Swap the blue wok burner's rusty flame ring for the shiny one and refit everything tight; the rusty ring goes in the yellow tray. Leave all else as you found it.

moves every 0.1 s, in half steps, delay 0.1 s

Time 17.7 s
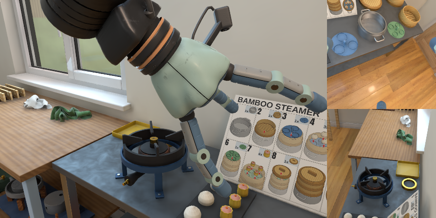C520 R530536327575566511509506401142t500418647i571541647m429541647e411458293

hold
B501501499
B505504498
B510509496
B516514494
B521518492
B525522490
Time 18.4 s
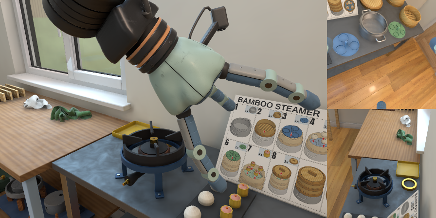C520 R529536331575566510508506401142t500418647i571541647m429541647e409458298

B528526488
B532529486
B536532485
B538533485
B540535484
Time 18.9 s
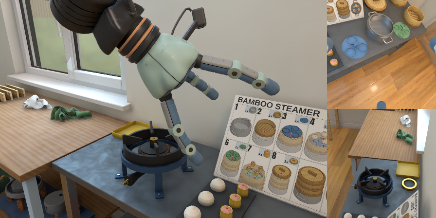C520 R524536346575566507503506400142t500418647i571541647m429541647e403458319

B542536483
B543537483
B543537483
B542537483
B540535483
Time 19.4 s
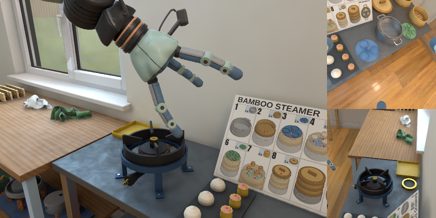C520 R519536369575566502497506400142t500418647i571541647m429541647e396458349

B538534484
B536532485
B533530487
B530526488
B526523489
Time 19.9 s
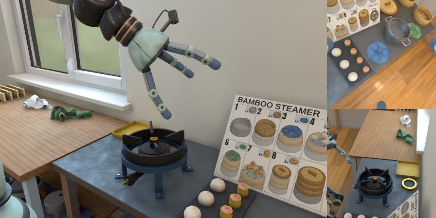C520 R515536389575566497491506401142t500418647i571541647m429541647e391458377

B521519491
B517515493
B512510495
B506506497
hold
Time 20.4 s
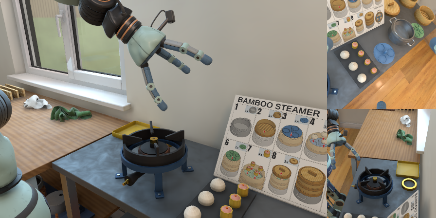C520 R514536400575566495488506401142t500418647i571541647m429541647e389458391

hold
hold
hold
hold
hold
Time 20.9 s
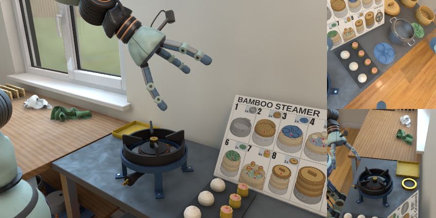C520 R514536400575566495488506401142t500418647i571541647m429541647e389458392

hold
R499508504495492503500t500509500i492495500m508495500
R496518511485484507500t500512500i490494500m510494500
R491534523472468513500t500511500i490495500m510495500
R485548532461452519500t500504500i500501500m500501500
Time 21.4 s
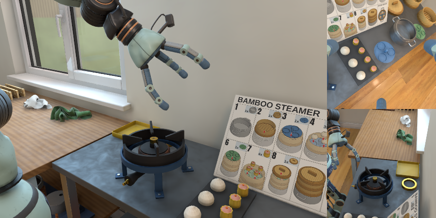C520 R513538402573568496496498400128t500428647i562536647m438536647e390458392

R480558537456440522500t500508502i486492502m514492502
R477562542456434522500t500498500i497498500m503498500
R473562545455430521500t500500499i499499499m501499499
R471558546457428520500t500500499i503501499m497501499
R470556546461424519500t500518501i479488500m521488500
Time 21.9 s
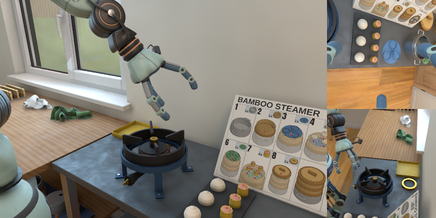C520 R506554413559581503554464424118t500431647i557533647m443533647e398457393

R468554546467424516500t500501499i501500499m499500499
R466554547469422515500t500498499
R462552548470420513500
R462550548474420512500
R459548546478418509500t500499500
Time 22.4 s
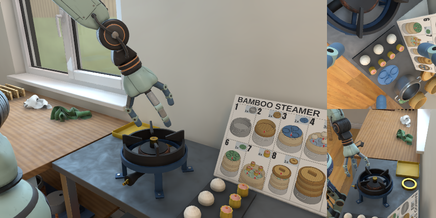C520 R496569426542590513591459492116t500434647i557532647m443533647e406458396

R459544546481416508500
R457542547483416506500
R459536546486420503500
R462532542492426502500
R472524529496446501500
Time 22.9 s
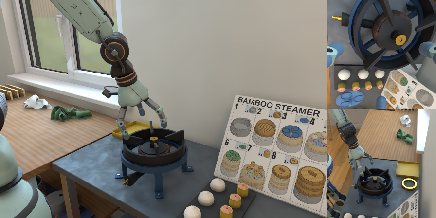C520 R485581438524595522571468563118t500433647i558533646m442533646e414460400

R483514516498466500500
R494504508498484500500
R498500502
R500500500
hold
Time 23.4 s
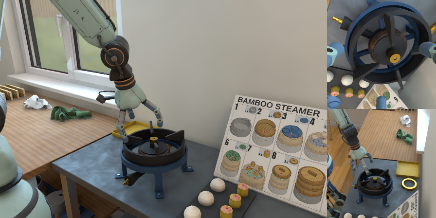C520 R481584442518595525556469577118t500433647i558533646m442533646e417461401

R502504500
R506520499
R512538499
R510552500
R504556501
R498556500
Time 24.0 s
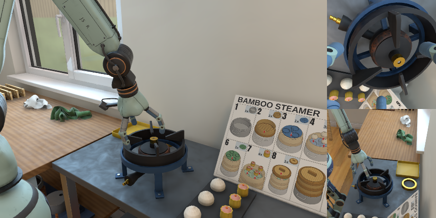C520 R483589442518595525556469577118t500433647i558533646m442533646e423463405

R498552498
R500540498
R500526500
hold
R498502500
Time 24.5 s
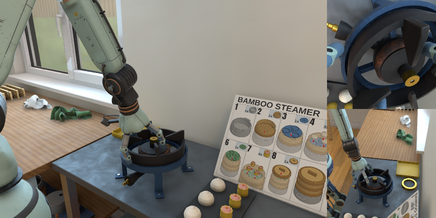C520 R483603442518595525556469577118t500433647i558533646m442533646e433468410

hold
Rt500513500i489494500m511494500
hold
Rt500511500i489494500m511494500
Rt500505500i489494500
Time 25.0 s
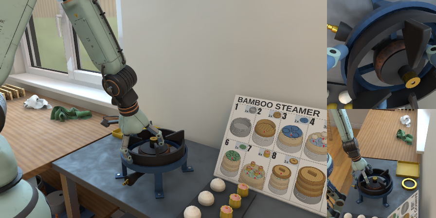C520 R483603442518595525556469577101t500442647i551529646m449529646e433468410

Ri500500501m500501500
Rt500508500i479488498m522488498
Rt500526496i458476488m543475488
Rt500540490i444467473m557467474
Rm555468474
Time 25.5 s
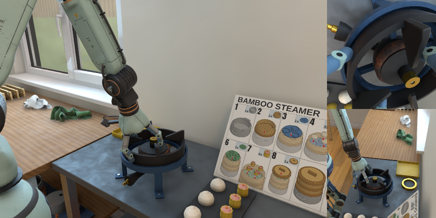C520 R483603442518595525556469577093t500447647i548527647m452528647e433468410

hold
hold
Rm553468474
hold
hold
R500492500505500497500
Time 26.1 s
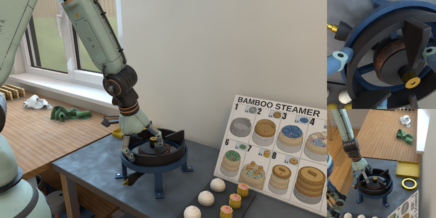C520 R483603442518595524556470577091t500448646i547527647m453528647e433468410

R502484502507500496500
R503470503
R503452503505500497500
R503428503
R502412502
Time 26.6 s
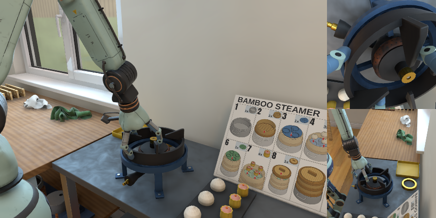C520 R483599442518595525556469577092t500444646i547524647m453524647e431467409

R498396500
R491404504507498494500
R479426517507490494500
R466456528505484497500
R450480540505476497500t500542490i447471473m555473473
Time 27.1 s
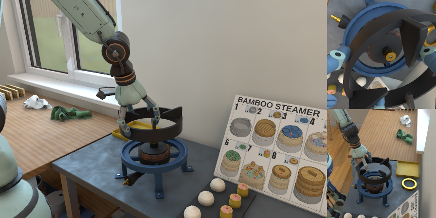C520 R481581443517595526553469579092t500444646i546525647m452523647e415460401

R436502550507468496500
R423516557507464496500
R419518560507462496500
R419520560508462498500
R420522562508460498500
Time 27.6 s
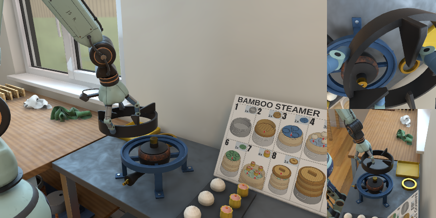C520 R461585458508595529526470592092t500444646i546524647m453523647e413460402

R420520562508460498500
R417518560508462500500
R415518561508462500500
R418518562510460500500
R420516562509460502500
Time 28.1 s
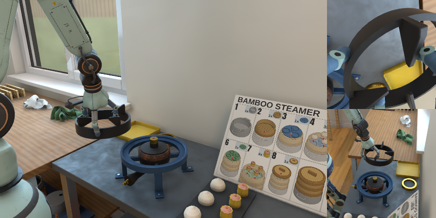C520 R439595475497595530492470595092t500444646i547524647m453523647e416463413

R420516564509460502500
R420516564509462502500
R420516564509462502500
R418516564507460503500
R418516564507460505500
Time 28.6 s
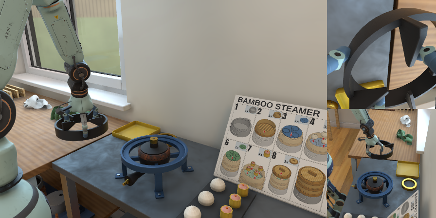C520 R417604491487595528459469586092t500444646i546524647m453523647e416470428

R418516564507462505500
R422514563507462505500
R428516560507464505500
R436520552508468506500
R462522529508482506500
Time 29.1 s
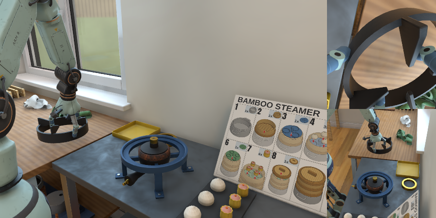C520 R396613507478595521432470566092t500444646i547524647m453523647e410480445

R486518511
R502504502
hold
hold
hold
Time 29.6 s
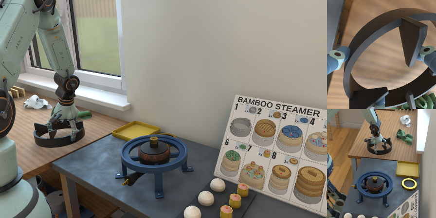C520 R393619510477595521428469563092t500444646i547524647m453523647e408486452

hold
R500484500
hold
R498480500
R498480502
hold
R500484500506498507500
hold
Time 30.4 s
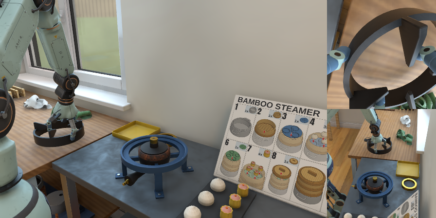C520 R392618510477595521428469563092t500444646i547524647m453523647e408485451

R500484500506500507500
R502490500
R502500500506500507500
R502506500506500509500
R500508502
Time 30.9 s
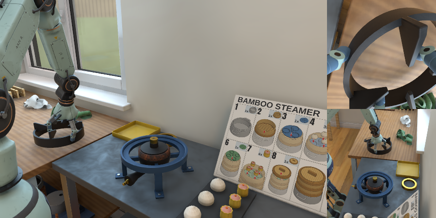C520 R392620509476595521428468562092t500444646i547524647m453523647e408486452

R500506502
R500514502502500500500t500537493i452475480m548476480
R500506502t500516499i478488496m522489496
Rt500499500i501500500m499500500
Rt500497500i502501500m498501500
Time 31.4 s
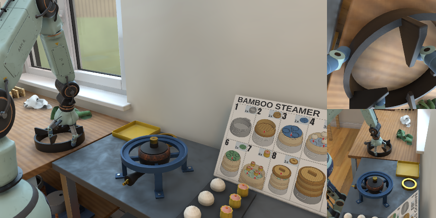C520 R392625510477595521428468562092t500443646i547524647m453523647e408490455

R500494500t500496500i503503500m496502500
Rt500490500i510508500m490508500
R500500500500500502500i510509499m490509499
R500500500t500495500i507506499m494507499
Rt500501500i502502499
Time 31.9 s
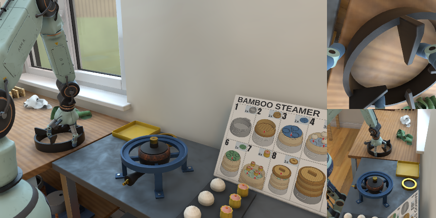C520 R392624510475594523429466561109t500435646i554529648m446528647e409489455

Rt500502501i499500500m501501500
Ri499500500
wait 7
R502502500
R502506498
hold
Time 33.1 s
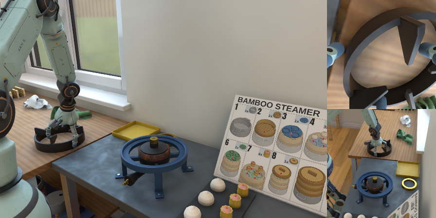C520 R392625510475594523429466561117t500434647i557533647m443533646e409489455

hold
hold
R500482500
R502464500
R504446499498504500500
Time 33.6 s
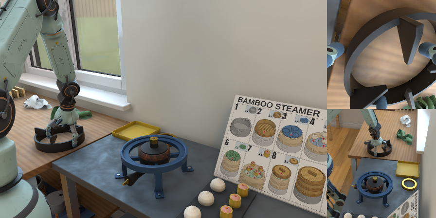C520 R392622510475594523429466562117t500434647i557533647m443533646e409489454

R509440496497512503500t500504500i497498500m503498500
R527452485489536507500t500511501i486492501m514492501
R548470475480560511500t500504500i496498500m504498500
R558480468476574514500t500502500i497499500m502499500
R562484465476580514500t500499499i499500499m501499499
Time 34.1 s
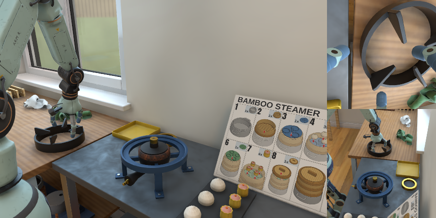C520 R400611506476595521455470584100t500440647i550529647m451529647e411480445

R561486463476582514500
R562486465476584514500t500508500i496498500m504498500
R562486465478582511500t500506500i496497500m504498500
R562486465478584511500t500510500i495497500m505497500
R561486463478586511500t500502500i496497500m505497500
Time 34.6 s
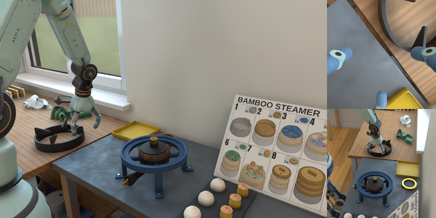C520 R417607496479596518531489595092t500446647i546527646m453527646e417476438

R562486465479584509500t500506500i496497500m505497500
R562486465479584509500i496497500m505497500
R562486465479584509500t500510500i495498500m504497500
R564486465481586508500t500505500i495498500m504497500
R564486465481588506500t500505500i496498500m504498500
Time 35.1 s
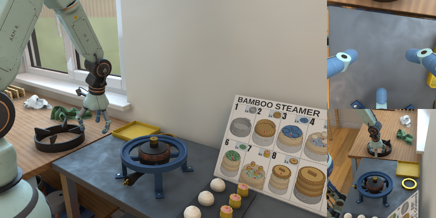C520 R434603487482597515589509545076t500455647i540523646m460523646e422473431

R561486463481586506500t500505500i496497500m504498500
R560486466483584506500t500505500i491495500m504498500
R560486466484586504500t500505500i496497500m504498500
R564486465484588504500t500506500i492495500m509495500
R561488463484586504500t500506500i496497500m504498500
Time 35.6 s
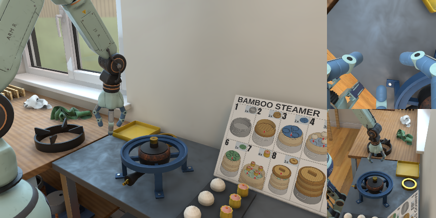C520 R451599477487598512592516465061t500462647i533519647m465520646e426471425

R561486463484586504500t500506500i496498500m504498500
R562486465486586501500t500505500i496498500m504498500
R562486465488588501500
R560486466488584501500t500503499i497498499m503498499
R562486465487586499500t500510497i488493496m511493496
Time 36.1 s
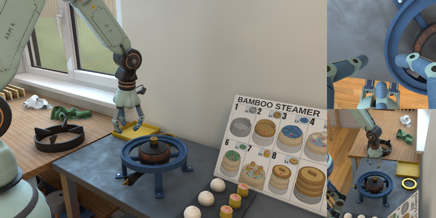C520 R468595467492599508536511407046t500470647i527515647m473516646e430471421

R562488465489586498500t500499500i499500500m501499500
R562486465489586496500t500498501i502501501
R562486465489584496500
R560486468491584496500
R549490472493570495500t500499500
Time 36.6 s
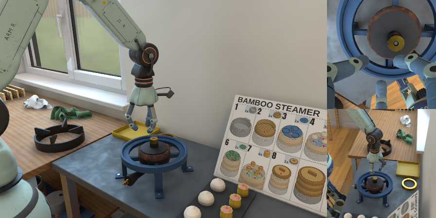C520 R485592458497600503458501409043t500471647i525514646m475514646e435472418

R534492480495550495500
R518496490497526497500
hold
R502500500500502500500
hold
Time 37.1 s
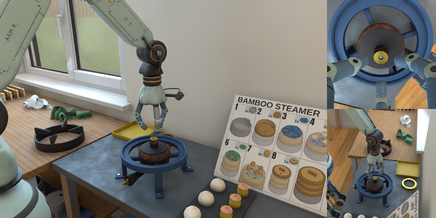C520 R492590454500600500432500426044t500470647i526515646m474515646e437472417

R500502500
R500516502
R500532502
R500542502
R500542502
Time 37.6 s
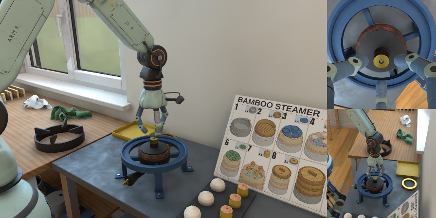C520 R492595455500600500432500427044t500470647i526515646m474515646e439474419

R500532500
R500520500
hold
hold
hold
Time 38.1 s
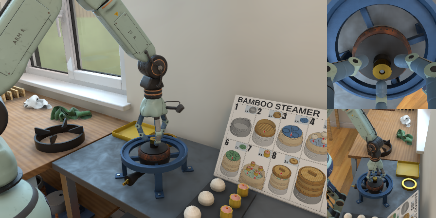C520 R492601455500600500432500427044t500470647i526515646m474515646e442477421

Rt500512500i490494500m510495500
hold
Rt500513500i489494500m510494500
Rt500506500i495497500m504497500
Rt500501499i498499499m501499499
Rt500509495i488493493m512493493
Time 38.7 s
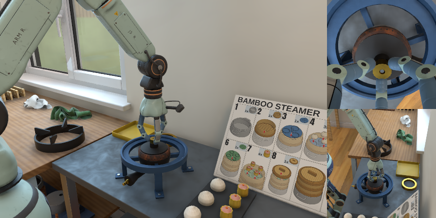C520 R492601455500600500432500427024t500482648i517510648m482510647e442477421

R500502500t500517490i478488486m522487486
Rt500523487i473485481m527484481
Rt500521488m527485482
Ri474486483
Rt500520489
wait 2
R498498500500488500500
R498498500500476500500
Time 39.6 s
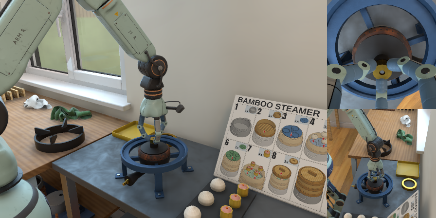C520 R493601455500600500432500427020t500483646i516509646m483510646e442477421

R498498500500472500500
R498498500500472500500i476485484m526487484
R498498500500472500500
R498498500500474500500
R498498500500476500500t500519490i479482485m528490484
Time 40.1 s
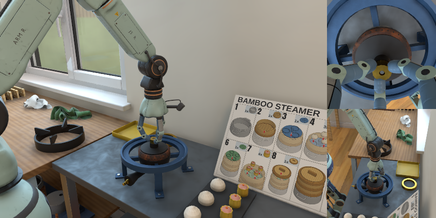C520 R493601455500600500448500414020t500483646i514511645m482507646e442477421

R498498498500476500500m530491483
R498498498500474500500i480480484m530492483
R500498500500476500500
R500498500500476500500i480478484m529495484
R500498500500476500500i481477484m530497484
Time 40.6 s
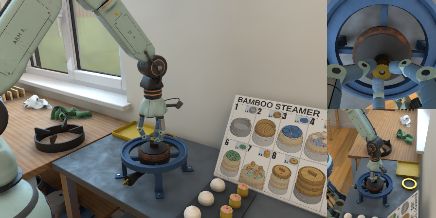C520 R492601455500600500471500404020t500483646i513513646m482504645e442477421

R500498498500474500500
R500498498500472500500t499519490i483474484m531499484
R500498498500470500500t499519490i483473483m532500484
R502498498500468500500t499519490m532501484
R502498500500466500500t499519490i483472483m532502484
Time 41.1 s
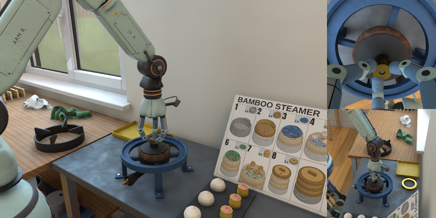C520 R492601455500600500494500400020t500484646i513513646m482503645e442477421

R502498500500464500500
R504498499500462500500
R506498501500464500500t499519490i477479482m526496485
R508498500500478500500
R511498502500492500500t499519490i473483482m522493487
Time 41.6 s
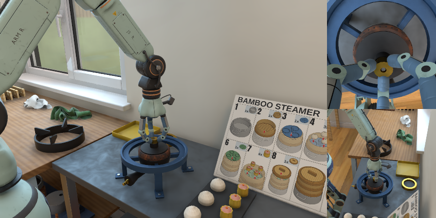C520 R491601455500600500526500404020t500483646i521506647m489511645e442477421

hold
Ri472484482
R511500502502494500500i473485483m521493487
R511498502502466500500t500517491i474486484m520494489
R509498502500432500500i475486485m519494490
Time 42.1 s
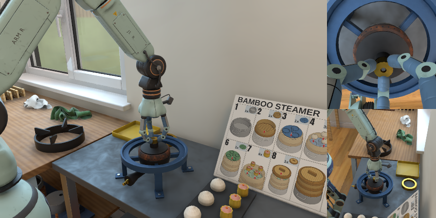C520 R491601455500600500532500405020t500483646i520507647m488511645e442477421

R509500502500406500500t500516492i476486486m519495490
R509500502502390500500i477486486m519495490
R509498502502382500500t500515493m519496490
R507498505502382500500i478486486m518496490
R507500505502382500500
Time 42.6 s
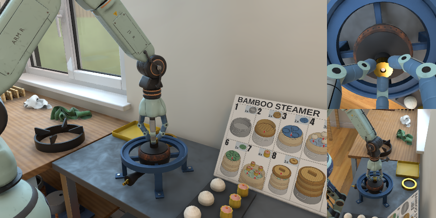C520 R492601454500600500593500462020t500483646i520508647m487510646e442477421

R505500505502384500500
R504498507500382500500i478487487m518496491
R504498507500382500500
R501500506500380500500
R499500506502382500500
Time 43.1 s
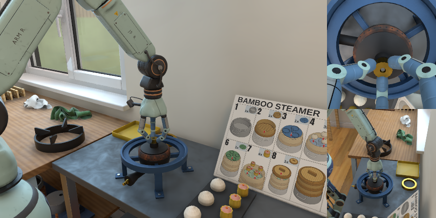C520 R492601454500600500576500565020t500483646i519508647m486509645e442477421

R499500506502380500500
R499500504500382500500
R497498505500382500500t501515493i477488487m517496492
R497500503500382502500
R496500501500382502500
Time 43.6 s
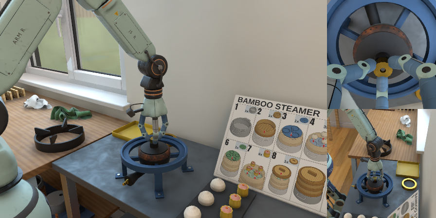C520 R493601455500600500476500597020t500483646i519508647m486509645e442477421

R496498501500382500500
R496500501500382500500
R496500499500382500500
R498500498500380500500
R498500498500390500500t501510495i483490491m513496494
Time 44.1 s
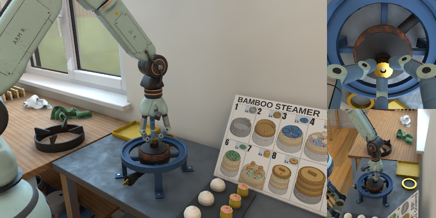C520 R493601455500600500403500523020t500483646i518509647m486509646e442477421

R497500497500426500500t500503498i494496497m505499498
R499500496500468500500t500499500i501500500m499501500
Rt500497500i503501500m498502500
R500500498500498500500t500495500i505502500m497504500
R500500498t500492500i507503500m494505500
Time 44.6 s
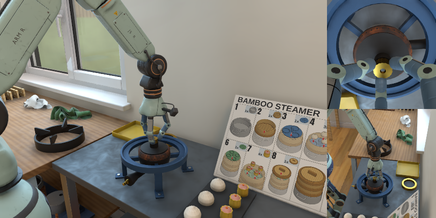C520 R492601455500600500405501467024t500481646i519511647m483509646e442477421

Rt500493500i503502500m494505500
Rt500496500m496502500
R500500500500508500500i499500500
R500500500500550500500
R500500500500594500500
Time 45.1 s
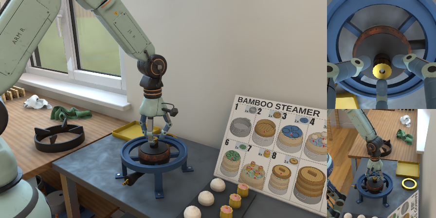C520 R492601455500600500405501469038t500473646i524513647m477514646e442476421

R500500500500614500500
R500500500500616500500
R500500500500618500500
R500500500500616500500
R500500500500618500500
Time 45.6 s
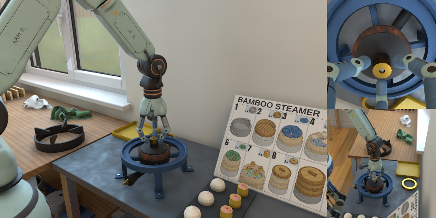C520 R492601455500600500422500563038t500473646i523513647m477514646e442476421

R500500500500618500500
R500500500500620500500
R500500500500620500500
R500500500500618500500
R500500500500618500500
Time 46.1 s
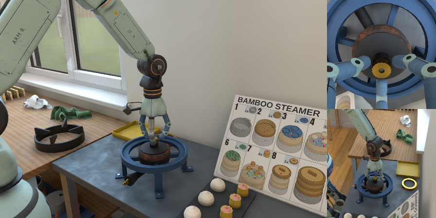C520 R492600455501600500521500598038t500473646i523513647m477514646e442476421

R500500500500618500500
R500500500500616500500
R500500500500618500500
R500500500500618500500
R500500500500618500500
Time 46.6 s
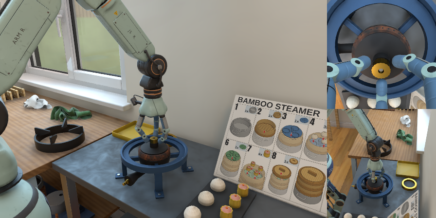C520 R492600455500600500597500526038t500473646i523513647m477514646e442477421

R500500500500616500500
R500500500500618500500
R500500500500618498500
R500500500500616498500
R500500500500618500500
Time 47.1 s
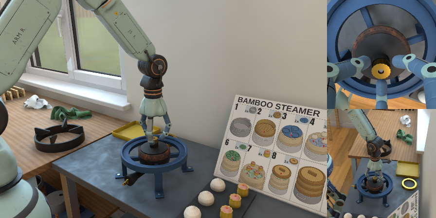C520 R492601455500600500566500425038t500473646i523513647m477514646e442477421

R500500500500620500500
R500500500500618500500
R500500500500618500500
R500500500500610500500t500505500i494497500m504497500
R500500500498574500500t500511500i489494500m510494500
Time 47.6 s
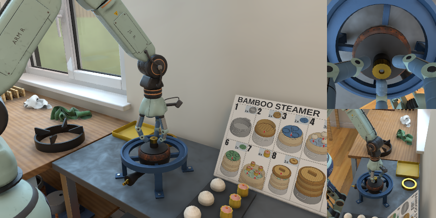C520 R492601455500600501464501407038t500473646i523513647m477514646e442477421

R500500500498532500500t500511500
R500500500500512500500t500502499i496498498m503498499
R500500500500500500500t500506497i490494494m509495495
R500502500500456500500t500512493i482490489m516490490
R500500500500408500500t500515493i480489488m519489489
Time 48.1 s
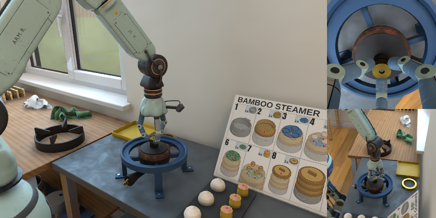C520 R492601455500600500434500425023t500480646i517509647m483510647e442477421

R500498500502386500500
R500498500502380500500
R500498500500380500500m519490489
R500498500500380500500i482490489
R500498500500382500500
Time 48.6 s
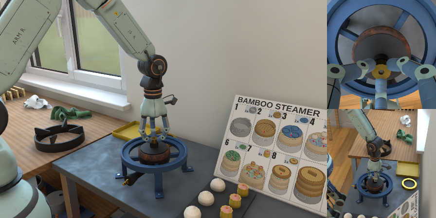C520 R492601455500600500527500404021t500482646i515508646m483509646e442477421

R500498498500382500500
R500498498500380500500
R500498498500380502500
R502498500500380502500
R502498500500382500500
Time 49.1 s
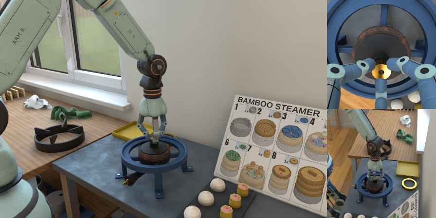C520 R492601455500600500595500470021t500482646i516508646m483509646e442477421

R502498498500382500500
R502498500500380500500
R502498500500382500500
R502498500500382500500
R502498500500380502500
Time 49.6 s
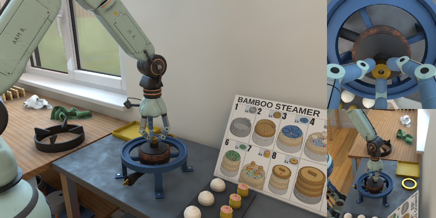C520 R492601455500600500562500579021t500482646i516508646m484509646e442476421

R504498499500380502500
R504498499502380500500t500514493i481492490m518490490
R502498502502380500500
R502498502500382500500
R502498502500382500500
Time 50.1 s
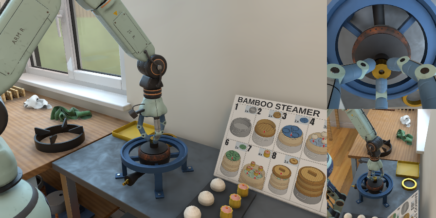C520 R492601454500600500457499590021t500482646i516508646m484509646e442476421

R502498502500382500500
R502498502500382500500
R500498502502382500500
R500498502502390500500t500510495i485493492m514492492
R500498502500426500500t500504499i495497498m505497498
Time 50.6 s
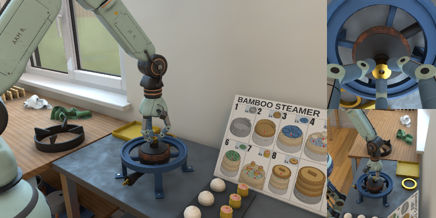C520 R492600454500600500400500502021t500482646i516509646m484509646e442477421

R500498502500466500500t500499500i501500500m499500500
Rt500497500i503502500m497501500
Rt500495500i504502500m496502500
R500500500500500500500t500493500i506504499m495503500
Rt500495501
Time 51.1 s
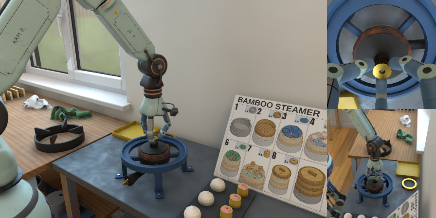C520 R492600455500600500405500468027t500479646i519510647m481511646e442476421

R500502500500508500500i503502500
R500500500500550500500
R500500500500594500500
R500500500500612500500
R500500500500618500500
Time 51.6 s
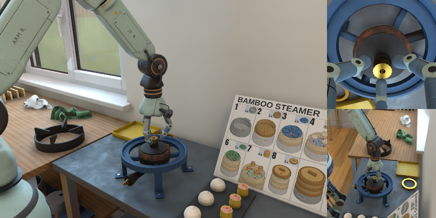C520 R492600455500600500400500492037t500474647i523513646m477513646e442476421

R500500500498618500500
R500500498498620500500
R500500500500618500500
R500500500500618500500
R500500500500618500500
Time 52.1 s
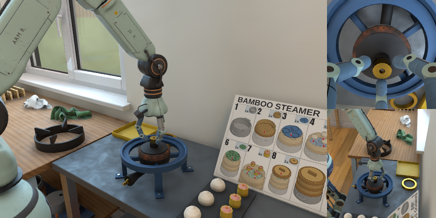C520 R492600455500600500457500590037t500474647i523513646m477513646e442476421

R500500500500620500500
R500500500500618500500
R500500500498618500500
R500500500498616500500
R500500500500618498500
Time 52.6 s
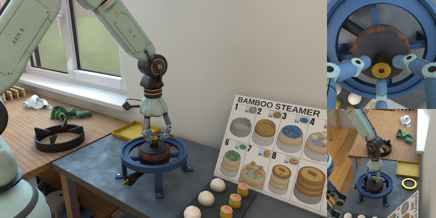C520 R492600455500600500561500579037t500474647i523513646m477513646e442477421

R500500500500620498500
R498500500500620500500
R500500500500618500500
R500500500500618500500
R500500500500618500500
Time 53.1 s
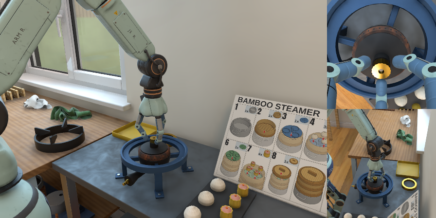C520 R492600455500600500598500482037t500474647i523513646m477513646e442476421

R500500500500618498500
R500500500500616498500
R500500500500618500500
R500500500500620500500
R500500500500618500500
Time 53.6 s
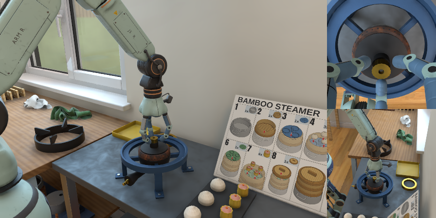C520 R492600455500600500539500408037t500474647i523513646m477513646e442476421

R500500500500618500500
R500500500500612500500t500507500i495497500m505498500
R500500500498574500500t500512500i490494500m510495500
R500500500498532500500i490494500m510494500
R500500500500512498500i495498500m504497500
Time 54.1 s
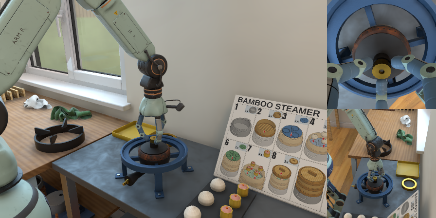C520 R492600455500600500437500422028t500479647i520511647m480512646e442476421

R500502498500500500500t500504498i496498498m504497498
R500502498500456500500t500510494i488493493m511492493
R500502500500408500500t500517491i481489488m518489488
R498500500500386500500t500518491i480488488m521489488
R498500500500382500500
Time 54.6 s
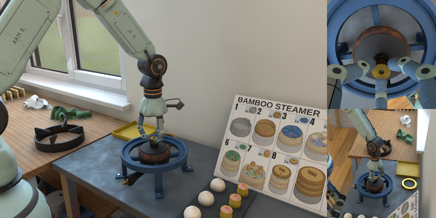C520 R492600455500600500461500408022t500482647i516510646m483509646e442476421

R500500498500380502500i482489489
R500498498500382502500
R500500498500382500500
R500500498500382500500
R500498498500380500500
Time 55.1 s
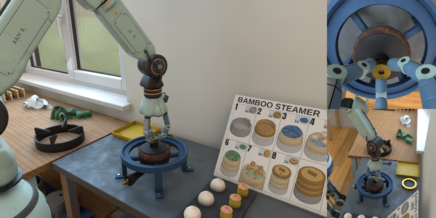C520 R492600455500600500565500424021t500482647i516509646m483509646e442476421

R502498498500382502500
R502500498500382502500
R502500498500380500500
R502498498500380500500
R502498500500382500500
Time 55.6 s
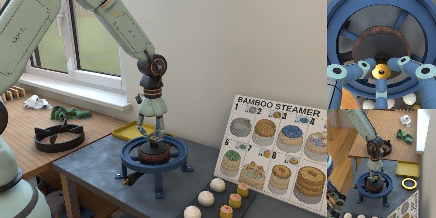C520 R492600455500600500597500524021t500483647i516509646m483509646e442476421

R502500500502382500500
R502498500502380500500
R504498499500380500500
R502500500500382500500
R502500502500380500500
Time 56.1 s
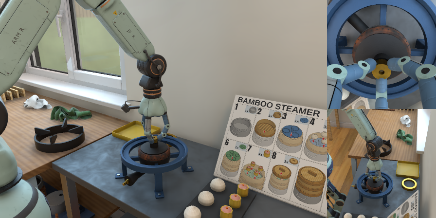C520 R492600454500600500522500598021t500483647i516509646m483510646e442476421

R502498502500380500500
R502498502500382500500
R502500502500382500500
R500500502500380500500
R500498502500382500500
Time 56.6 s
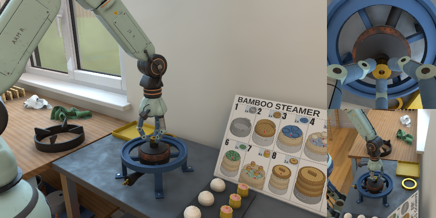C520 R492600454500600500422500563021t500483647i516509646m483510646e442476421

R500498502500382500500
R500500502500388502500t500513494i486491492m515492492
R500500500500424502500t500504498i495497498m505497498
R500500500500466500500t500499500i501500500m499500500
Rt500497500i503501500m497501500
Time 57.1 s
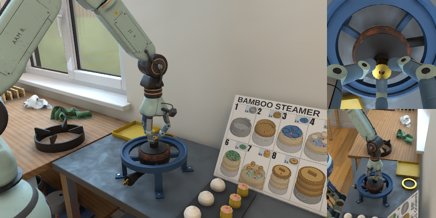C520 R492600454500600500404500472022t500483647i517509646m483510646e442477421

R498500500t500495500i504502500m496502500
Rt500491500i506504500m494504500
Ri504503500m496503500
Rt500496500
R500500500500508500500
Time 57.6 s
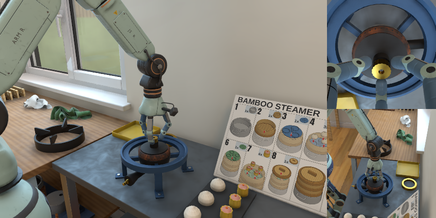C520 R492600455500600500405500468037t500473647i522513646m477513646e442476421

R500500500500548500500
R500500500500592500500t500501500
R502500500500614500500
R502500500500618500500
R500500500500616498500
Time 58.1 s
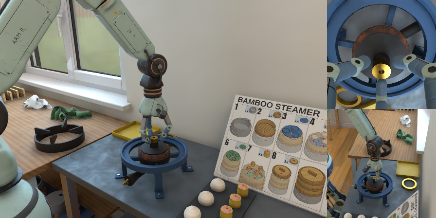C520 R492600455500600500403500525038t500473647i523513646m477514646e442476421

R500500500500618498500
R500500500500620500500
R500500500500618500500
R500500500500618500500
R500500500500618500500
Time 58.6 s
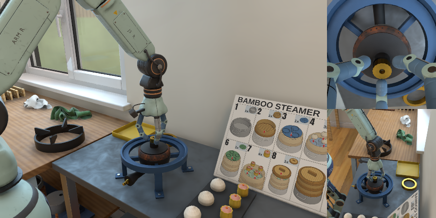C520 R492600454500600500478500597038t500473647i523513646m477514646e442476421

R500500500500618500500
R500500500500618500500
R500500500500618500500
R500500500500618500500
R500500500500618500500
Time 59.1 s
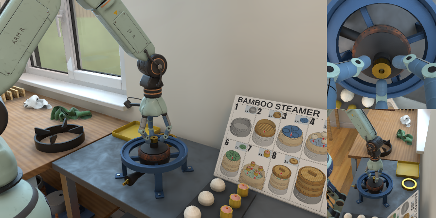C520 R492600454500600500576500564038t500473647i523513646m477514646e442476421

R500500500500618500500
R500500500500618500500
R500500500500618500500
R500500500500618500500
R500500500500618500500
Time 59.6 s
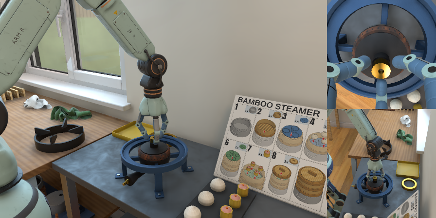C520 R492600455500600500592500461038t500473647i523513646m477514646e442476421

R500500500498618500500
R500500500498618498500
R500500500500618498500
R500500500500616500500
R500500500500620500500
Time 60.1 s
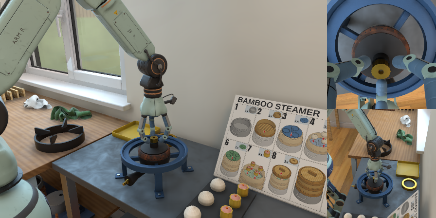C520 R492600455500600500508500400038t500473647i523513646m477514646e442476421

R500500500500610500500t500507500i495497500m505497500
R500500500500572500500t500513500i490494500m510494500
R500500500500532500500i490494500m510494500
R500500500500512500500t500506500i496497500m504497500
R500500498500500500500t500505498i496498498m504497498
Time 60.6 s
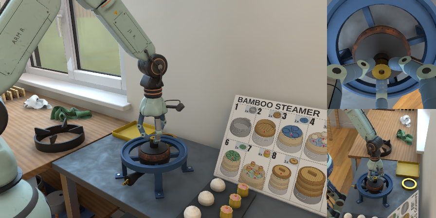C520 R492600455500600501436500423025t500481647i518510647m481511647e442476421

R500502498500456500500t500511494i488493493m512492493
R500502500500408500500t500517490i481489488m519488488
R500500500500386500500t500519490i480488488m521488487
R500498500500380500500
R500498498500380500500t500518491i482487489
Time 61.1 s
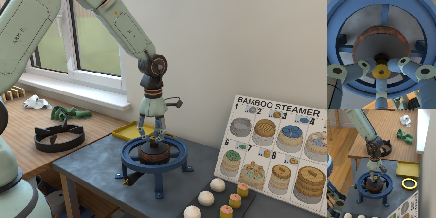C520 R492600455500600501482500402021t500482647i515510646m483510646e442476421

R500498498500382500500
R500498498500380500500
R500498498500382500500
R502498498500382500500
R502498498500380502500
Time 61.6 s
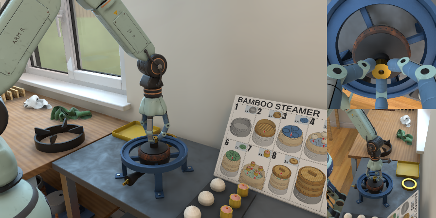C520 R492600455500600500573500432021t500482647i515510646m483510646e442476421

R502498498500380502500
R502498498500382500500
R502498498502382500500
R502498498500380500500
R502498500500382500500
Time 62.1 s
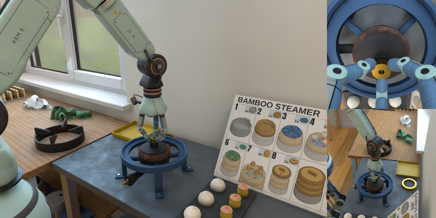C520 R492600455500600500589500546021t500482647i515510646m484510646e442476421

R502498500500382500500
R502498500500380500500i482487488m519488489
R502498500500380500500
R502498500500380500500
R502498500500380500500
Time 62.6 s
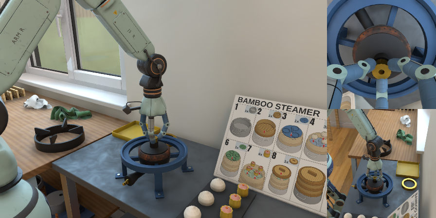C520 R492600455500600500500500600021t500482647i516510646m484510646e442476421

R502498500500380500500
R502498500500380500500
R502498500500382502500
R502498500500380502500
R502498500502382500500
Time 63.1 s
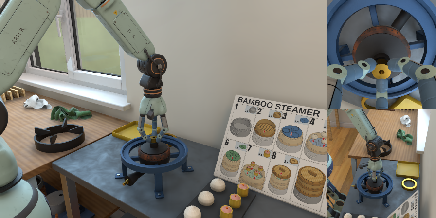C520 R492600454500600500415500553021t500483647i515510646m484510646e442476421

R500498500502390500500t500514494i487489492m514490492
R500498500500426500500t500505498i495496498m505496498
R500498500500468500500t500499500i501501500m499501500
Rt500497500i503502500m498502500
R500500500t500495500i504502500m497503500
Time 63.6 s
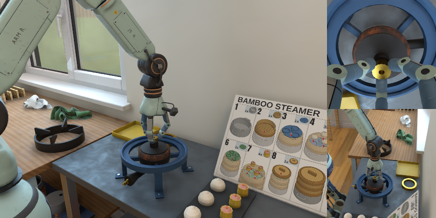C520 R492600454500600500405500468023t500482647i516511647m482511647e442476421

Rt500491499i507503499m494504499
Rt500494499i505502500m495502500
Rm498500500
R500500500500508500500
R500500500500544500500
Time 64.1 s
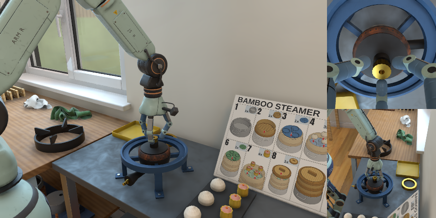C520 R492600455500600501405500467037t500473646i522514646m477514646e442476421

R500500500500586500500
R500500500498606500500
R500500500498608500500
R500500500500610500500
R500500500500610498500
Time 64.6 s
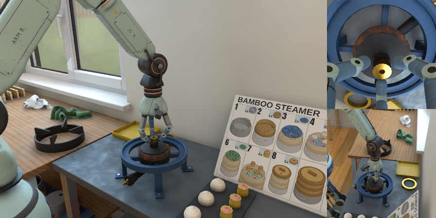C520 R492600455500600500408500539037t500473646i522514646m477513647e442476421

R500500500500610498500
R500500500500610500500
R500500500500610500500
R500500500500608500500
R500500500500610500500
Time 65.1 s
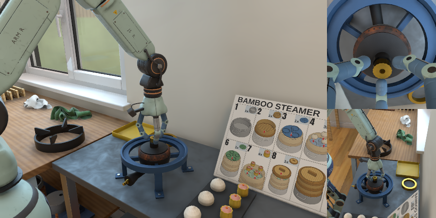C520 R492600454500600500485500599037t500473646i522514646m477513647e441476421

R500500500500608500500
R500500500500608500500
R500500500500610500500
R500500500500610500500
R500500500500610500500
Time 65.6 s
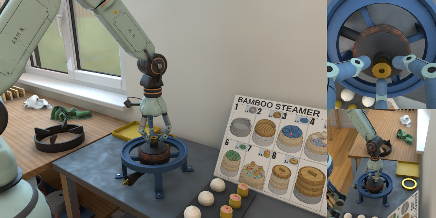C520 R492600454500600500576500565037t500473646i522514646m477513647e441476421

R500500500500608500500
R500500500500610500500
R500500500500610500500
R500500500500610500500
R500500500500610500500
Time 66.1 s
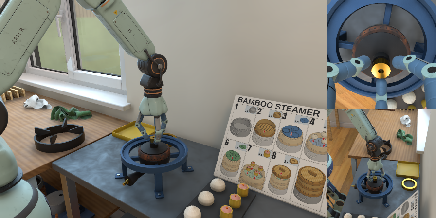C520 R492600455500600500595500469037t500473646i522514646m477513647e442476421

R500500500500602498500t500505500i495497500m505497500
R500500500498568498500t500511500i490494500m510494500
R500500500500530500500t500511500i490493500m510494500
R500500500500512500500t500502499i497497498m504498498
R500500500500500500500t500505497i492495495m508495495
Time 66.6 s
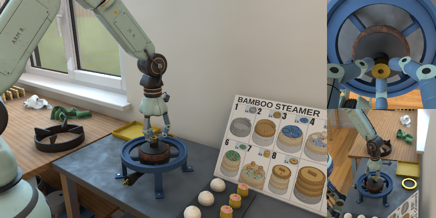C520 R492600455500600500550500413023t500480647i517510647m483510648e441476421

R500502500500458500500t500512493i485491490m515491490
R500500500500412500500i484491491
R500498500500390500500
R500498500500386502500t500513494i484491491m517491491
R500496500500388502500i483490490m517490490
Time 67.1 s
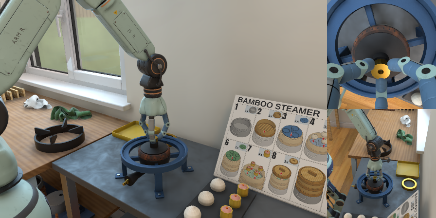C520 R492600455500600500581500441022t500480646i516510646m484509646e441476421

R500496498500386500500
R500496498500384500500
R500496498500386500500
R500496498500388500500
R500496498500386502500
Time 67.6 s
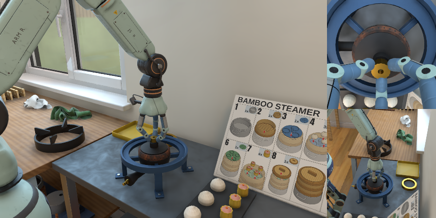C520 R492600455500600500586500550021t500481646i516509646m485509646e441476421

R500496498500386502500
R502496498500386500500
R502494498500386500500
R502494498500386500500
R502496498500386500500
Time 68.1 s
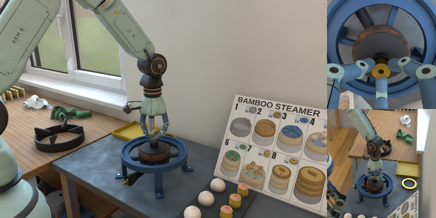C520 R492600455500600500498500600021t500481646i516509646m485509646e441476421

R502498498500394500500
R502498498500432500500
hold
R502500500500496500500
hold
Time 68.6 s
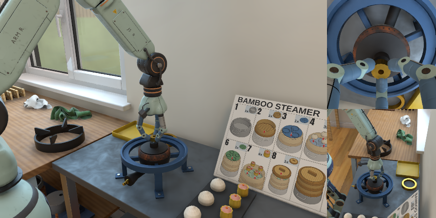C520 R492599455500600500433500574021t500481646i516510646m485509646e441476420

Rt500513493m516488490
R502496500
R502484500
R500472500
R488464503500498500500
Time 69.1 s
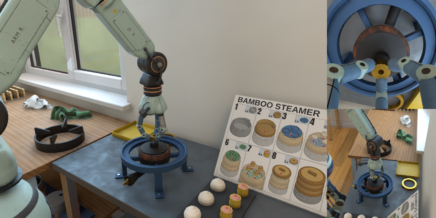C520 R492599455500600500432500573021t500481645i516510646m484509646e441475420

R474468510500492500500
R449494520500482500500
R428524527500474500500
R415538530500470500500
R411542531500470500500
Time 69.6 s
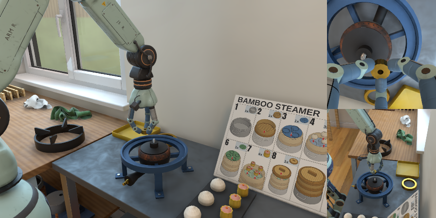C520 R482595458500600500423500564021t500480645i515509645m484508646e434472419

R409544533500468502500
R413544532500468502500
R413542530500468502500
R413542530500470500500
R415544530500470500500
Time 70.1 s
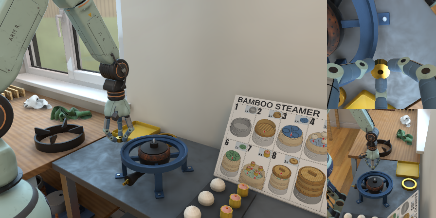C520 R458607466500600500408500539021t500480645i515509645m484508646e428473427

R422548528500472502500
R443556521500480502500
R462566513500486502500
R483570506
R494568501
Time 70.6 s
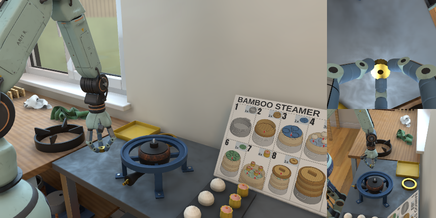C520 R440621473500600499402500518021t500480645i515509645m484508646e426480440

R500550498
R500526500t500511496i488492494m513492493
R500510500t500504499i496497498m505497498
Rt500499500i501501500m499500500
Rt500497500i502502500m497502500
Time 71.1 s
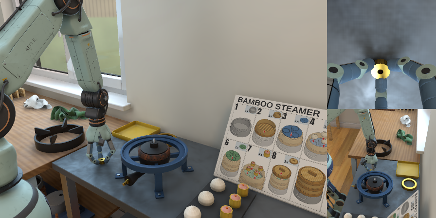C520 R439633473500600500402500517022t500480646i516509646m484509646e429488447

Rt500495500i504503500m496502500
Rt500492500i508504500m492505500
Rt500494500
Rm495503500
hold
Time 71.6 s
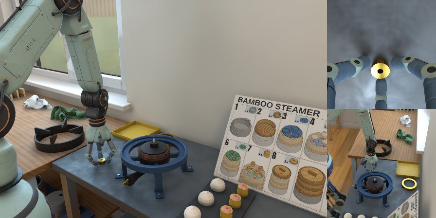C520 R439633473500600500402500517038t500472646i523513646m477513646e429488447

Ri501501501
R500502500
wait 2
Rt500500501
hold
R500496500
R500482500
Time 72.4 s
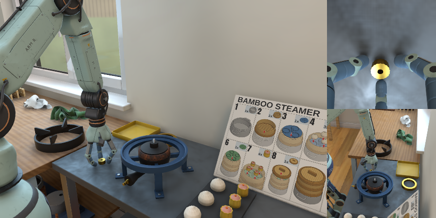C520 R439633473500600500402500517042t500471647i525515647m475514646e429489447

R500464500
R502444500
R505432497500502500500
R519428494500506500500
R536432488500512500500t500498500i502501500m498501501
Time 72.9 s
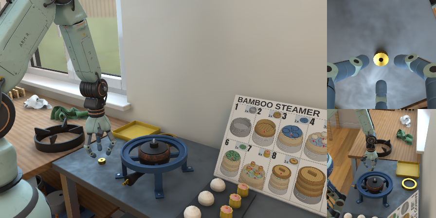C520 R440622473500600500402500518042t500471647i525515647m475514646e426480440

R557440481500520500500
R576446474498526500500
R587450470498530500500
R595450466500534498500m500501500
R598450463500536498500
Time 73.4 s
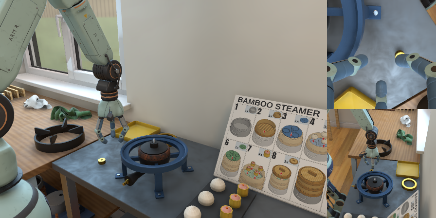C520 R456605467499600500407499537046t500469647i527516647m473515647e427472427

R599452465498534500500
R597454467498534500500
R595456466500534498500
R583466469500530498500
R568482476500524498500
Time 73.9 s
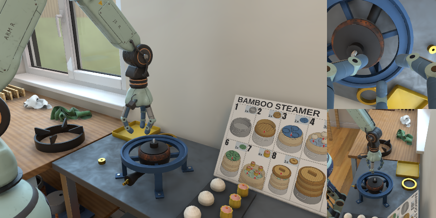C520 R483592458499600500424499565046t500469647i527516647m473516647e433471418

R540506487
R516524496500504498500
R502520500
hold
R498500500500500500500
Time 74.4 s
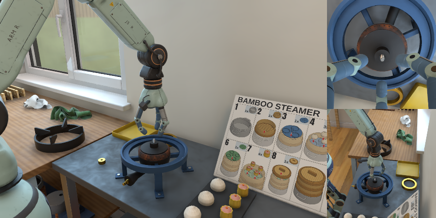C520 R492593455500600500432500573046t500469647i527516647m473516647e438474418

R500500500
R500504500
R500518500
R498534500
R498546500
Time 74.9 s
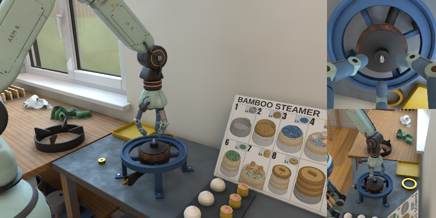C520 R492595454500600500432500573046t500469647i527516647m473516647e439474419

R500548500
R500536500
R500524500
hold
hold
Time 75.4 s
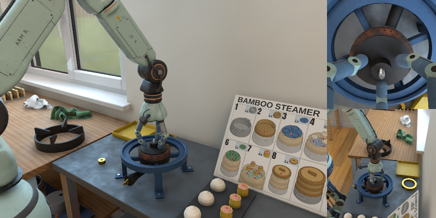C520 R492605455500600500432500573046t500469647i527516647m473516647e444479422

R500500500t500507500i494497500m506496500
Rt500513500i489494500m511493500
Rt500513500i489494500m511493500
Rt500506499i490494499m506497499
Rt500501499i499499499m506497499
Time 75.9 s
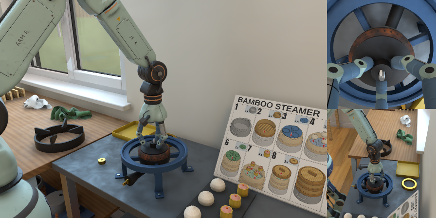C520 R492605455500600500432500573028t500479647i519512647m481511647e444479423

Rt500510495i489494494m511494494
Rt500518492i480488488m521488488
Rt500521490i476486485m524487485
Ri477487486
Ri477487486m523486485
Ri476487485
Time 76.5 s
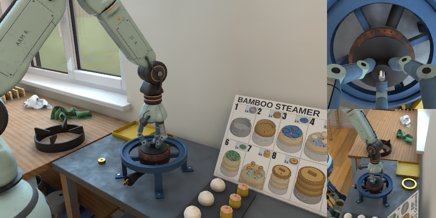C520 R492606455500600500432500573023t500482646i517510646m483510647e444479423

Rm524485484
hold
Rt500520489i475486484m525484483
hold
R500496500t500521489i474486483m526484482
R500482500
R500464500
R500444500
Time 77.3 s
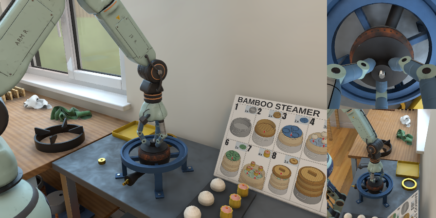C520 R492603455500600500432500573022t500482646i517510646m483510647e443478422

R498430502
R493432506500498500500
R487444513500494500500
R471474527498488500500
R455502543498482500500
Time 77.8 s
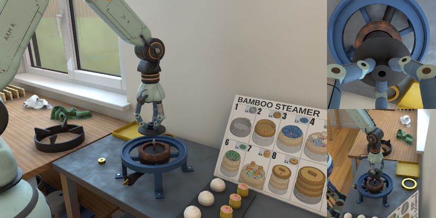C520 R490588457501600500429500571022t500482646i517510646m483510647e436472417

R439526557500476502500
R430538563500474502500
R427544566500472500500
R425544567502470500500
R425546565502470502500
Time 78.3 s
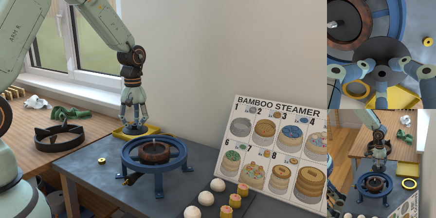C520 R472597472500600499415501552022t500482646i517510646m483510647e432473425

R425546567500472502500
R427544568500472500500
R427544566502472500500
R425544567502472502500
R427546566500472502500
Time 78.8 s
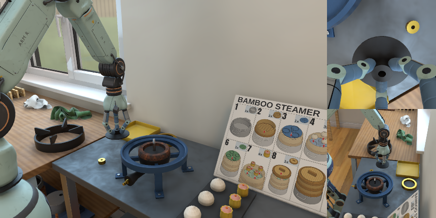C520 R454608489500600499405501530022t500482646i517510646m483510647e428480439

R435550558500474502500
R445554547502478502500
R467562528502486500500
R486568511
R498552502
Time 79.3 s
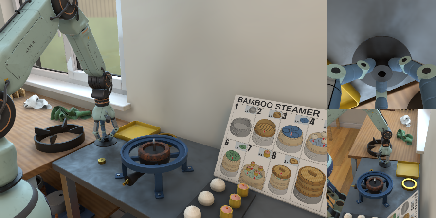C520 R438625503500600499400500509022t500482646i517510646m483510647e424492453

R500532498t500516492i480489488m520487487
R500512498t500506498i493496497m507495497
Rt500499500i501500500m499501500
Rt500497500i503502500m497502500
Rt500495500i504502500m496502500
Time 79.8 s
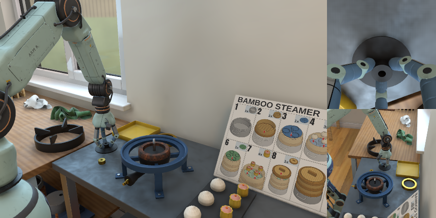C520 R437631503500600500400500509026t500480647i518511647m482510647e425497457

Rt500489500i509505500m491505500
Rt500491500i507504500m491506500
Ri504502500m491506500
Rt500499500m496503500
Rm500499500
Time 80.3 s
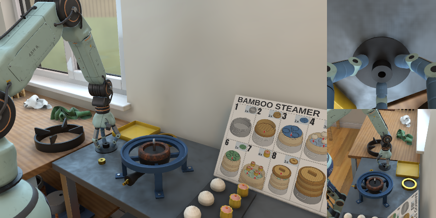C520 R437631503500600500400500509046t500470647i526515646m472517646e425497457

Rm502498500
hold
Rm502499500
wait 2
R500484500
R502466500
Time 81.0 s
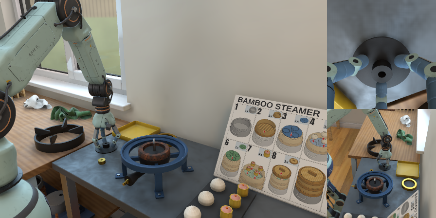C520 R437631503500600500400500509044t500470647i526515646m474515646e425497457

R510450491500504500500
R524440478500508500500t500494500i505503500m495503500
R544438461500516500500t500482500i516509500m484509500
R561442445498524500500t500471500i525515500m475515500
R568446439498528500500t500464500i532518500m468518500
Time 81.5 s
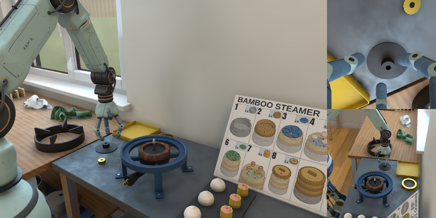C520 R445617496500600500402500518063t500459647i534520647m466519647e425487448

R570446437500528500500m476514500
R572446436500526500500i514508499
R570446439498526500500
R570446437498528500500
R570446437498528498500
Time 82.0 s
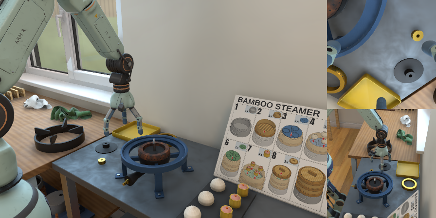C520 R464602480499600500409499542127t500428647i562535647m438536647e430477433

R572446436498528498500
R572446438500526500500
R572446436500526500500
R570450437498526498500
R558470448498524498500
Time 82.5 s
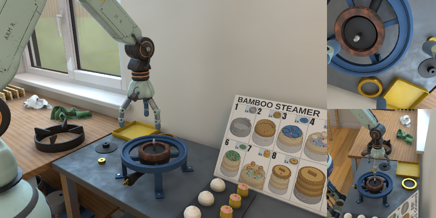C520 R483587462499600501423499564127t500428647i562536647m438536647e432471420

R548492458498520498500
R529528475498512500500
R514556489
R503558495
R500542498
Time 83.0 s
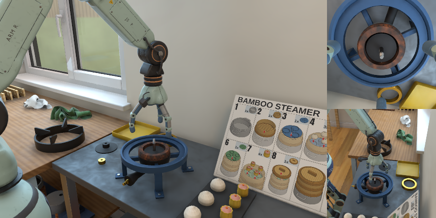C520 R492592455499600499432500573127t500428647i562536647m438536647e438473418

R500522500
hold
hold
hold
R498520500
R498542500
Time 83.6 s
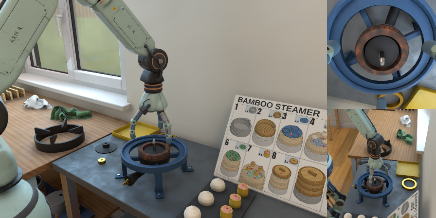C520 R492596455499600499432500573127t500428647i562536647m438536647e440475420

R498558500
R498562500
R500548500
R500530500
R500514500
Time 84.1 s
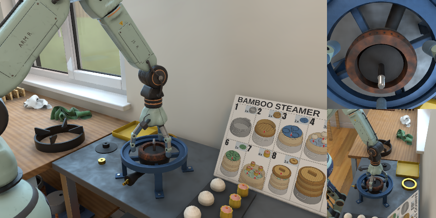C520 R492610455499600499432500573127t500428647i562536647m438536647e446481424

hold
hold
R500500500t500513500i489494500m509495500
hold
Ri490494500m509495500
Rt500503500m508496500
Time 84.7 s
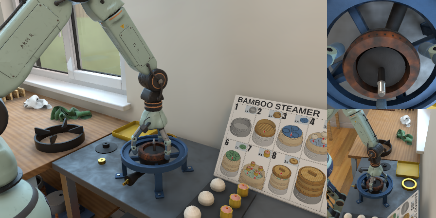C520 R492612455499600499432500573111t500437647i554532647m444532647e447482425

Rt500505501i484490500m514492500
Rt500520500i467481496m531482497
Rt500533497i454474488m544475490
Ri455476488
hold
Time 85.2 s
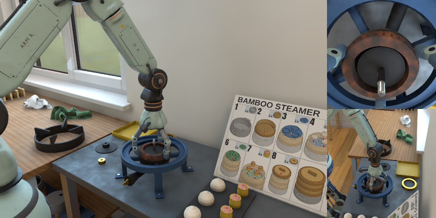C520 R492612455500600499432500573104t500439647i551529647m447528647e447482425

hold
Ri456475488
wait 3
R500484500
R500464500
R500442500
R500426502
R497430513
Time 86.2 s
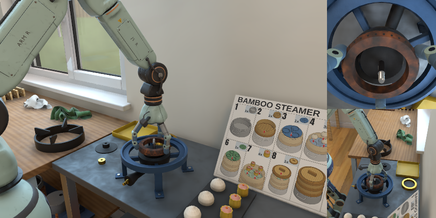C520 R492605455500600499432500573104t500439647i551528647m447528647e444479423

R494442526500496500500
R486464548500492500500
R481484570500490500500
R474502590500486500500
R470512603502484500500
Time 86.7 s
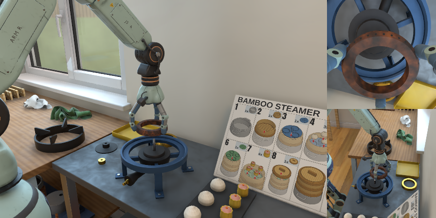C520 R489592465500600499428500570104t500439647i551528647m447528647e438475423

R467516608502484500500
R467516608502484500500
R469516608502484500500
R469516608502484500500i457475488m544478490
R467516608500484500500
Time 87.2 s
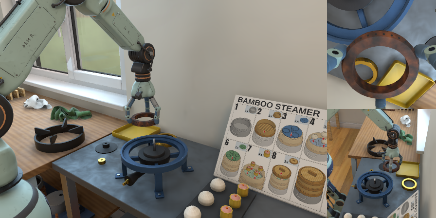C520 R480596493500600500418500558104t500439647i551528647m447528647e437484437

R469516608500484500500
R469518608502484500500
R469518608502484500500
R467516606502484500500
R470514599502486500500
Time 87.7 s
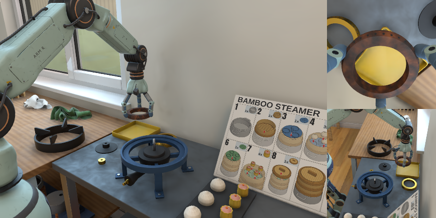C520 R471601522500600499411501545104t500439647i552528647m448529647e436500454

R478512575502490500500
R486508548502494502500
R495500524502496502500
R499498506502498500500
hold
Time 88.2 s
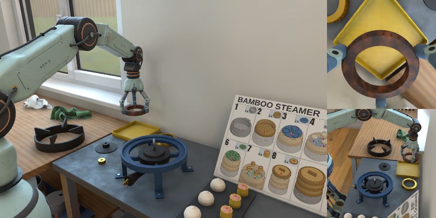C520 R466604540500600499407500537104t500439647i552528647m448529647e433515464

hold
R502510502
R502528502
R502552500
R502570498500498500500m543477490
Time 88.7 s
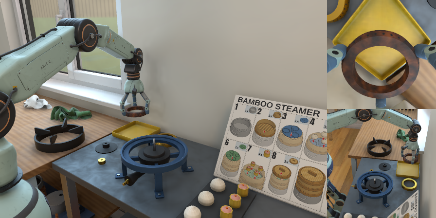C520 R466607540500600500407500537104t500439647i552528647m448529647e434517465

R502574500
R502568500
R500560500
R500550500
R500534498
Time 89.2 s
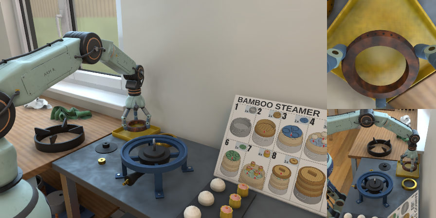C520 R466626540500600500407500536104t500439647i552528647m448529647e435527468

R500522500t500524499i466481494m533482495
R500510500t500508500i488493500m511494500
R500502500t500499500i501500500m499501500
Rt500497500i503502500m497502500
Rt500495500i504502500m496503500
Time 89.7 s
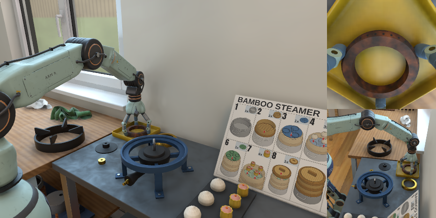C520 R466631540500600500407500536105t500438647i552528647m447529647e436531469

Rt500493500i506505500m493505500
Rt500495500m495504500
Rt500499500i503503500m498502500
hold
hold
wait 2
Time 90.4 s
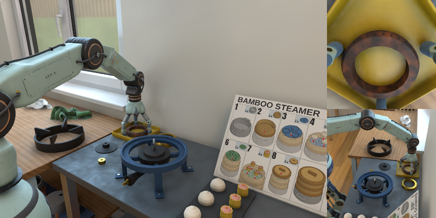C520 R466631540500600500407500536121t500432647i559533647m441534647e436531468

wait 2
R500484500
R500466500
R507448494
R519444485t500496500i503503500m497502500
R548460466500504500500
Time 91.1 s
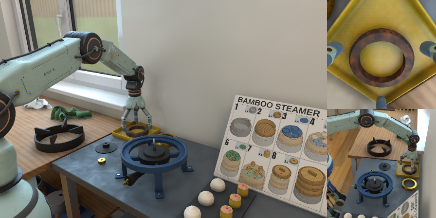C520 R467623539500600500407500536121t500432647i559534647m441534647e435526467

R575480450500510500500
R589492441500512500500
R592494438500510500500
R592494438500510500500
R587494441500510500500
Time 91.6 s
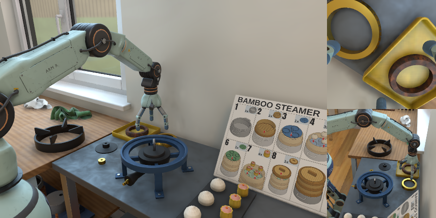C520 R489618525500600501410500544128t500428647i562536647m438535647e445520460

R565496454500508500500
R541498472
R518500488
hold
hold
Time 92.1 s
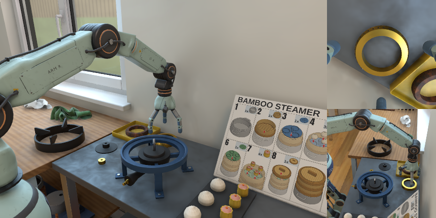C520 R501618517500600501412500548128t500428647i562536647m438535647e452520454

R500500500
R500504500
R500520502
R500538502
R500552502
R498558500
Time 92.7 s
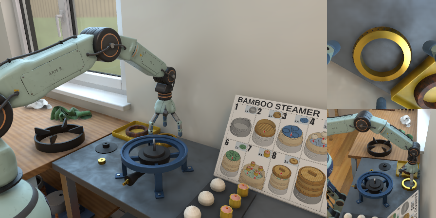C520 R501623517500600501412500548128t500428647i562536647m438535647e453523455

R498546500
R500528500
R500514500
hold
hold
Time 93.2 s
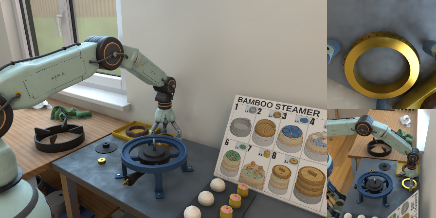C520 R501632517500600501412500548128t500428647i562536647m438535647e454529457

Rt500507500i495497500m504498500
Rt500513500i490494500m509495500
Ri490494500m509495500
Ri491494500m509495500
Rt500499500i501500500m503499500
R500500500i492495500m506497500
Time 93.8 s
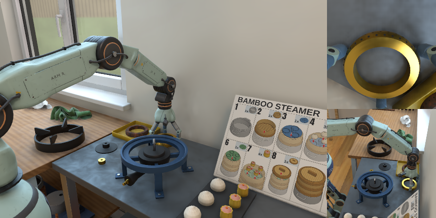C520 R501632517500600501412500548108t500439647i554531647m446531647e454529457

Rt500513501i474485499m524487499
Rt500528498i458476492m540477492
Rt500533497i454475489m545475489
Rm545477489
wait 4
R500484500
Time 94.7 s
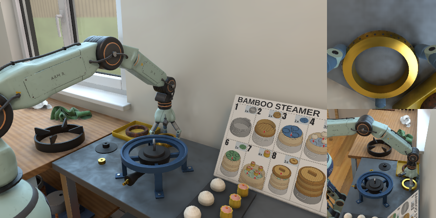C520 R501632517500600501412500548104t500439647i552529647m448528647e454529457

R500466500
R500442500500502500500
R499426494
R498424482500502500500
R496432464500506500500
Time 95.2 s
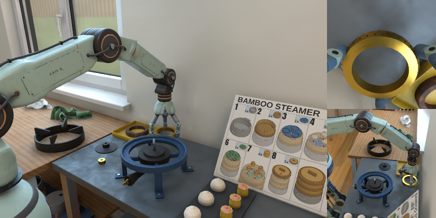C520 R501621517500600501412500548104t500439647i552529647m448528647e453522455

R490440441498510500500
R486442423498512500500
R483448409500512500500
R483450401500514500500
R483450399498514502500m546478489
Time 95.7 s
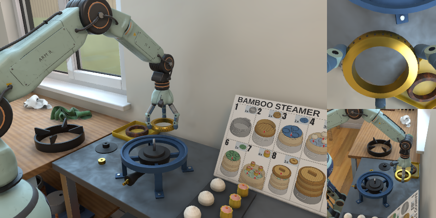C520 R499606500501600501417500556104t500439647i552529647m448528647e449499444

R485450401498514502500
R485450399498516500500
R483452399498516500500
R484456405498514500500
R485464409498514500500
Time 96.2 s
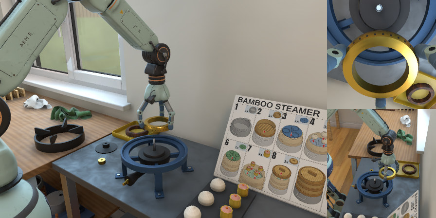C520 R495593472501600501426500567104t500439647i552528647m448528647e442479427

R487488425498512500500
R492516446498508500500
R497548470
R500568490
R500564498
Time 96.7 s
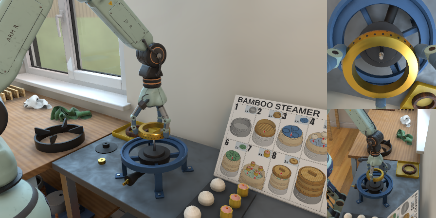C520 R492594455501600500432500573104t500439647i552528647m448528647e439474419

R498544498
R498520498
Ri455477488m545478488
hold
hold
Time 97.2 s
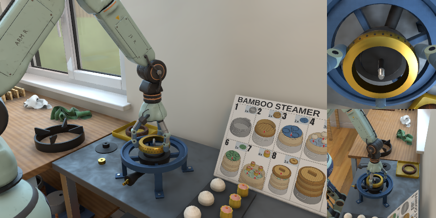C520 R492604454500600500432500573104t500439647i552528647m448528647e443478422

R500504502500500502500
R498510502
R498514500
R500514500
R500516500
R500518500
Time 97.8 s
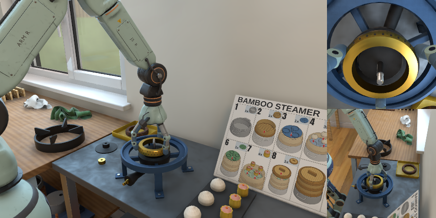C520 R492608455499600500432500573104t500439647i552528647m448528647e445480423

R500516500
R500512500
R500506500
Ri454478489m546479489
hold
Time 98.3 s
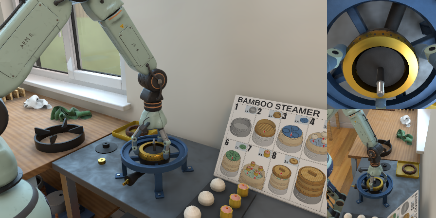C520 R492611455500600500432500573104t500439647i552528647m448528647e447482425

hold
R500502500t500516500i476488498m524489498
Rt500499500i500499500m500499500
Rt500498500i502501500m498501500
Rt500496500i503502500m497502500
Rt500493499i506504500m494504500
Ri506505500m494505500
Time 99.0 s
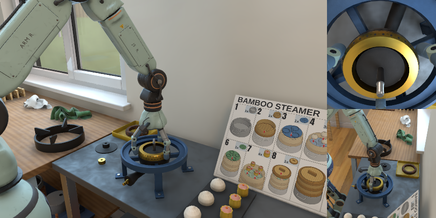C520 R492612455500600500432500573111t500435647i555530647m445530647e447482425

Rt500497500i503503500m497503500
hold
Rt500501500
hold
R500492500t500499500i501501500m498501500
R500478500
R500460500
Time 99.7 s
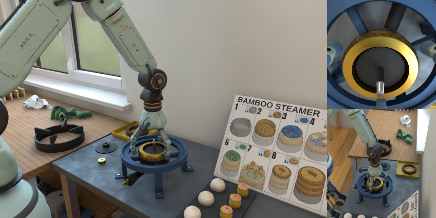C520 R492611455500600500432500573121t500431647i559534647m441534647e447482425

R500440500
R500430500
R500428500
R499436504
R492446510498498502500
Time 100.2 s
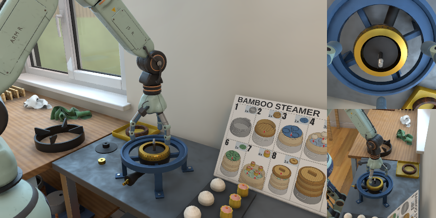C520 R492596455500600500432500573123t500430647i560535647m439535647e439474419

R480464519500492502500t500504501i496498501m504498501
R466486532500486500500t500516501i481489502m519490502
R453508544500482500500t500505500i497498500m503499500
R441528555500476500500t500501499i499500499m500500499
R434542560500474500500t500496499i502501498m498501498
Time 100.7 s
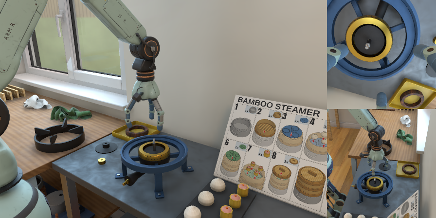C520 R484588461500600500426500567100t500441648i549528649m450529649e433471419

R430546563500472500500m500500499
R430546563500472502500t500504499i497498499m502499499
R430548563500472502500t500507500i497498500m503498500
R430546563502472500500t500506500i496498500
R430546563502472500500i495497500m504498500
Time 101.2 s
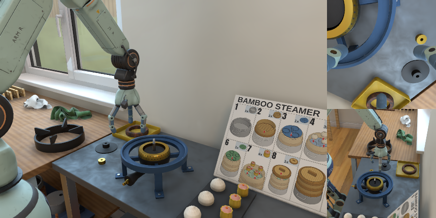C520 R466600478499600499411500545103t500440647i551529646m448530647e431476430

R428546562502472502500t500509500m509495500
R430546563502474502500t500508500i496497500m504498500
R434544562502474500500t500508500i496497500m509495500
R434544560500474500500t500505500i495498500m504498500
R444536550500478500500t500511500i489494500m510494500
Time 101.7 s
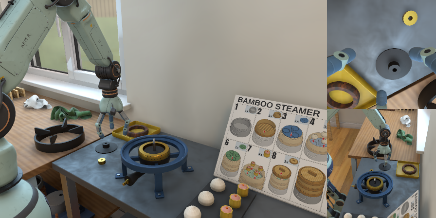C520 R447613495500600500402500521086t500451647i545525647m455526647e426484444

R463524533502486502500t500511500i489494500m510494500
R479514517502492502500t500512500i490494500m510494500
Rt500506500i490494500m510494500
Rt500506500i496497500m505497500
Ri496497500m505497500
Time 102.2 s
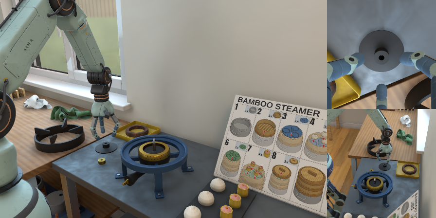C520 R437619503500600500400500509056t500465647i532518647m469518647e423489451

Rt500507498i494496498m507496497
R500510502t500501500i498499500m502499500
R500526502
R500540500i501501501m498501501
R500548500
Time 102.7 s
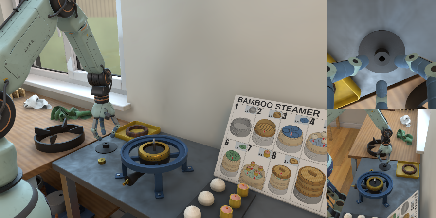C520 R437621503500600500400500509045t500470646i526515646m474515646e423491452

R500542500
R500530498
R500516498
hold
hold
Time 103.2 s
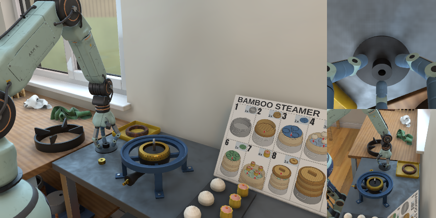C520 R437631503500600500400500509046t500469647i527515647m473515647e425497456

Rt500506500i495497500m505497500
Rt500513500i489494500m510494500
Rt500513500m510494500
Ri492496500m508495500
Rt500506498i492496497m508495497
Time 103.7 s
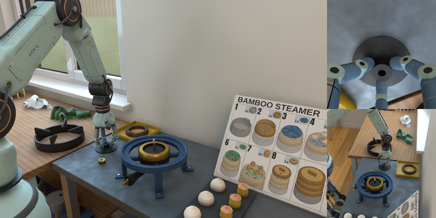C520 R437631503500600500400500509026t500480647i519511647m481511647e425497457

Rt500513493i483490490m517490490
Rt500520488i475485482m526485482
Rt500521488i474485482
Rt500520489i475487484
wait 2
Rm525485483
R500500500
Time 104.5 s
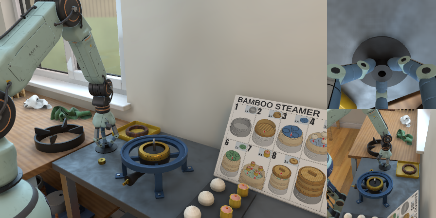C520 R437631503500600500400500509022t500482646i517509646m483510646e425497457

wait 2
R500484500
R500466500
R505446497500502500500
R513434487500504500500
R532434470500512500500
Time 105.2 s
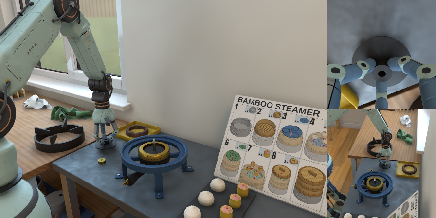C520 R438625503500600500400500510022t500482646i517509646m483510646e424493454

R551442453500520500500
R565448442498526500500
R570450437498526500500
R572450436500528500500
R571452434500528498500
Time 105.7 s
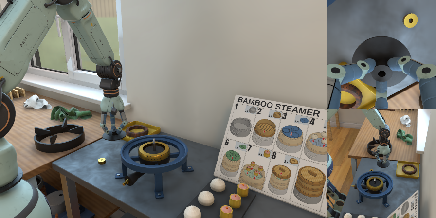C520 R452609490499600500404499528022t500482646i517509646m483510646e428481440

R573450434498528498500
R571452434498528500500
R573452436500528500500
R573452434500528498500t500519490i475488485m525484483
R571450434498528498500
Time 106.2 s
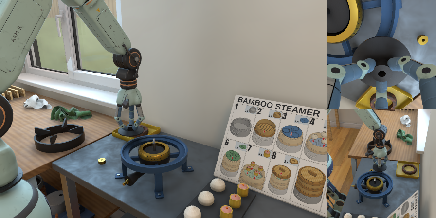C520 R472597473499600501415499552022t500482646i517509646m483510646e432474426

R570452437498528500500
R565462442500524500500
R554478451500520498500
R536504467498514498500
R519526483498508498500
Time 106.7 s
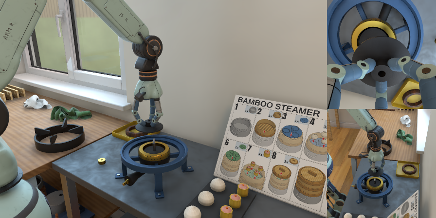C520 R489587457500600501429499570022t500482646i517509646m483510646e434471417

R507536494
R502532500
R500518500
hold
hold
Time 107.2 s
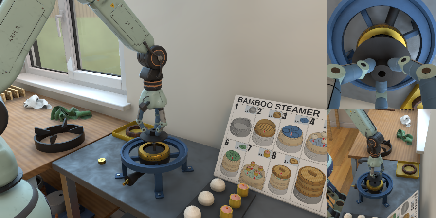C520 R492594454500600499432500573022t500482646i517509646m483510646e439474419

R498504498502500502500
R499510496
R499512496502500502500
R500512498
R500512500
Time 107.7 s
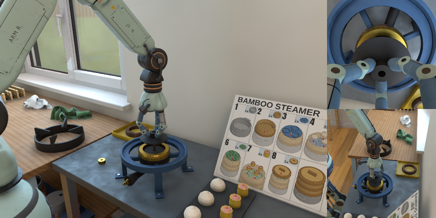C520 R492596454499600501432499573022t500482646i516509646m483510646e440474419

R500516500
R498524500
R498530500
R500528500
R500522498
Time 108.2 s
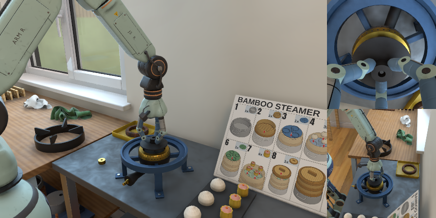C520 R492602454499600501432499573022t500482646i516509646m482509646e443477421

R500510498
hold
hold
R500500500t500514493i482491490m521488488
Rt500505498i493497497m508496497
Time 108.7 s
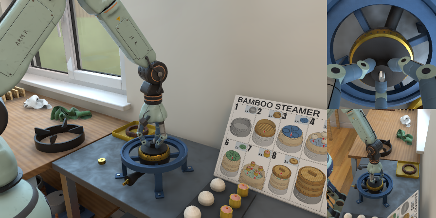C520 R492605454499600501432499573022t500482646i516510646m482509646e444478422

Rt500499500i501500500m499500500
Rt500497500i503501500m497501500
Rt500495500i504502500m496502500
Rt500491500i507504500m494504500
hold
Rt500496500i504502500m497502500
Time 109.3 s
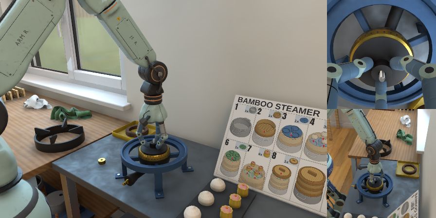C520 R492605454499600501432499573033t500476646i521512646m478512647e444479422

R500498500t500496500i504502500m497502500
R500486500
R500470500
R498452500
R496440501
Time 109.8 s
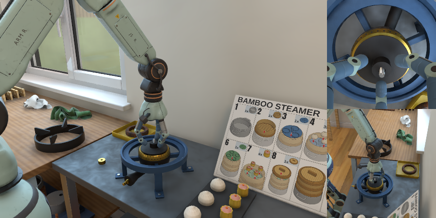C520 R492603454499600501432499573045t500469646i526515646m473515647e443477421

R487446505500494500500
R472466511500488500500m502500499
R453492519500482500500t500504499i494497499m507497498
R436512525500476500500t500500501i499500500m501500500
R421528531498470500500t500506499i493496498m507496498
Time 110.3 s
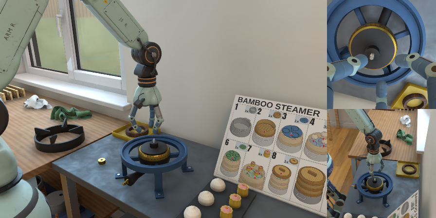C520 R486591456500600501426499567044t500469646i526515646m475515646e434471418

R415538532500468500500t500499501i502501501m497501501
R411544533500466500500
R409544533500466500500
R412544535500466500500t500499500
R413544532500466500500
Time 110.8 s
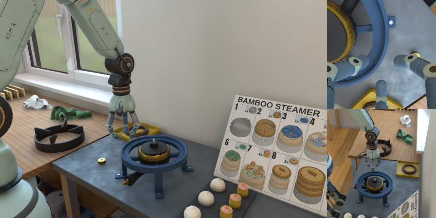C520 R463602464500600500409500542043t500470647i525515647m475514646e428471424

R411544533500466502500
R417544531500468502500
R439548522500476502500
R462548513502486500500
R483542506502494500500
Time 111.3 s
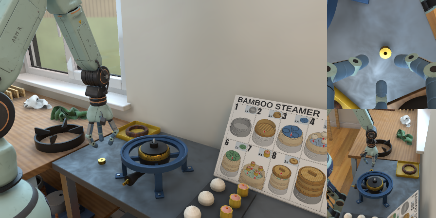C520 R441614472500600500401500514044t500470647i526515647m474515647e424476435

R494534501
R500520500
hold
hold
hold
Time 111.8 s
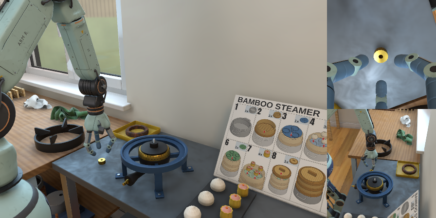C520 R439621473500600500401500512044t500470647i526515647m474515647e425480440

R502516500
R504534499
R504544499
R502544500
R500534500
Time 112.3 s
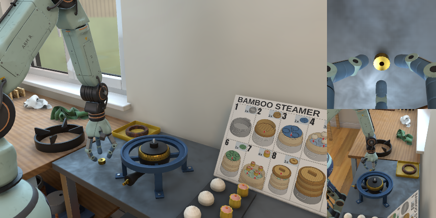C520 R440629473500600500401500512044t500470647i526515647m474515647e428484444

R500522498
hold
R500502500
hold
Rt500512500i489494500m510494500
hold
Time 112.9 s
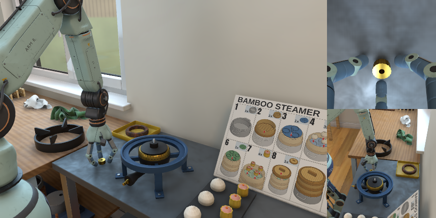C520 R440633473500600500401500512044t500470647i526515647m474515647e429488447

Rt500513500i489493500m511494500
Rt500503499i496497498m504498498
Rt500507496i490494494m510495495
Rt500513493i483490489m517491490
Rt500516492i480489488m520489488
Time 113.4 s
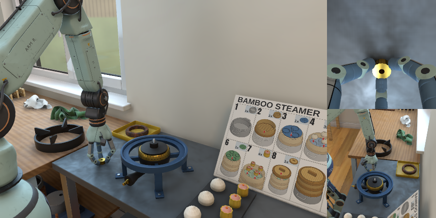C520 R440633473500600500401500512023t500481647i517509647m483510646e429488447

hold
hold
Rm519489489
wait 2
R500484500
R500466500
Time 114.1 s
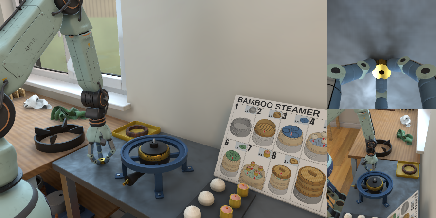C520 R440632473500600500401500512021t500482646i516509646m483509646e429488447

R502448500
R505436497
R517432494500496500500
R533436490500492500500
R553444482498486502500i481491490m519488489
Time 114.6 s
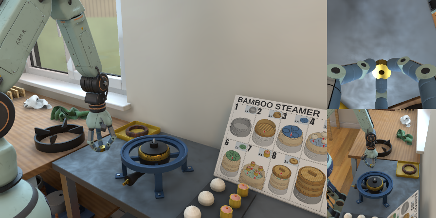C520 R442617472501600501400501510021t500482646i516509646m483509646e426478437

R572450475498482502500
R585456470500480500500
R593456466500478498500
R593458466500476500500
R593458466500476500500
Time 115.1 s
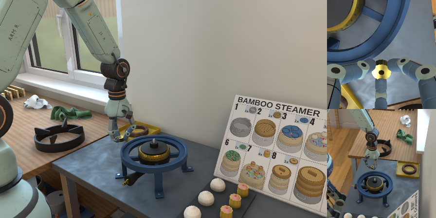C520 R463604465500600501400500492021t500482646i515509646m483509646e429473426

R595458466500476498500
R593460466498476498500
R589464467498478500500
R578472472500482500500
R547496483500488498500
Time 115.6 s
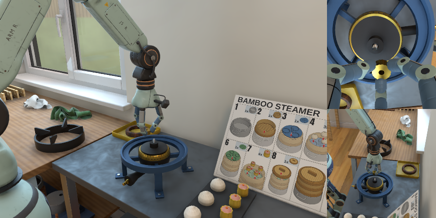C520 R488593456499600500404499471021t500482646i515509646m483509646e436472419

R517518494
R502518500
hold
hold
hold
R500508500
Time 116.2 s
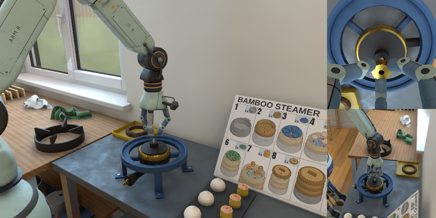C520 R492595454500600500406500467021t500482646i515509646m483509646e439474419

R500516500
R500518500
R500516500t500512494i485492492m518491490
R500514500t500510496i488494495m515493493
R500512500500504500500
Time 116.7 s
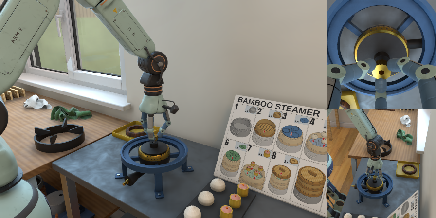C520 R492599454500600500405500467021t500482646i515509646m483509646e441476420

R500506500500520500500i487494494m514492493
R500502498500540500500t500511495i486493493m515491492
R500504498500572500500t500512494i483492491m517489490
R500502500500602500500t500514493i482491490m519488489
R500502500500614500500i481490489m520488488
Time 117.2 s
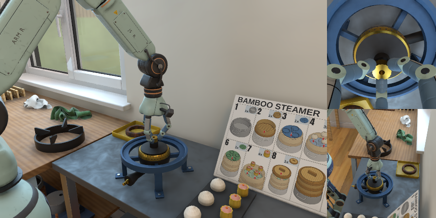C520 R492600454500600500401500488021t500483646i516509646m483510646e442476421

R500502500498616500500
R500502500498616500500i481491489
R500502500500614498500
R500502500500614498500
R502502502500618500500
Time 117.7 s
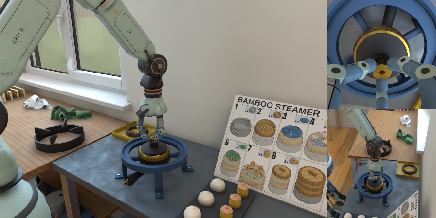C520 R492600454500600500449500586021t500483646i516509646m484510646e442476421

R502502502500616500500i480492490m519487489
R502502502500616500500
R502500502500614500500
R502500500498614500500
R502502500498616498500
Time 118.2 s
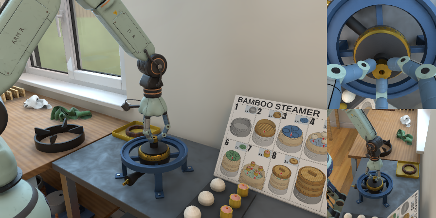C520 R492600454500600500551500586021t500483646i516509646m484510646e442476421

R502502500500616498500
R502500500500616498500
R504500499500616500500
R502502500500616500500i479493489m518487489
R502500498500614500500
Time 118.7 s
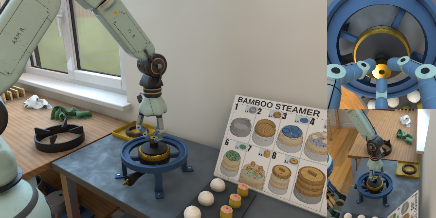C520 R492600455500600500600500495021t500482646i516508646m484509646e442476421

R502500498500616498500
R502500498498616498500
R500500498498616500500
R500500498500616500500
R500500498500618500500
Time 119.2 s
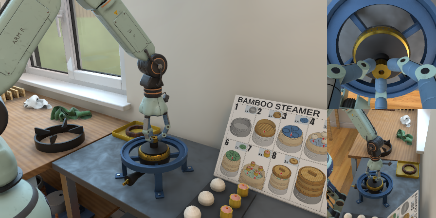C520 R492600455500600500544500410021t500482646i516509646m483509646e442476421

R500500498498616498500
R500500498498614498500
R498500498500608500500t500511495i485495493m515491492
R498500498500570500500t500504499i495498498m505497498
R498500500500532500500t500499500i501500500m499501500
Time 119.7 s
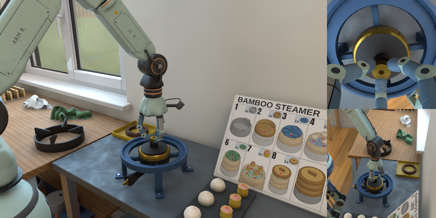C520 R492600455500600500443500418021t500482646i515509646m483509646e442476421

Rt500497500i503502500m497502500
Rt500495500i504503500m496502500
Rt500493500i505504500m494503500
Rm496502500
Rt500497500m498502500
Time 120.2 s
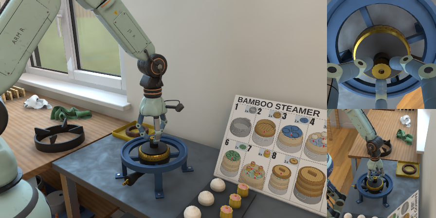C520 R492600455500600500432500427031t500476646i520511646m479511646e442476421

R500500500500492500500
R500500500500452500500
R500500500500410500500
R500500500500388500500
R500500500500384502500
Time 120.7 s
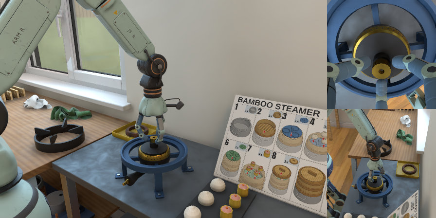C520 R492600455500600500461500408037t500473646i523513647m477513646e442476421

R500500500500382502500
R502500500502384500500
R500500500502382500500
R500500500500384502500
R500500500500384502500
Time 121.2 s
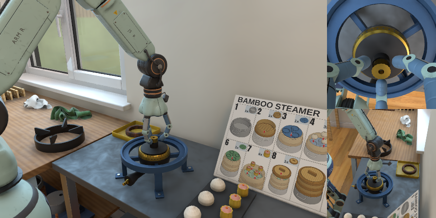C520 R492600455500600500563500423037t500473646i523513647m477513646e442476421

R500500500500384500500
R500500500500386500500
R500500500500384502500
R500500500500382502500
R500500500502384502500
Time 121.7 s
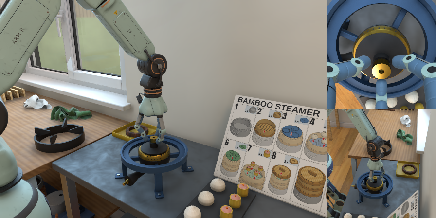C520 R492600455500600500598500520037t500473646i523513647m477513646e442476421

R500500500502384500500
R500500500500384500500
R500500500500384500500
R500500500500384502500
R500500500500384502500
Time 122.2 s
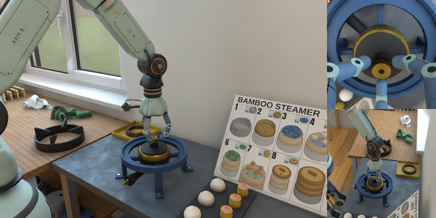C520 R492600455500600500528500596037t500473646i523513647m477513646e442476421

R502500500500382500500
R500500500502384500500
R500500500502384500500
R500500500500384500500
R500500500500382500500
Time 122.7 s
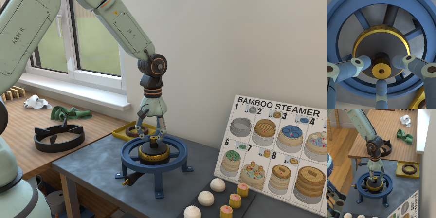C520 R492600455500600501429500570037t500473646i523513647m477513646e442476421

R500500500500384500500
R500500500500390500500t500506500i495497500m504497500
R500500500500426500500t500512500i490494500m510494500
R500500500500468500500i490494500
R500500500500488500500t500502499i496498498m503498499
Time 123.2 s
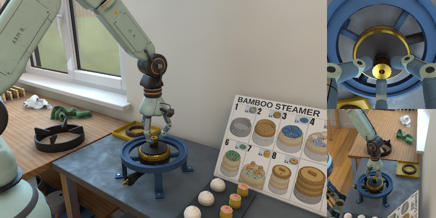C520 R492600455500600500401500485033t500476647i521512647m479512646e442476421

R500500500500500502500t500506496i492495495m508496495
R500502500500544500500t500512493i485491490m516492490
R500500500500590500500t500515492i482489488m519490488
R500498500500614500500m517489490
R500498500500616498500i481492489
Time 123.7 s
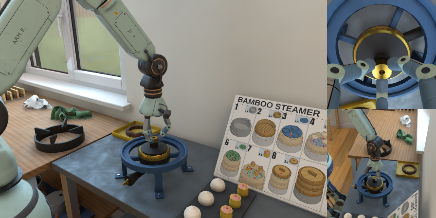C520 R492600455500600500400500510021t500482646i517508646m484510645e442476421

R500498500498616498500t500513494i481493490
R500498500498618500500
R500498500500618500500
R500498500500618498500i481493490m515488491
R500498502500616498500
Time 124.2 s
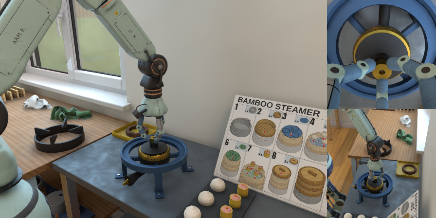C520 R492600454500600500463500593021t500482645i517507645m485510645e442477421

R500498502500616500500
R502498500500618500500
R502498500500618500500
R502498500500618500500i480494490m515488490
R502498500500618498500
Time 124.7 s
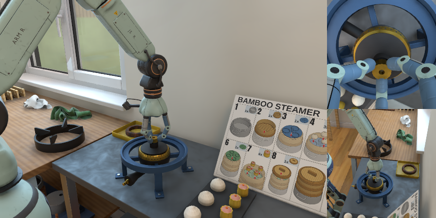C520 R492600455500600500565500576021t500482646i517507645m484510645e442477421

R502498500498616498500
R502498500500618500500
R502498500500618500500
R502498498500618498500
R502498498498620498500
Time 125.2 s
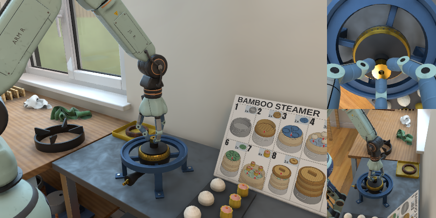C520 R492600455499600500597501477021t500481646i516508645m484509645e442477421

R502498498500618500500
R502498498500618500500
R500498498498618498500t500514493i482495491m516488490
R500498498498616498500
R500498498500618500500
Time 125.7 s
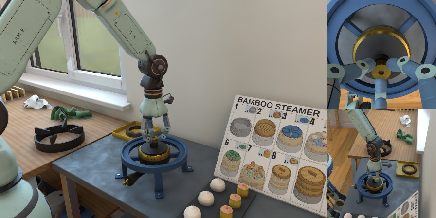C520 R492600455500600500524500403021t500481646i515508645m483509645e442477421

R500498498500618500500
R500498498498608498500t500511495i487495494m513491493
R498498500498572498500t500504498i496498498m505497498
R498498500500534500500t500499500i501500500m500501500
Rt500497500i503501500m497501500
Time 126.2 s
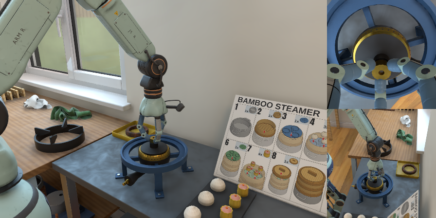C520 R492600455500600500434500425022t500481646i516509646m482509646e442477421

Rt500495500i503503500m496502500
hold
Ri503502500
R500500500500492500500t500498500i503501500m499502500
R500500500500452500500i503501500m499502500
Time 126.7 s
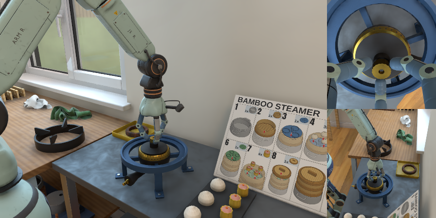C520 R492600455500600500431500427032t500476646i520512646m479511646e442476421

R500500500500410500500t500498501
R500500500500388500500m499501501
R500500500500384502500i501501501
R500500500500382502500
R502500500502382502500
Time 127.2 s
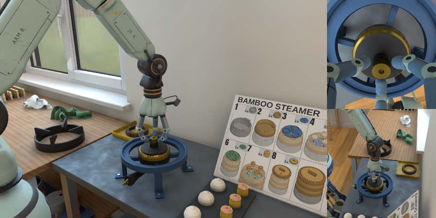C520 R492600455500600500502500400037t500473647i522513646m477513647e442477421

R500500500502384500500
R500500500500384500500
R500500500500384500500
R500500500500384502500
R500500500500382502500
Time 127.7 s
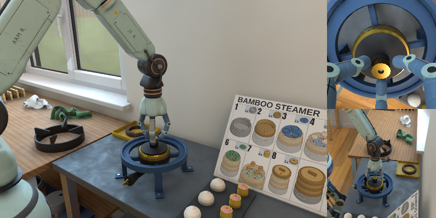C520 R492600455500600500589500455037t500473647i523513647m477513647e442476421

R500500500500384502500
R500500500502384500500
R500500500502384500500
R500500500500384500500
R502500500500384502500
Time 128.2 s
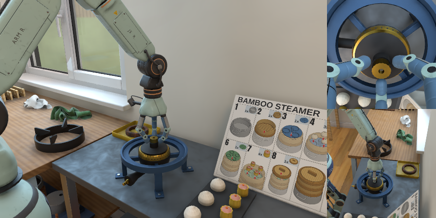C520 R492600455500600500587500550037t500473647i523513647m477513647e442476421

R500500500500384502500
R500500500500382500500
R500500500500384500500
R500500500500384500500
R500500500500382500500
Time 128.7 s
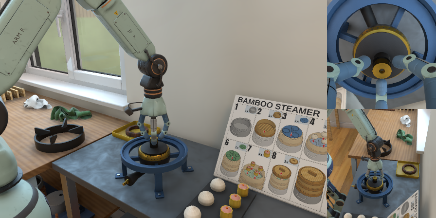C520 R492600455500600500486500599037t500473647i523513647m477513647e442477421

R500500500500384502500
R500500500500384502500
R500500500502384500500
R500500500502386500500
R500500500500390500500t500506500i494497500m506497500
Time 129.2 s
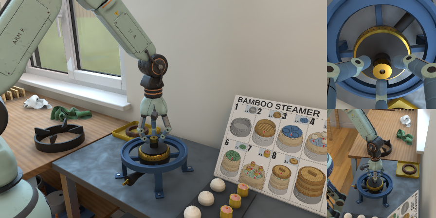C520 R492600455500600500406500534037t500473647i523513647m477513647e442477421

R500500500500428500500t500505499i497498499m503499499
R500500500500468500500t500507497i491494496m509495496
R500500500500488500500t500505500i495497500m505497500
R500500500500500500500t500503501i497498501m499501501
R500500500500544500500t500499501i499500500m501500500
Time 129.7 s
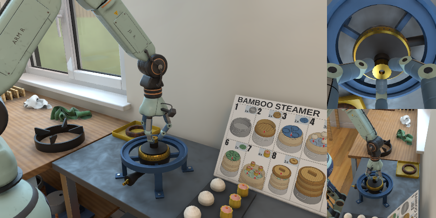C520 R492600455500600500403500477024t500480645i517510645m482510646e442477421

R500502500500590500500t500505497i491495495m510495495
R500502500500612500500t500511493i484491490m517490490
R500500500500618500500t500513493i482491489m518489489
R500498500498618500500
R500498502498618498500t500511495i482494491m516489491
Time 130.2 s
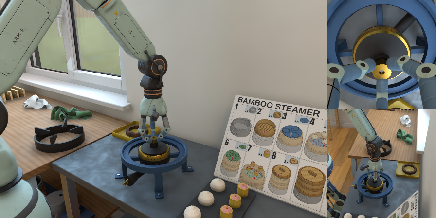C520 R492601454500600500414499551021t500482645i517507645m484510645e442477421

R502498502500618498500
R502498500500618498500m515489491
R502498502500616500500
R502498502500616500500i481495491
R502498500500616500500
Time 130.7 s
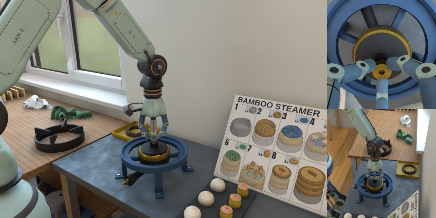C520 R492601455500600500506500600021t500482645i517507645m485510645e442477421

R502498500500618498500
R502498500500620498500
R502498500500616500500
R502498500500616500500
R502498500498618500500
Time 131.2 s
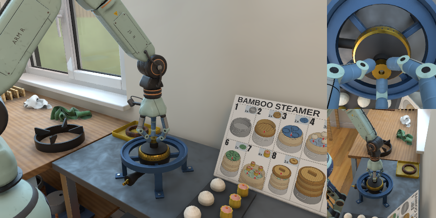C520 R492601455500600500591500541021t500482645i517507645m484510645e442477421

R502498500498620498500i481496491m515489491
R502498500500618498500
R502498500500616498500
R502498498500618500500
R502498498500618500500
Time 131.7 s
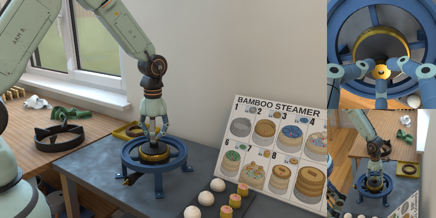C520 R492601455500600500579500438021t500481645i516507645m483509645e442477421

R500498498500618498500
R500498498498618498500
R500498500498618500500
R500498500500616500500
R500498500500610498500t500508496i487496494m513492493
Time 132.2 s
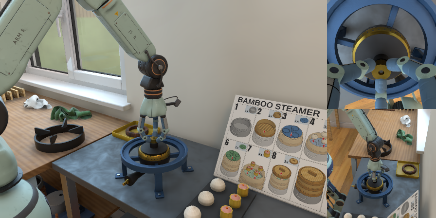C520 R492601455499600500481500402021t500482645i516508645m483509645e442477421

R500498500500574498500t500503499i495499498m505497498
R500498500500534500500t500499500i501500500m499500500
Rt500496500i503501500m497501500
Rt500496500i503502500m497501500
hold
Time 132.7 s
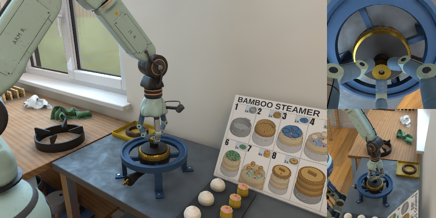C520 R492601455500600500431500428025t500480645i518508646m481511646e442477421

Rt500498500i502502500m498501500
R500500500500492500500t500498500i503502500m498501500
R500500500500452500500t500497501i503503501m498502501
R500500500500408500500
R500500500500386500500t500498501
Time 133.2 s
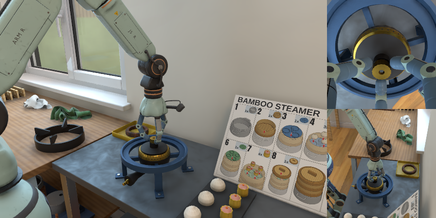C520 R492600455500600500436500423032t500476645i521511645m479512646e442477421

R500500500500384500500
R498500500500384502500
R498500500500382502500
R500500500502382502500
R500500500502384502500
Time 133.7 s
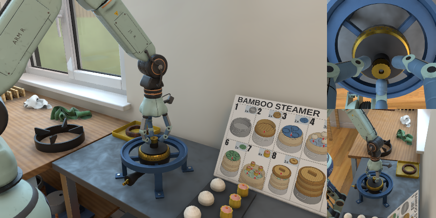C520 R492600455500600500544500410036t500474646i522513646m478513647e442477421

R500500500500384500500
R500500500500382500500
R500500500500384502500
R500500500500384502500
R500500500502384500500
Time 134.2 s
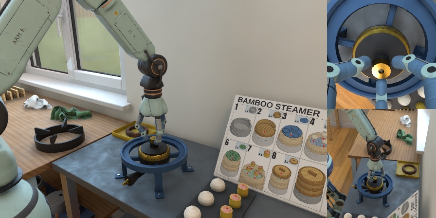C520 R492600455500600500600500498036t500474646i522513646m478513647e442477421

R500500500502384500500
R500500500500384500500
R500500500500382502500
R500500500500384502500
R500500500500384500500
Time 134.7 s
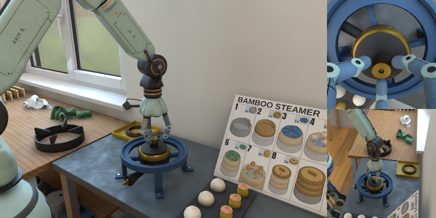C520 R492600455500600500548500588036t500474646i522513646m478513647e442477421

R500500500500382500500
R500500500500384500500
R500500500500384502500
R500500500500384502500
R500500500502384500500
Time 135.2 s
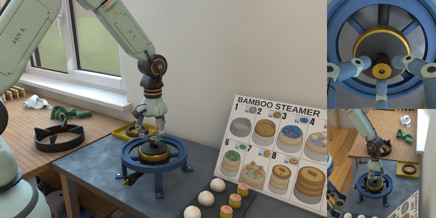C520 R492600455500600500445500584036t500474646i522513646m478513647e442477421

R500500500502382500500
R500500500500382500500
R500500500500392500500t500506500i495497500m506497500
R500500500500428500500t500512500i490494500m510494500
R500500500500468500500t500507500i494497500m506497500
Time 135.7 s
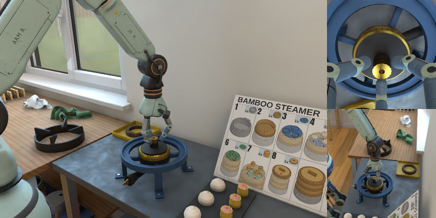C520 R492600455500600500400500492035t500475647i522512646m478513647e442477421

R500500500500488500500t500504498i494496497m507496497
R500500500500500500500t500509495i488493493m514492492
R500502500500544500500t500510494i487492492m515492491
R500500500500590500500
R500498500500614500500i487494494m513492493
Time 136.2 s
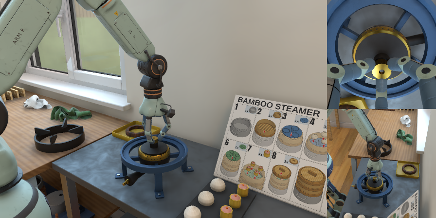C520 R492601455500600500402500481022t500481646i517509646m483509647e442477421

R500498500500618500500t500511495i485494492m514490492
R500498500500618498500t500513494i483493491m516489490
R500498500498618498500t500514493i481492489m517488489
R500498500498618500500i481492490
R500498500500616500500
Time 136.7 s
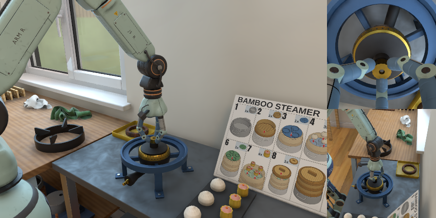C520 R492601455500600500444500583021t500481646i517508646m484510646e442477421

R500498500500618498500
R500498500500618498500
R500498500500618500500
R502498500500618500500
R502498500500618500500
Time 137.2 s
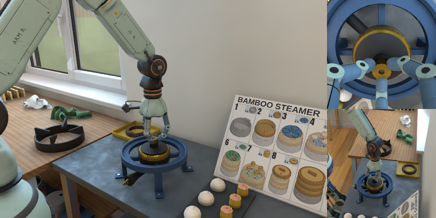C520 R492601455500600500547500588021t500481645i517508645m484509646e442477421

R500498500500618498500
R500498500500618498500
R502498500500618500500
R502498500500618500500
R502498500498616500500
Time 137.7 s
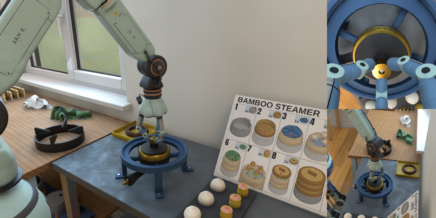C520 R492601455500600500600500498021t500481646i517508645m484509646e442477421

R500498500498618500500i481494490m517488489
R500498500500618498500
R500498500500618498500
R500498500500616500500
R500498500500616500500
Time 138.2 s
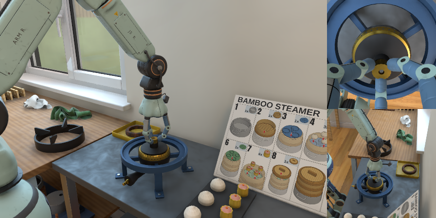C520 R492601455500600500544500410021t500481645i516509645m484508646e442477421

R500498500498618500500
R500498500498618500500
R500498500498610498500t500511495i487494493m514491492
R500498500500574498500t500503499i495498498m505497498
R500498500500532500500t500499500i501500500m499500500
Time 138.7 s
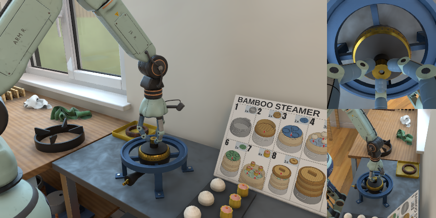C520 R492601455499600500450500413021t500481645i515509645m483508646e442477421

R500498500500510500500t500497500i502501500m497501500
Rt500495500i503502500m496502500
Ri503502500
Rt500498500
R500500500500492500500t500499500i503502500m498502500
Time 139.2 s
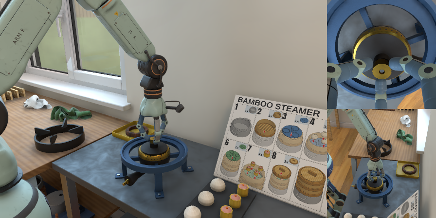C520 R492601455500600500431500428030t500476646i519511646m479511646e442477421

R500500500500452500500t500499500
R500500500500408500500t500498501i502502501
R500500500500388502500m499501500
R500500500500384502500
R500500500502382502500
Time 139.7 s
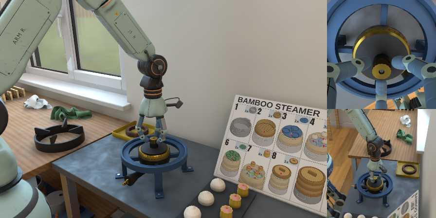C520 R492601455500600500480500402036t500474646i522513647m477513646e442477421

R500500498502382500500
R500500498500384500500
R500500500500382500500
R500502502500382502500
R500500500500382502500
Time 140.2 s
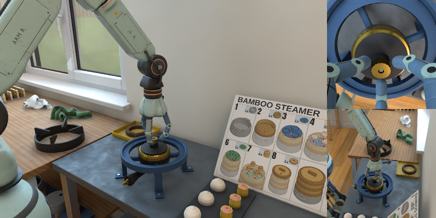C520 R492601455500600500578500437037t500474647i523514647m477513646e442477421

R500500500500384502500
R500500500502384500500
R500500500502382500500
R500500500500382500500
R500500500500384502500
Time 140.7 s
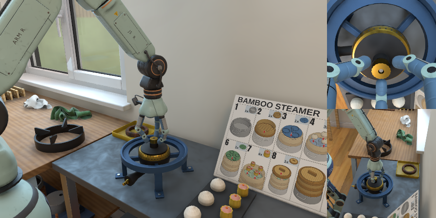C520 R492601455500600500591500540037t500474647i523514647m477513646e442477421

R500500500500384502500
R500500500500384500500
R500500500500382500500
R500500500500382500500
R500500500500382502500
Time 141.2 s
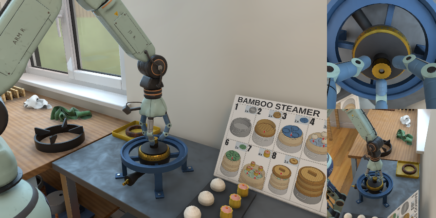C520 R492601455500600500507500600037t500474647i523514647m477513646e442477421

R500500500500384502500
R500500500502384500500
R500500500502384500500
R500500500500384500500
R500500500500384500500
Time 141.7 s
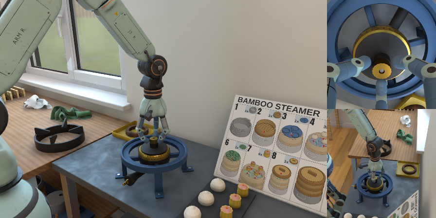C520 R492601455500600500415500552037t500474647i523514647m477513646e442477421

R500500500500390500500t500506500i495496500m505497500
R500500500500426500500t500512500i490493500m510494500
R500500500500468500500i490494500m510494500
R500500500500488500500t500506497i491495496m508495496
R500500500500500500500t500511493i484491490m516491490
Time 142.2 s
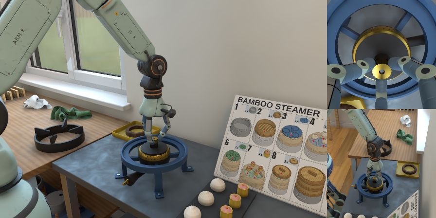C520 R492601455500600500402500479024t500481647i518510647m482510647e442477421

R500502500500542500500t500517489i477486483m523488484
R500500500500588500500i478487485
R500498500500612500500t500517491i477487485m523488486
R500498500500614500500t500519490i474486483m525487484
R500498500500614498500t500522488i472485480m527485481
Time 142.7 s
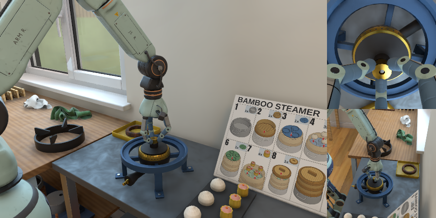C520 R492601455500600500404500529021t500482645i516509646m484509645e442477421

R500498500500616498500
R500498500500616500500t500521488
R500498500500614500500m527486482
R500498500498616500500
R500498500498612500500
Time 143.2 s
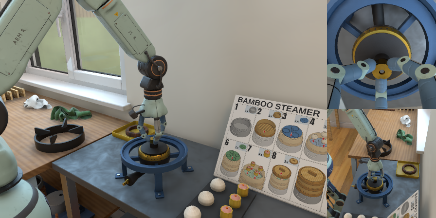C520 R492601455500600500479500598020t500482645i516509646m484508645e442477421

R500498500500592500500
R500498500500566498500
R500498500500544498500
R500498502500530500500
R500498500500526500500
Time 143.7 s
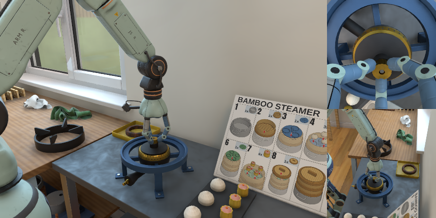C520 R492601454500600500551500586020t500482645i516508646m484509645e442477421

R500498500500524500500
R500498502500522500500
R500498502500522500500
R500498500500522500500
R500498500500524500500
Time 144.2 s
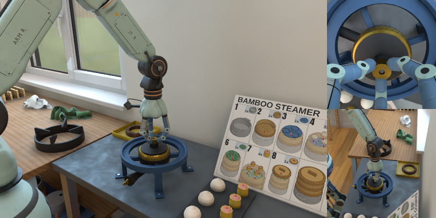C520 R492601454500600500569500572020t500482645i516508646m484508645e442477421

R500498502500524500500
R500498502500522500500
R500498500500522498500
R500498500498524498500
R500498502498524500500
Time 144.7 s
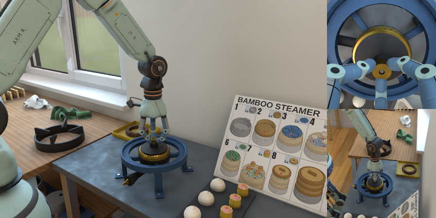C520 R492601454500600500583500555020t500482645i516508646m484508645e442477421

R500498502500522500500
hold
R500498500500504500500
hold
hold
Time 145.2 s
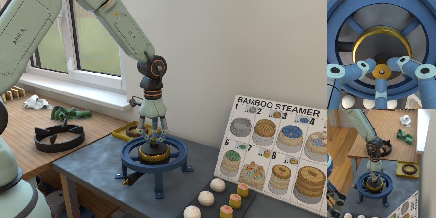C520 R492601454500600500591500542020t500482645i516508646m484508645e442477421

hold
hold
R500496502
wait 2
R500496500500520500500
R500496500500540500500
R500496502500550500500
R500496502500548500500
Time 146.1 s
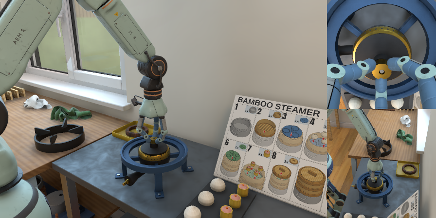C520 R492601454500600500596500529020t500482645i516508646m484509645e442477421

R502496500500548498500
R502496500500546498500
R500496502500528500500
R502496502500510500500
hold
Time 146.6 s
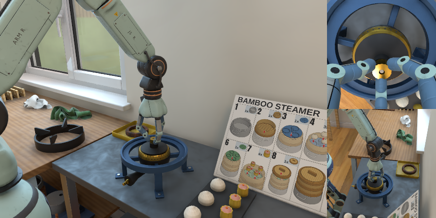C520 R492601455500600500600500490020t500482645i516508646m484508646e442477421

hold
R502496500500506500500t500524486i469483476m529485478
R502496500500514500500t500525485i467482474m531484476
R500496500500522500500t500526484i467482473
R500496500500528500500
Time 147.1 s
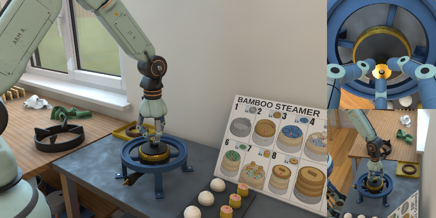C520 R492601455500600500599500486020t500482645i516508646m484508645e442477421

R502496502500530500500
R502496500500530500500
R502496500500528500500
R502496500500528500500
R502496500500526500500
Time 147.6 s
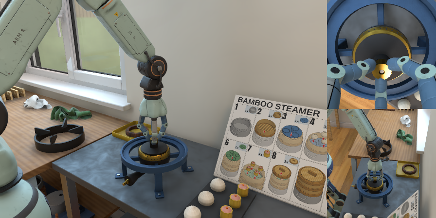C520 R492601455500600500591501458020t500482645i516508646m484508645e442477421

R502496500500524500500
R502496500498522500500
R502496500498522498500
R502496500500524498500
R502496500500524500500
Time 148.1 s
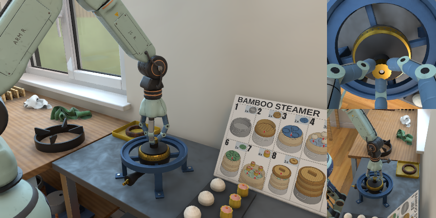C520 R492601455500600500579500439020t500482645i516508646m484508645e442477421

R502496500500522500500
R502496500500518500500
R502496500500510500500
hold
Rt500525485i464485473m529481477
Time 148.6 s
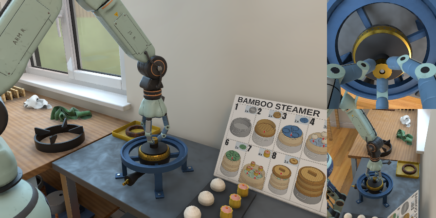C520 R492601454499600500568500426020t500482645i518507646m486510645e442477421

hold
R502496502500502500500
R502496502500510500500
R502496502500518500500
R504496501500522498500t501526485i464486473m528480477
R504496499500524498500
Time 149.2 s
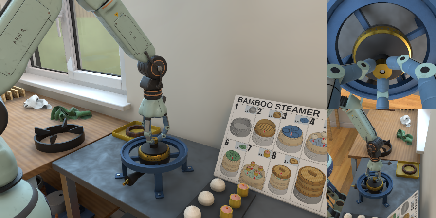C520 R492601455499600500561500421020t500482645i518506646m486511645e442477421

R502496500500524500500t501526484m527478476
R502496500500520500500
R502496498500512500500t501525485i464490474m527475476
hold
hold
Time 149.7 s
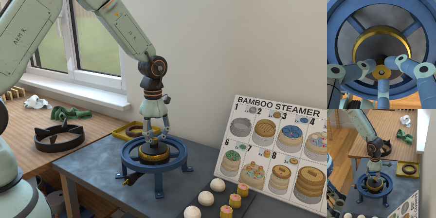C520 R492601455499600500547500412019t500483645i517504645m486512645e442477421

R500496498500510500500t501525485i463492475m526474475
R500496498500520500500
R500496498500522498500t501525485i463493474m526472475
R500496498500524498500
R500496498500524500500t501525485i463496475m525470475
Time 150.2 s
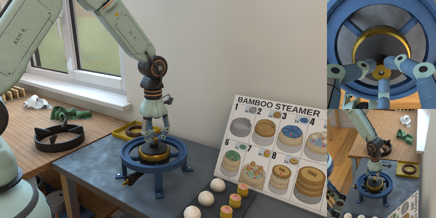C520 R492601455500600500536500407019t500483645i517503645m487513645e442477421

R500496498500522500500
R500496498500514500500t501525485i462497475m524469474
hold
Rt501525485i461499475m523468474
Rt501525485m523467474
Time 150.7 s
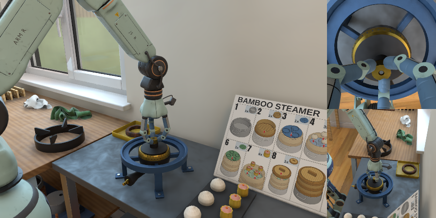C520 R492601455499600500524500403019t500483645i516503645m487513645e442477421

Rt501525485i461500475
R498496498500510500500t502525485m523466473
R498496498500516500500t502525485i461501475
R498496498500518498500t502525485m522465473
R498496498500520498500t502525485i461502475
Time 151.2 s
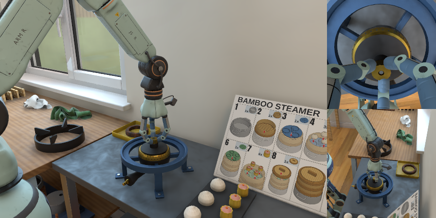C520 R492601455499600500518501402019t500483645i516503645m486512645e443477421

R498496498500520500500t502525485
R498496498500518500500t502525485i460503475m523465472
R498496498500512500500t502525485
Rt502525485i460504475m522464472
Rt502525485
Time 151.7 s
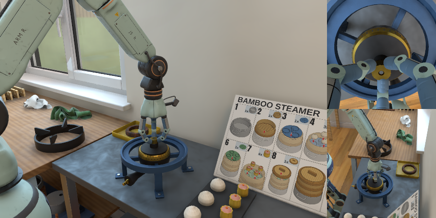C520 R492601455500600500506500400019t500483645i516503645m485511645e442477421

Rt502525485
R498496498500506500500t502525485
R498496498500512500500t502525485
R498496498498516500500t502525485
R498496498498520500500t502525485m525467472
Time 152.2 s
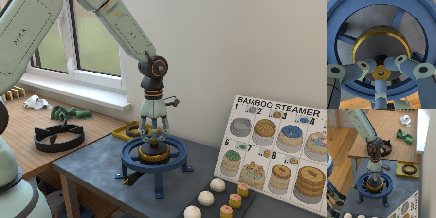C520 R493601455500600500502500400019t500483645i516504645m483509646e442477421

R498496498500520500500t502525485
R498496498500520500500t502525485
R498496498500520498500t502525485
R498496498500516498500t502525485i461504476
Rt502525485
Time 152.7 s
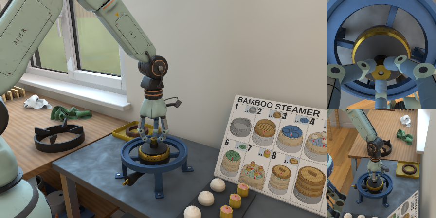C520 R493601455500600500488500401019t500483645i516504645m483509646e442477421

Rt502525485
Rt502525485
Rt502525485m525467471
R498496500500512500500t502525485
R498496498500518500500t502525485
R498496498500520500500t502525485
R498496498500522500500t502525485
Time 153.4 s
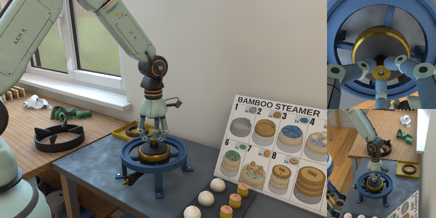C520 R493601455500600500482500402020t500483645i516504645m483509646e442477421

R498496498500522500500t502525485m525466471
R498496498500522500500t502525485
R498496500500516500500t502525485
Rt502525485
R498496498t502525485
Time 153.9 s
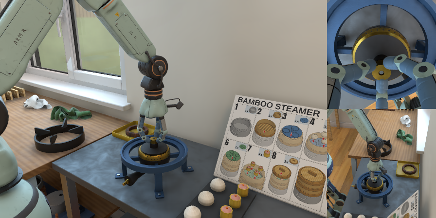C520 R492601455499600500469500405020t500483645i516502645m483511646e442477421

Rt502525485
R498496498500506500500t502525485
R498496498500512500500t502524485
R490496492498518500500i469484475m525505489
R482496492498520500500t500516489m523509492
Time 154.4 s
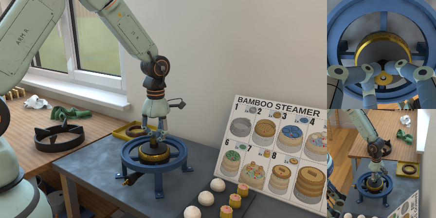C520 R495602456500600500464500407011t500491641i509508644m490484634e443477421

R480494494498518502500t500515491i475484478
R480496494498518502500t500517490i474489480m525505489
R480500494498516502500t500517490m525504488
R482504494498510502500t500515492i478496486m523504490
Rt500516490i477495484m524504488
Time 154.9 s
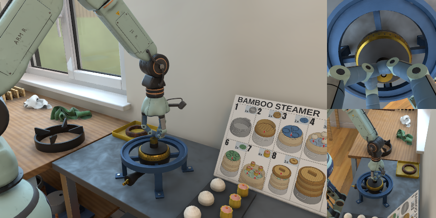C520 R494600456501600501450501414005t500493642i507495640m490488637e442477421

Rt500498502i499508503m503516506
Rt500498502
Rt500499501i499506503m502514505
Rt500495502i501508503m499512504
Rt500487503i508513504m492516506
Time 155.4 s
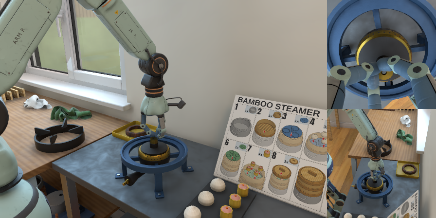C520 R494600456501600501449501414008t500491644i511495642m489492641e442476421

Rt500482503i513515503m487520506
Rt500482503i513515503m485522507
Rt500491501i512512502m482525508
Rt500497500i504507501m481528509
Ri500502500m479531509
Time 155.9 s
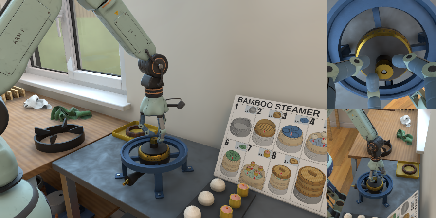C520 R493600456500600501449501414033t500472647i526513647m485494639e442477421

R490504492t500496500i502502500m474536509
R498486498t500484500i512507500m480520500
R500470502t500473500i523513500m481510499
R497454503500494500500t500466500i529517500m480507499
R489448507502486500500
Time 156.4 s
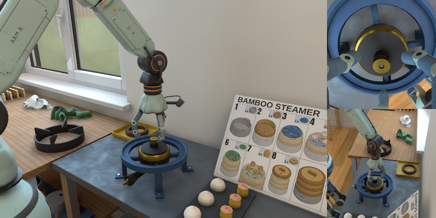C520 R492596455500600500449500414084t500452647i540523647m454530647e441475420

R473462515502466502500
R458484524503446503500i505503499
R448500531505430505500
R442508534507422505500
R438512535507418503500
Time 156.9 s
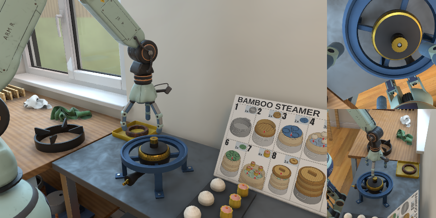C520 R482590460497600503493502400118t500433647i558533647m442534647e433471418

R438512535509416502500
R438512535509418502500
R438510535511418502500
R438510535511416502500
R436512535510418500500
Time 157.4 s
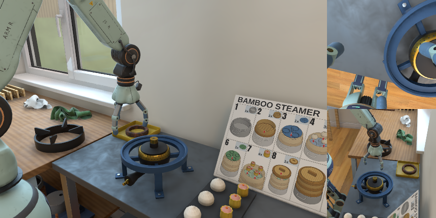C520 R465593470493600507565510425118t500433647i558533647m442534647e428470421

R436512535512418499500
R438512535512418499500
R440512534512418497500
R438512535514418497500
R438512535514416497500
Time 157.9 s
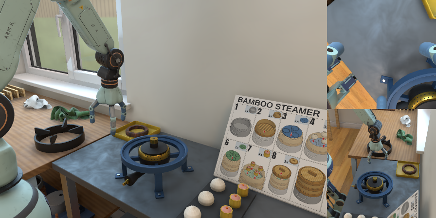C520 R447597479489599510599511493118t500433647i558533647m442534647e424470424

R438510535514416497500
R438510535516418496500
R438512535516418496500
R438512535515418494500
R437512537517418494500
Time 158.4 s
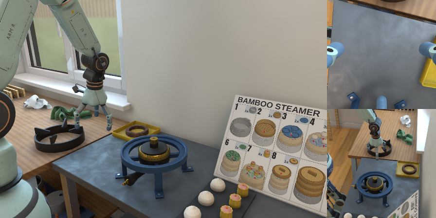C520 R430600488485598512575503566118t500433647i558533647m442534647e420471429

R437512537519416494500
R438512535519418494500
R438510535519418492500
R438510535519420492500
R439512537521422491500
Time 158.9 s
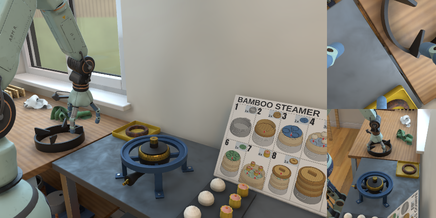C520 R413603498481597516508486599118t500433647i558533647m442534647e415474435

R436512535521420491500
R438512535521422491500
R440510534522424489500
R451508528519438492500
R465506518513456495500
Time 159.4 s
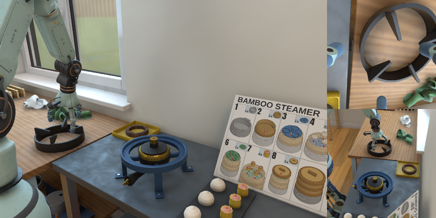C520 R396606507478596520440471575118t500433647i558533647m442534647e409477442

R482504510507476496500
hold
hold
hold
hold
hold
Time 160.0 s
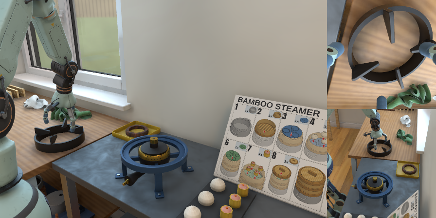C520 R393606509477595521429469563118t500433647i558533647m442534647e407478444

R500502500
hold
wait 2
R502514500500498500500
R502530502
R503548503500498500500
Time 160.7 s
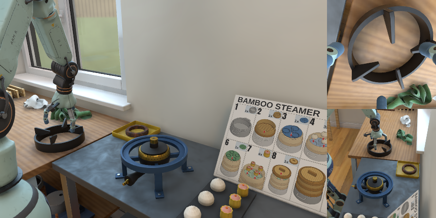C520 R393608509477595520429469563118t500433647i558533647m442534647e407479445

R502558502
R500560500500498500500
R500554498
R500542498
R500526500
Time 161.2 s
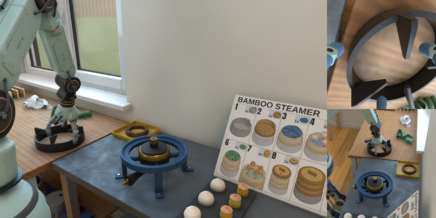C520 R393622510477595520428469562118t500433647i558533647m442534647e409488454

R500512502
R500504500
hold
Rt500507500i495497500m505497500
Rt500513500i490494500m510494500
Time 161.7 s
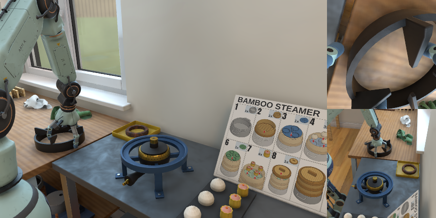C520 R393626510477595520428469562118t500433647i558533647m442534647e409490456

Ri490494500m510494500
Ri490494500m510494500
Rt500503500i501500500m510494500
Rt500508500i479488498m519489498
Rt500527496i458476488m539477488
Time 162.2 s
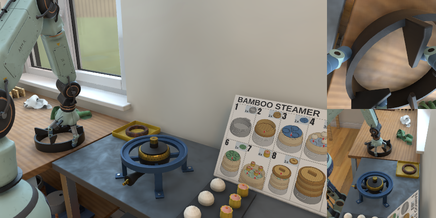C520 R393626510477595520428469562096t500445647i550529647m453527647e409490456

Rt500541489i443467474m552469475
Ri445468474
hold
Ri447468475
Rt500539490i447467475
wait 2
R500492500503502505500
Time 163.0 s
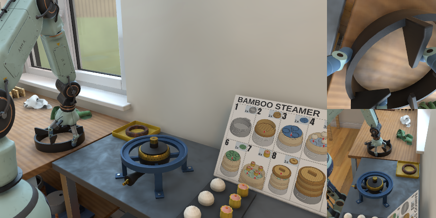C520 R393626510477595520427470562091t500447646i547528647m455526647e408490456

R498484502506502507500
R500466502
R507448496503504505500
R531438476503516505500
R561426455505528505500
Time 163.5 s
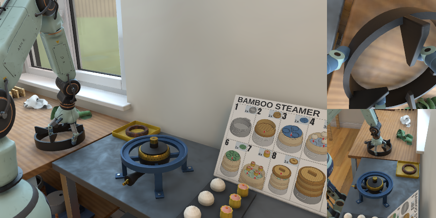C520 R393622509476595521429469563091t500443646i547525647m455523647e409487453

R577430443505534503500i446471474m551472474
R580438438505538503500
R580446436503540505500
R580446438505540505500
R580446438505538503500
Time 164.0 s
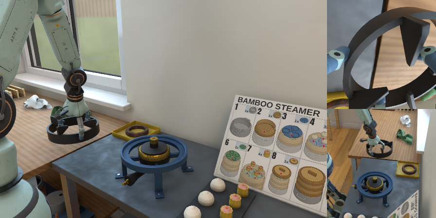C520 R413609495484595527451469582091t500443646i547525647m455523647e415474436

R580446438505538503500
R580446438505538503500
R580446438506540501500
R580444438506540501500
R578444439506540501500
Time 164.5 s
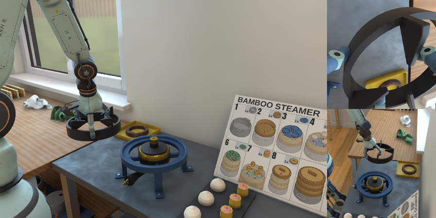C520 R435598479494595531483469594091t500443646i547525647m455523647e417466418

R578444439506538499500
R578446439506538499500
R581446440506540499500
R579446441508540498500
R581446440507538496500
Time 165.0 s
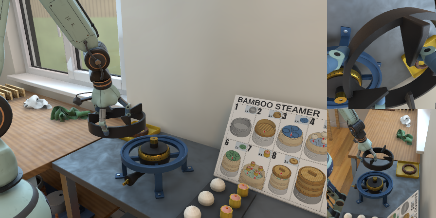C520 R457588462505595530518470594091t500443646i547525647m455523647e414461405

R579448441507538496500
R575454444505538497500
R570466449505534497500
R555490461507526494500
R537516473507518494500
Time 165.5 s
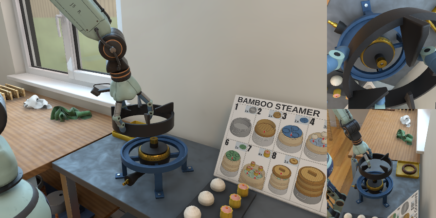C520 R478579446515595526549470582091t500443646i546525647m455522647e413460400

R519544485505510495500
R509562496505504495500
R502556498
R498534498
R498508500
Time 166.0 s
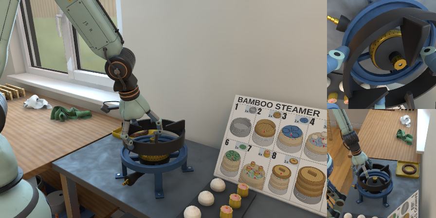C520 R484593442517595525556470577091t500443646i546525647m455522647e426464406

hold
hold
hold
R497490505509500494500
R495498505511500493500
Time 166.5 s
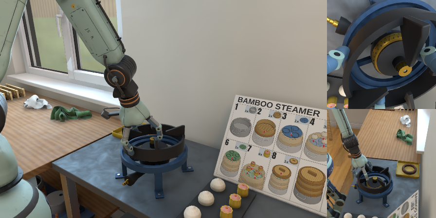C520 R484597442518595525556469577091t500443646i546525647m455522647e428465407

R497502503
R498502502
R500500502505500495500
R500498500
R500494500503500497500
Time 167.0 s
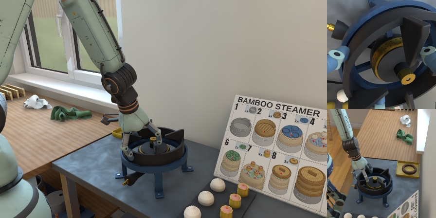C520 R483602443519594527555467577091t500443646i546525647m455522647e432467409

R500490500
R500490500504500499500
hold
hold
hold
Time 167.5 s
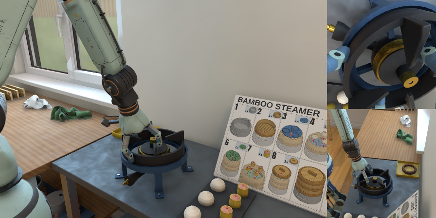C520 R483603443519595526555468577091t500443646i546526647m455523647e433468410

R500500502t500522498i470483493m529485493
Rt500499500i500500501m500500501
Rt500498500i502501500m498501500
R503498503t500495500i503501500m497501500
Rt500491500i508504499m490506499
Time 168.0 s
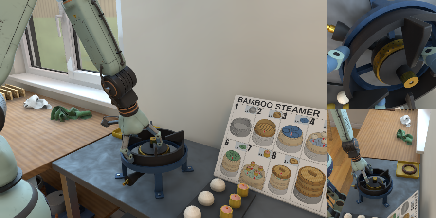C520 R483603443519594527555467577095t500442646i548527647m453524647e433468410

Rt500492500i508505499m490508499
Rt500496501i506504500m494506500
Rt500501501i502502500
hold
Rt500502500
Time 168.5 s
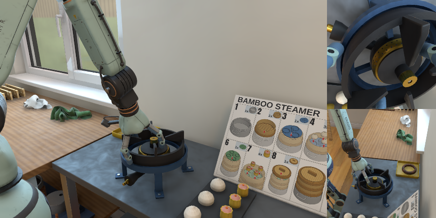C520 R483603443519594528555466576114t500434647i556532647m444531647e433468410

R500492500t500497500i503502500m497502500
R500476500
R500456502
R502440502
R508428508503502495500
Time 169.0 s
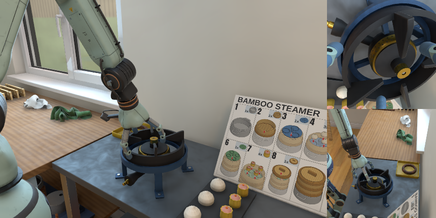C520 R483596443519594528555466576119t500432647i558534647m441533647e429466408

R518424516508506492500
R529422526514508489500
R534420531515510486500
R534420533515512486500
R534420533517512486500
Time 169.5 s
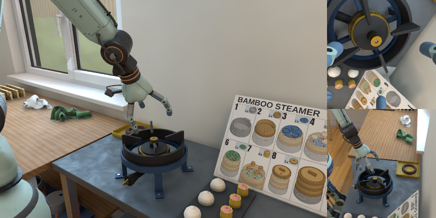C520 R490575449530589535556454568120t500432647i559534647m441533647e416460401

R537418535517510484500
R536420533517510484500
R529434528513508487500
R519452522510506491500
R511470514507504494500
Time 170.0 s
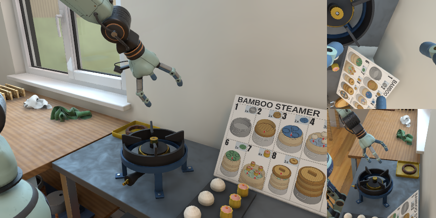C520 R498556457543579543556439557120t500432647i559534647m441533647e408458397

hold
hold
hold
hold
hold
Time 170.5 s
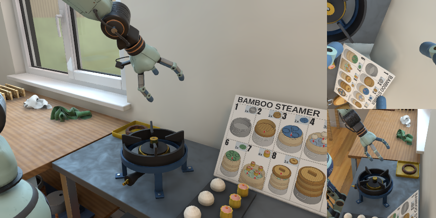C520 R499552459546577545555436554120t500432647i559534647m441533647e407458396

hold
hold
hold
hold
hold
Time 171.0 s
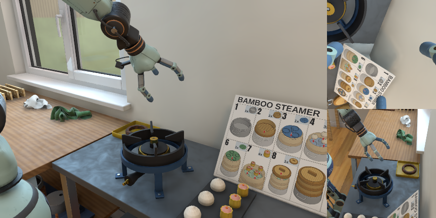C520 R499552459546577545555436554120t500432647i559534647m441533647e407458396

done
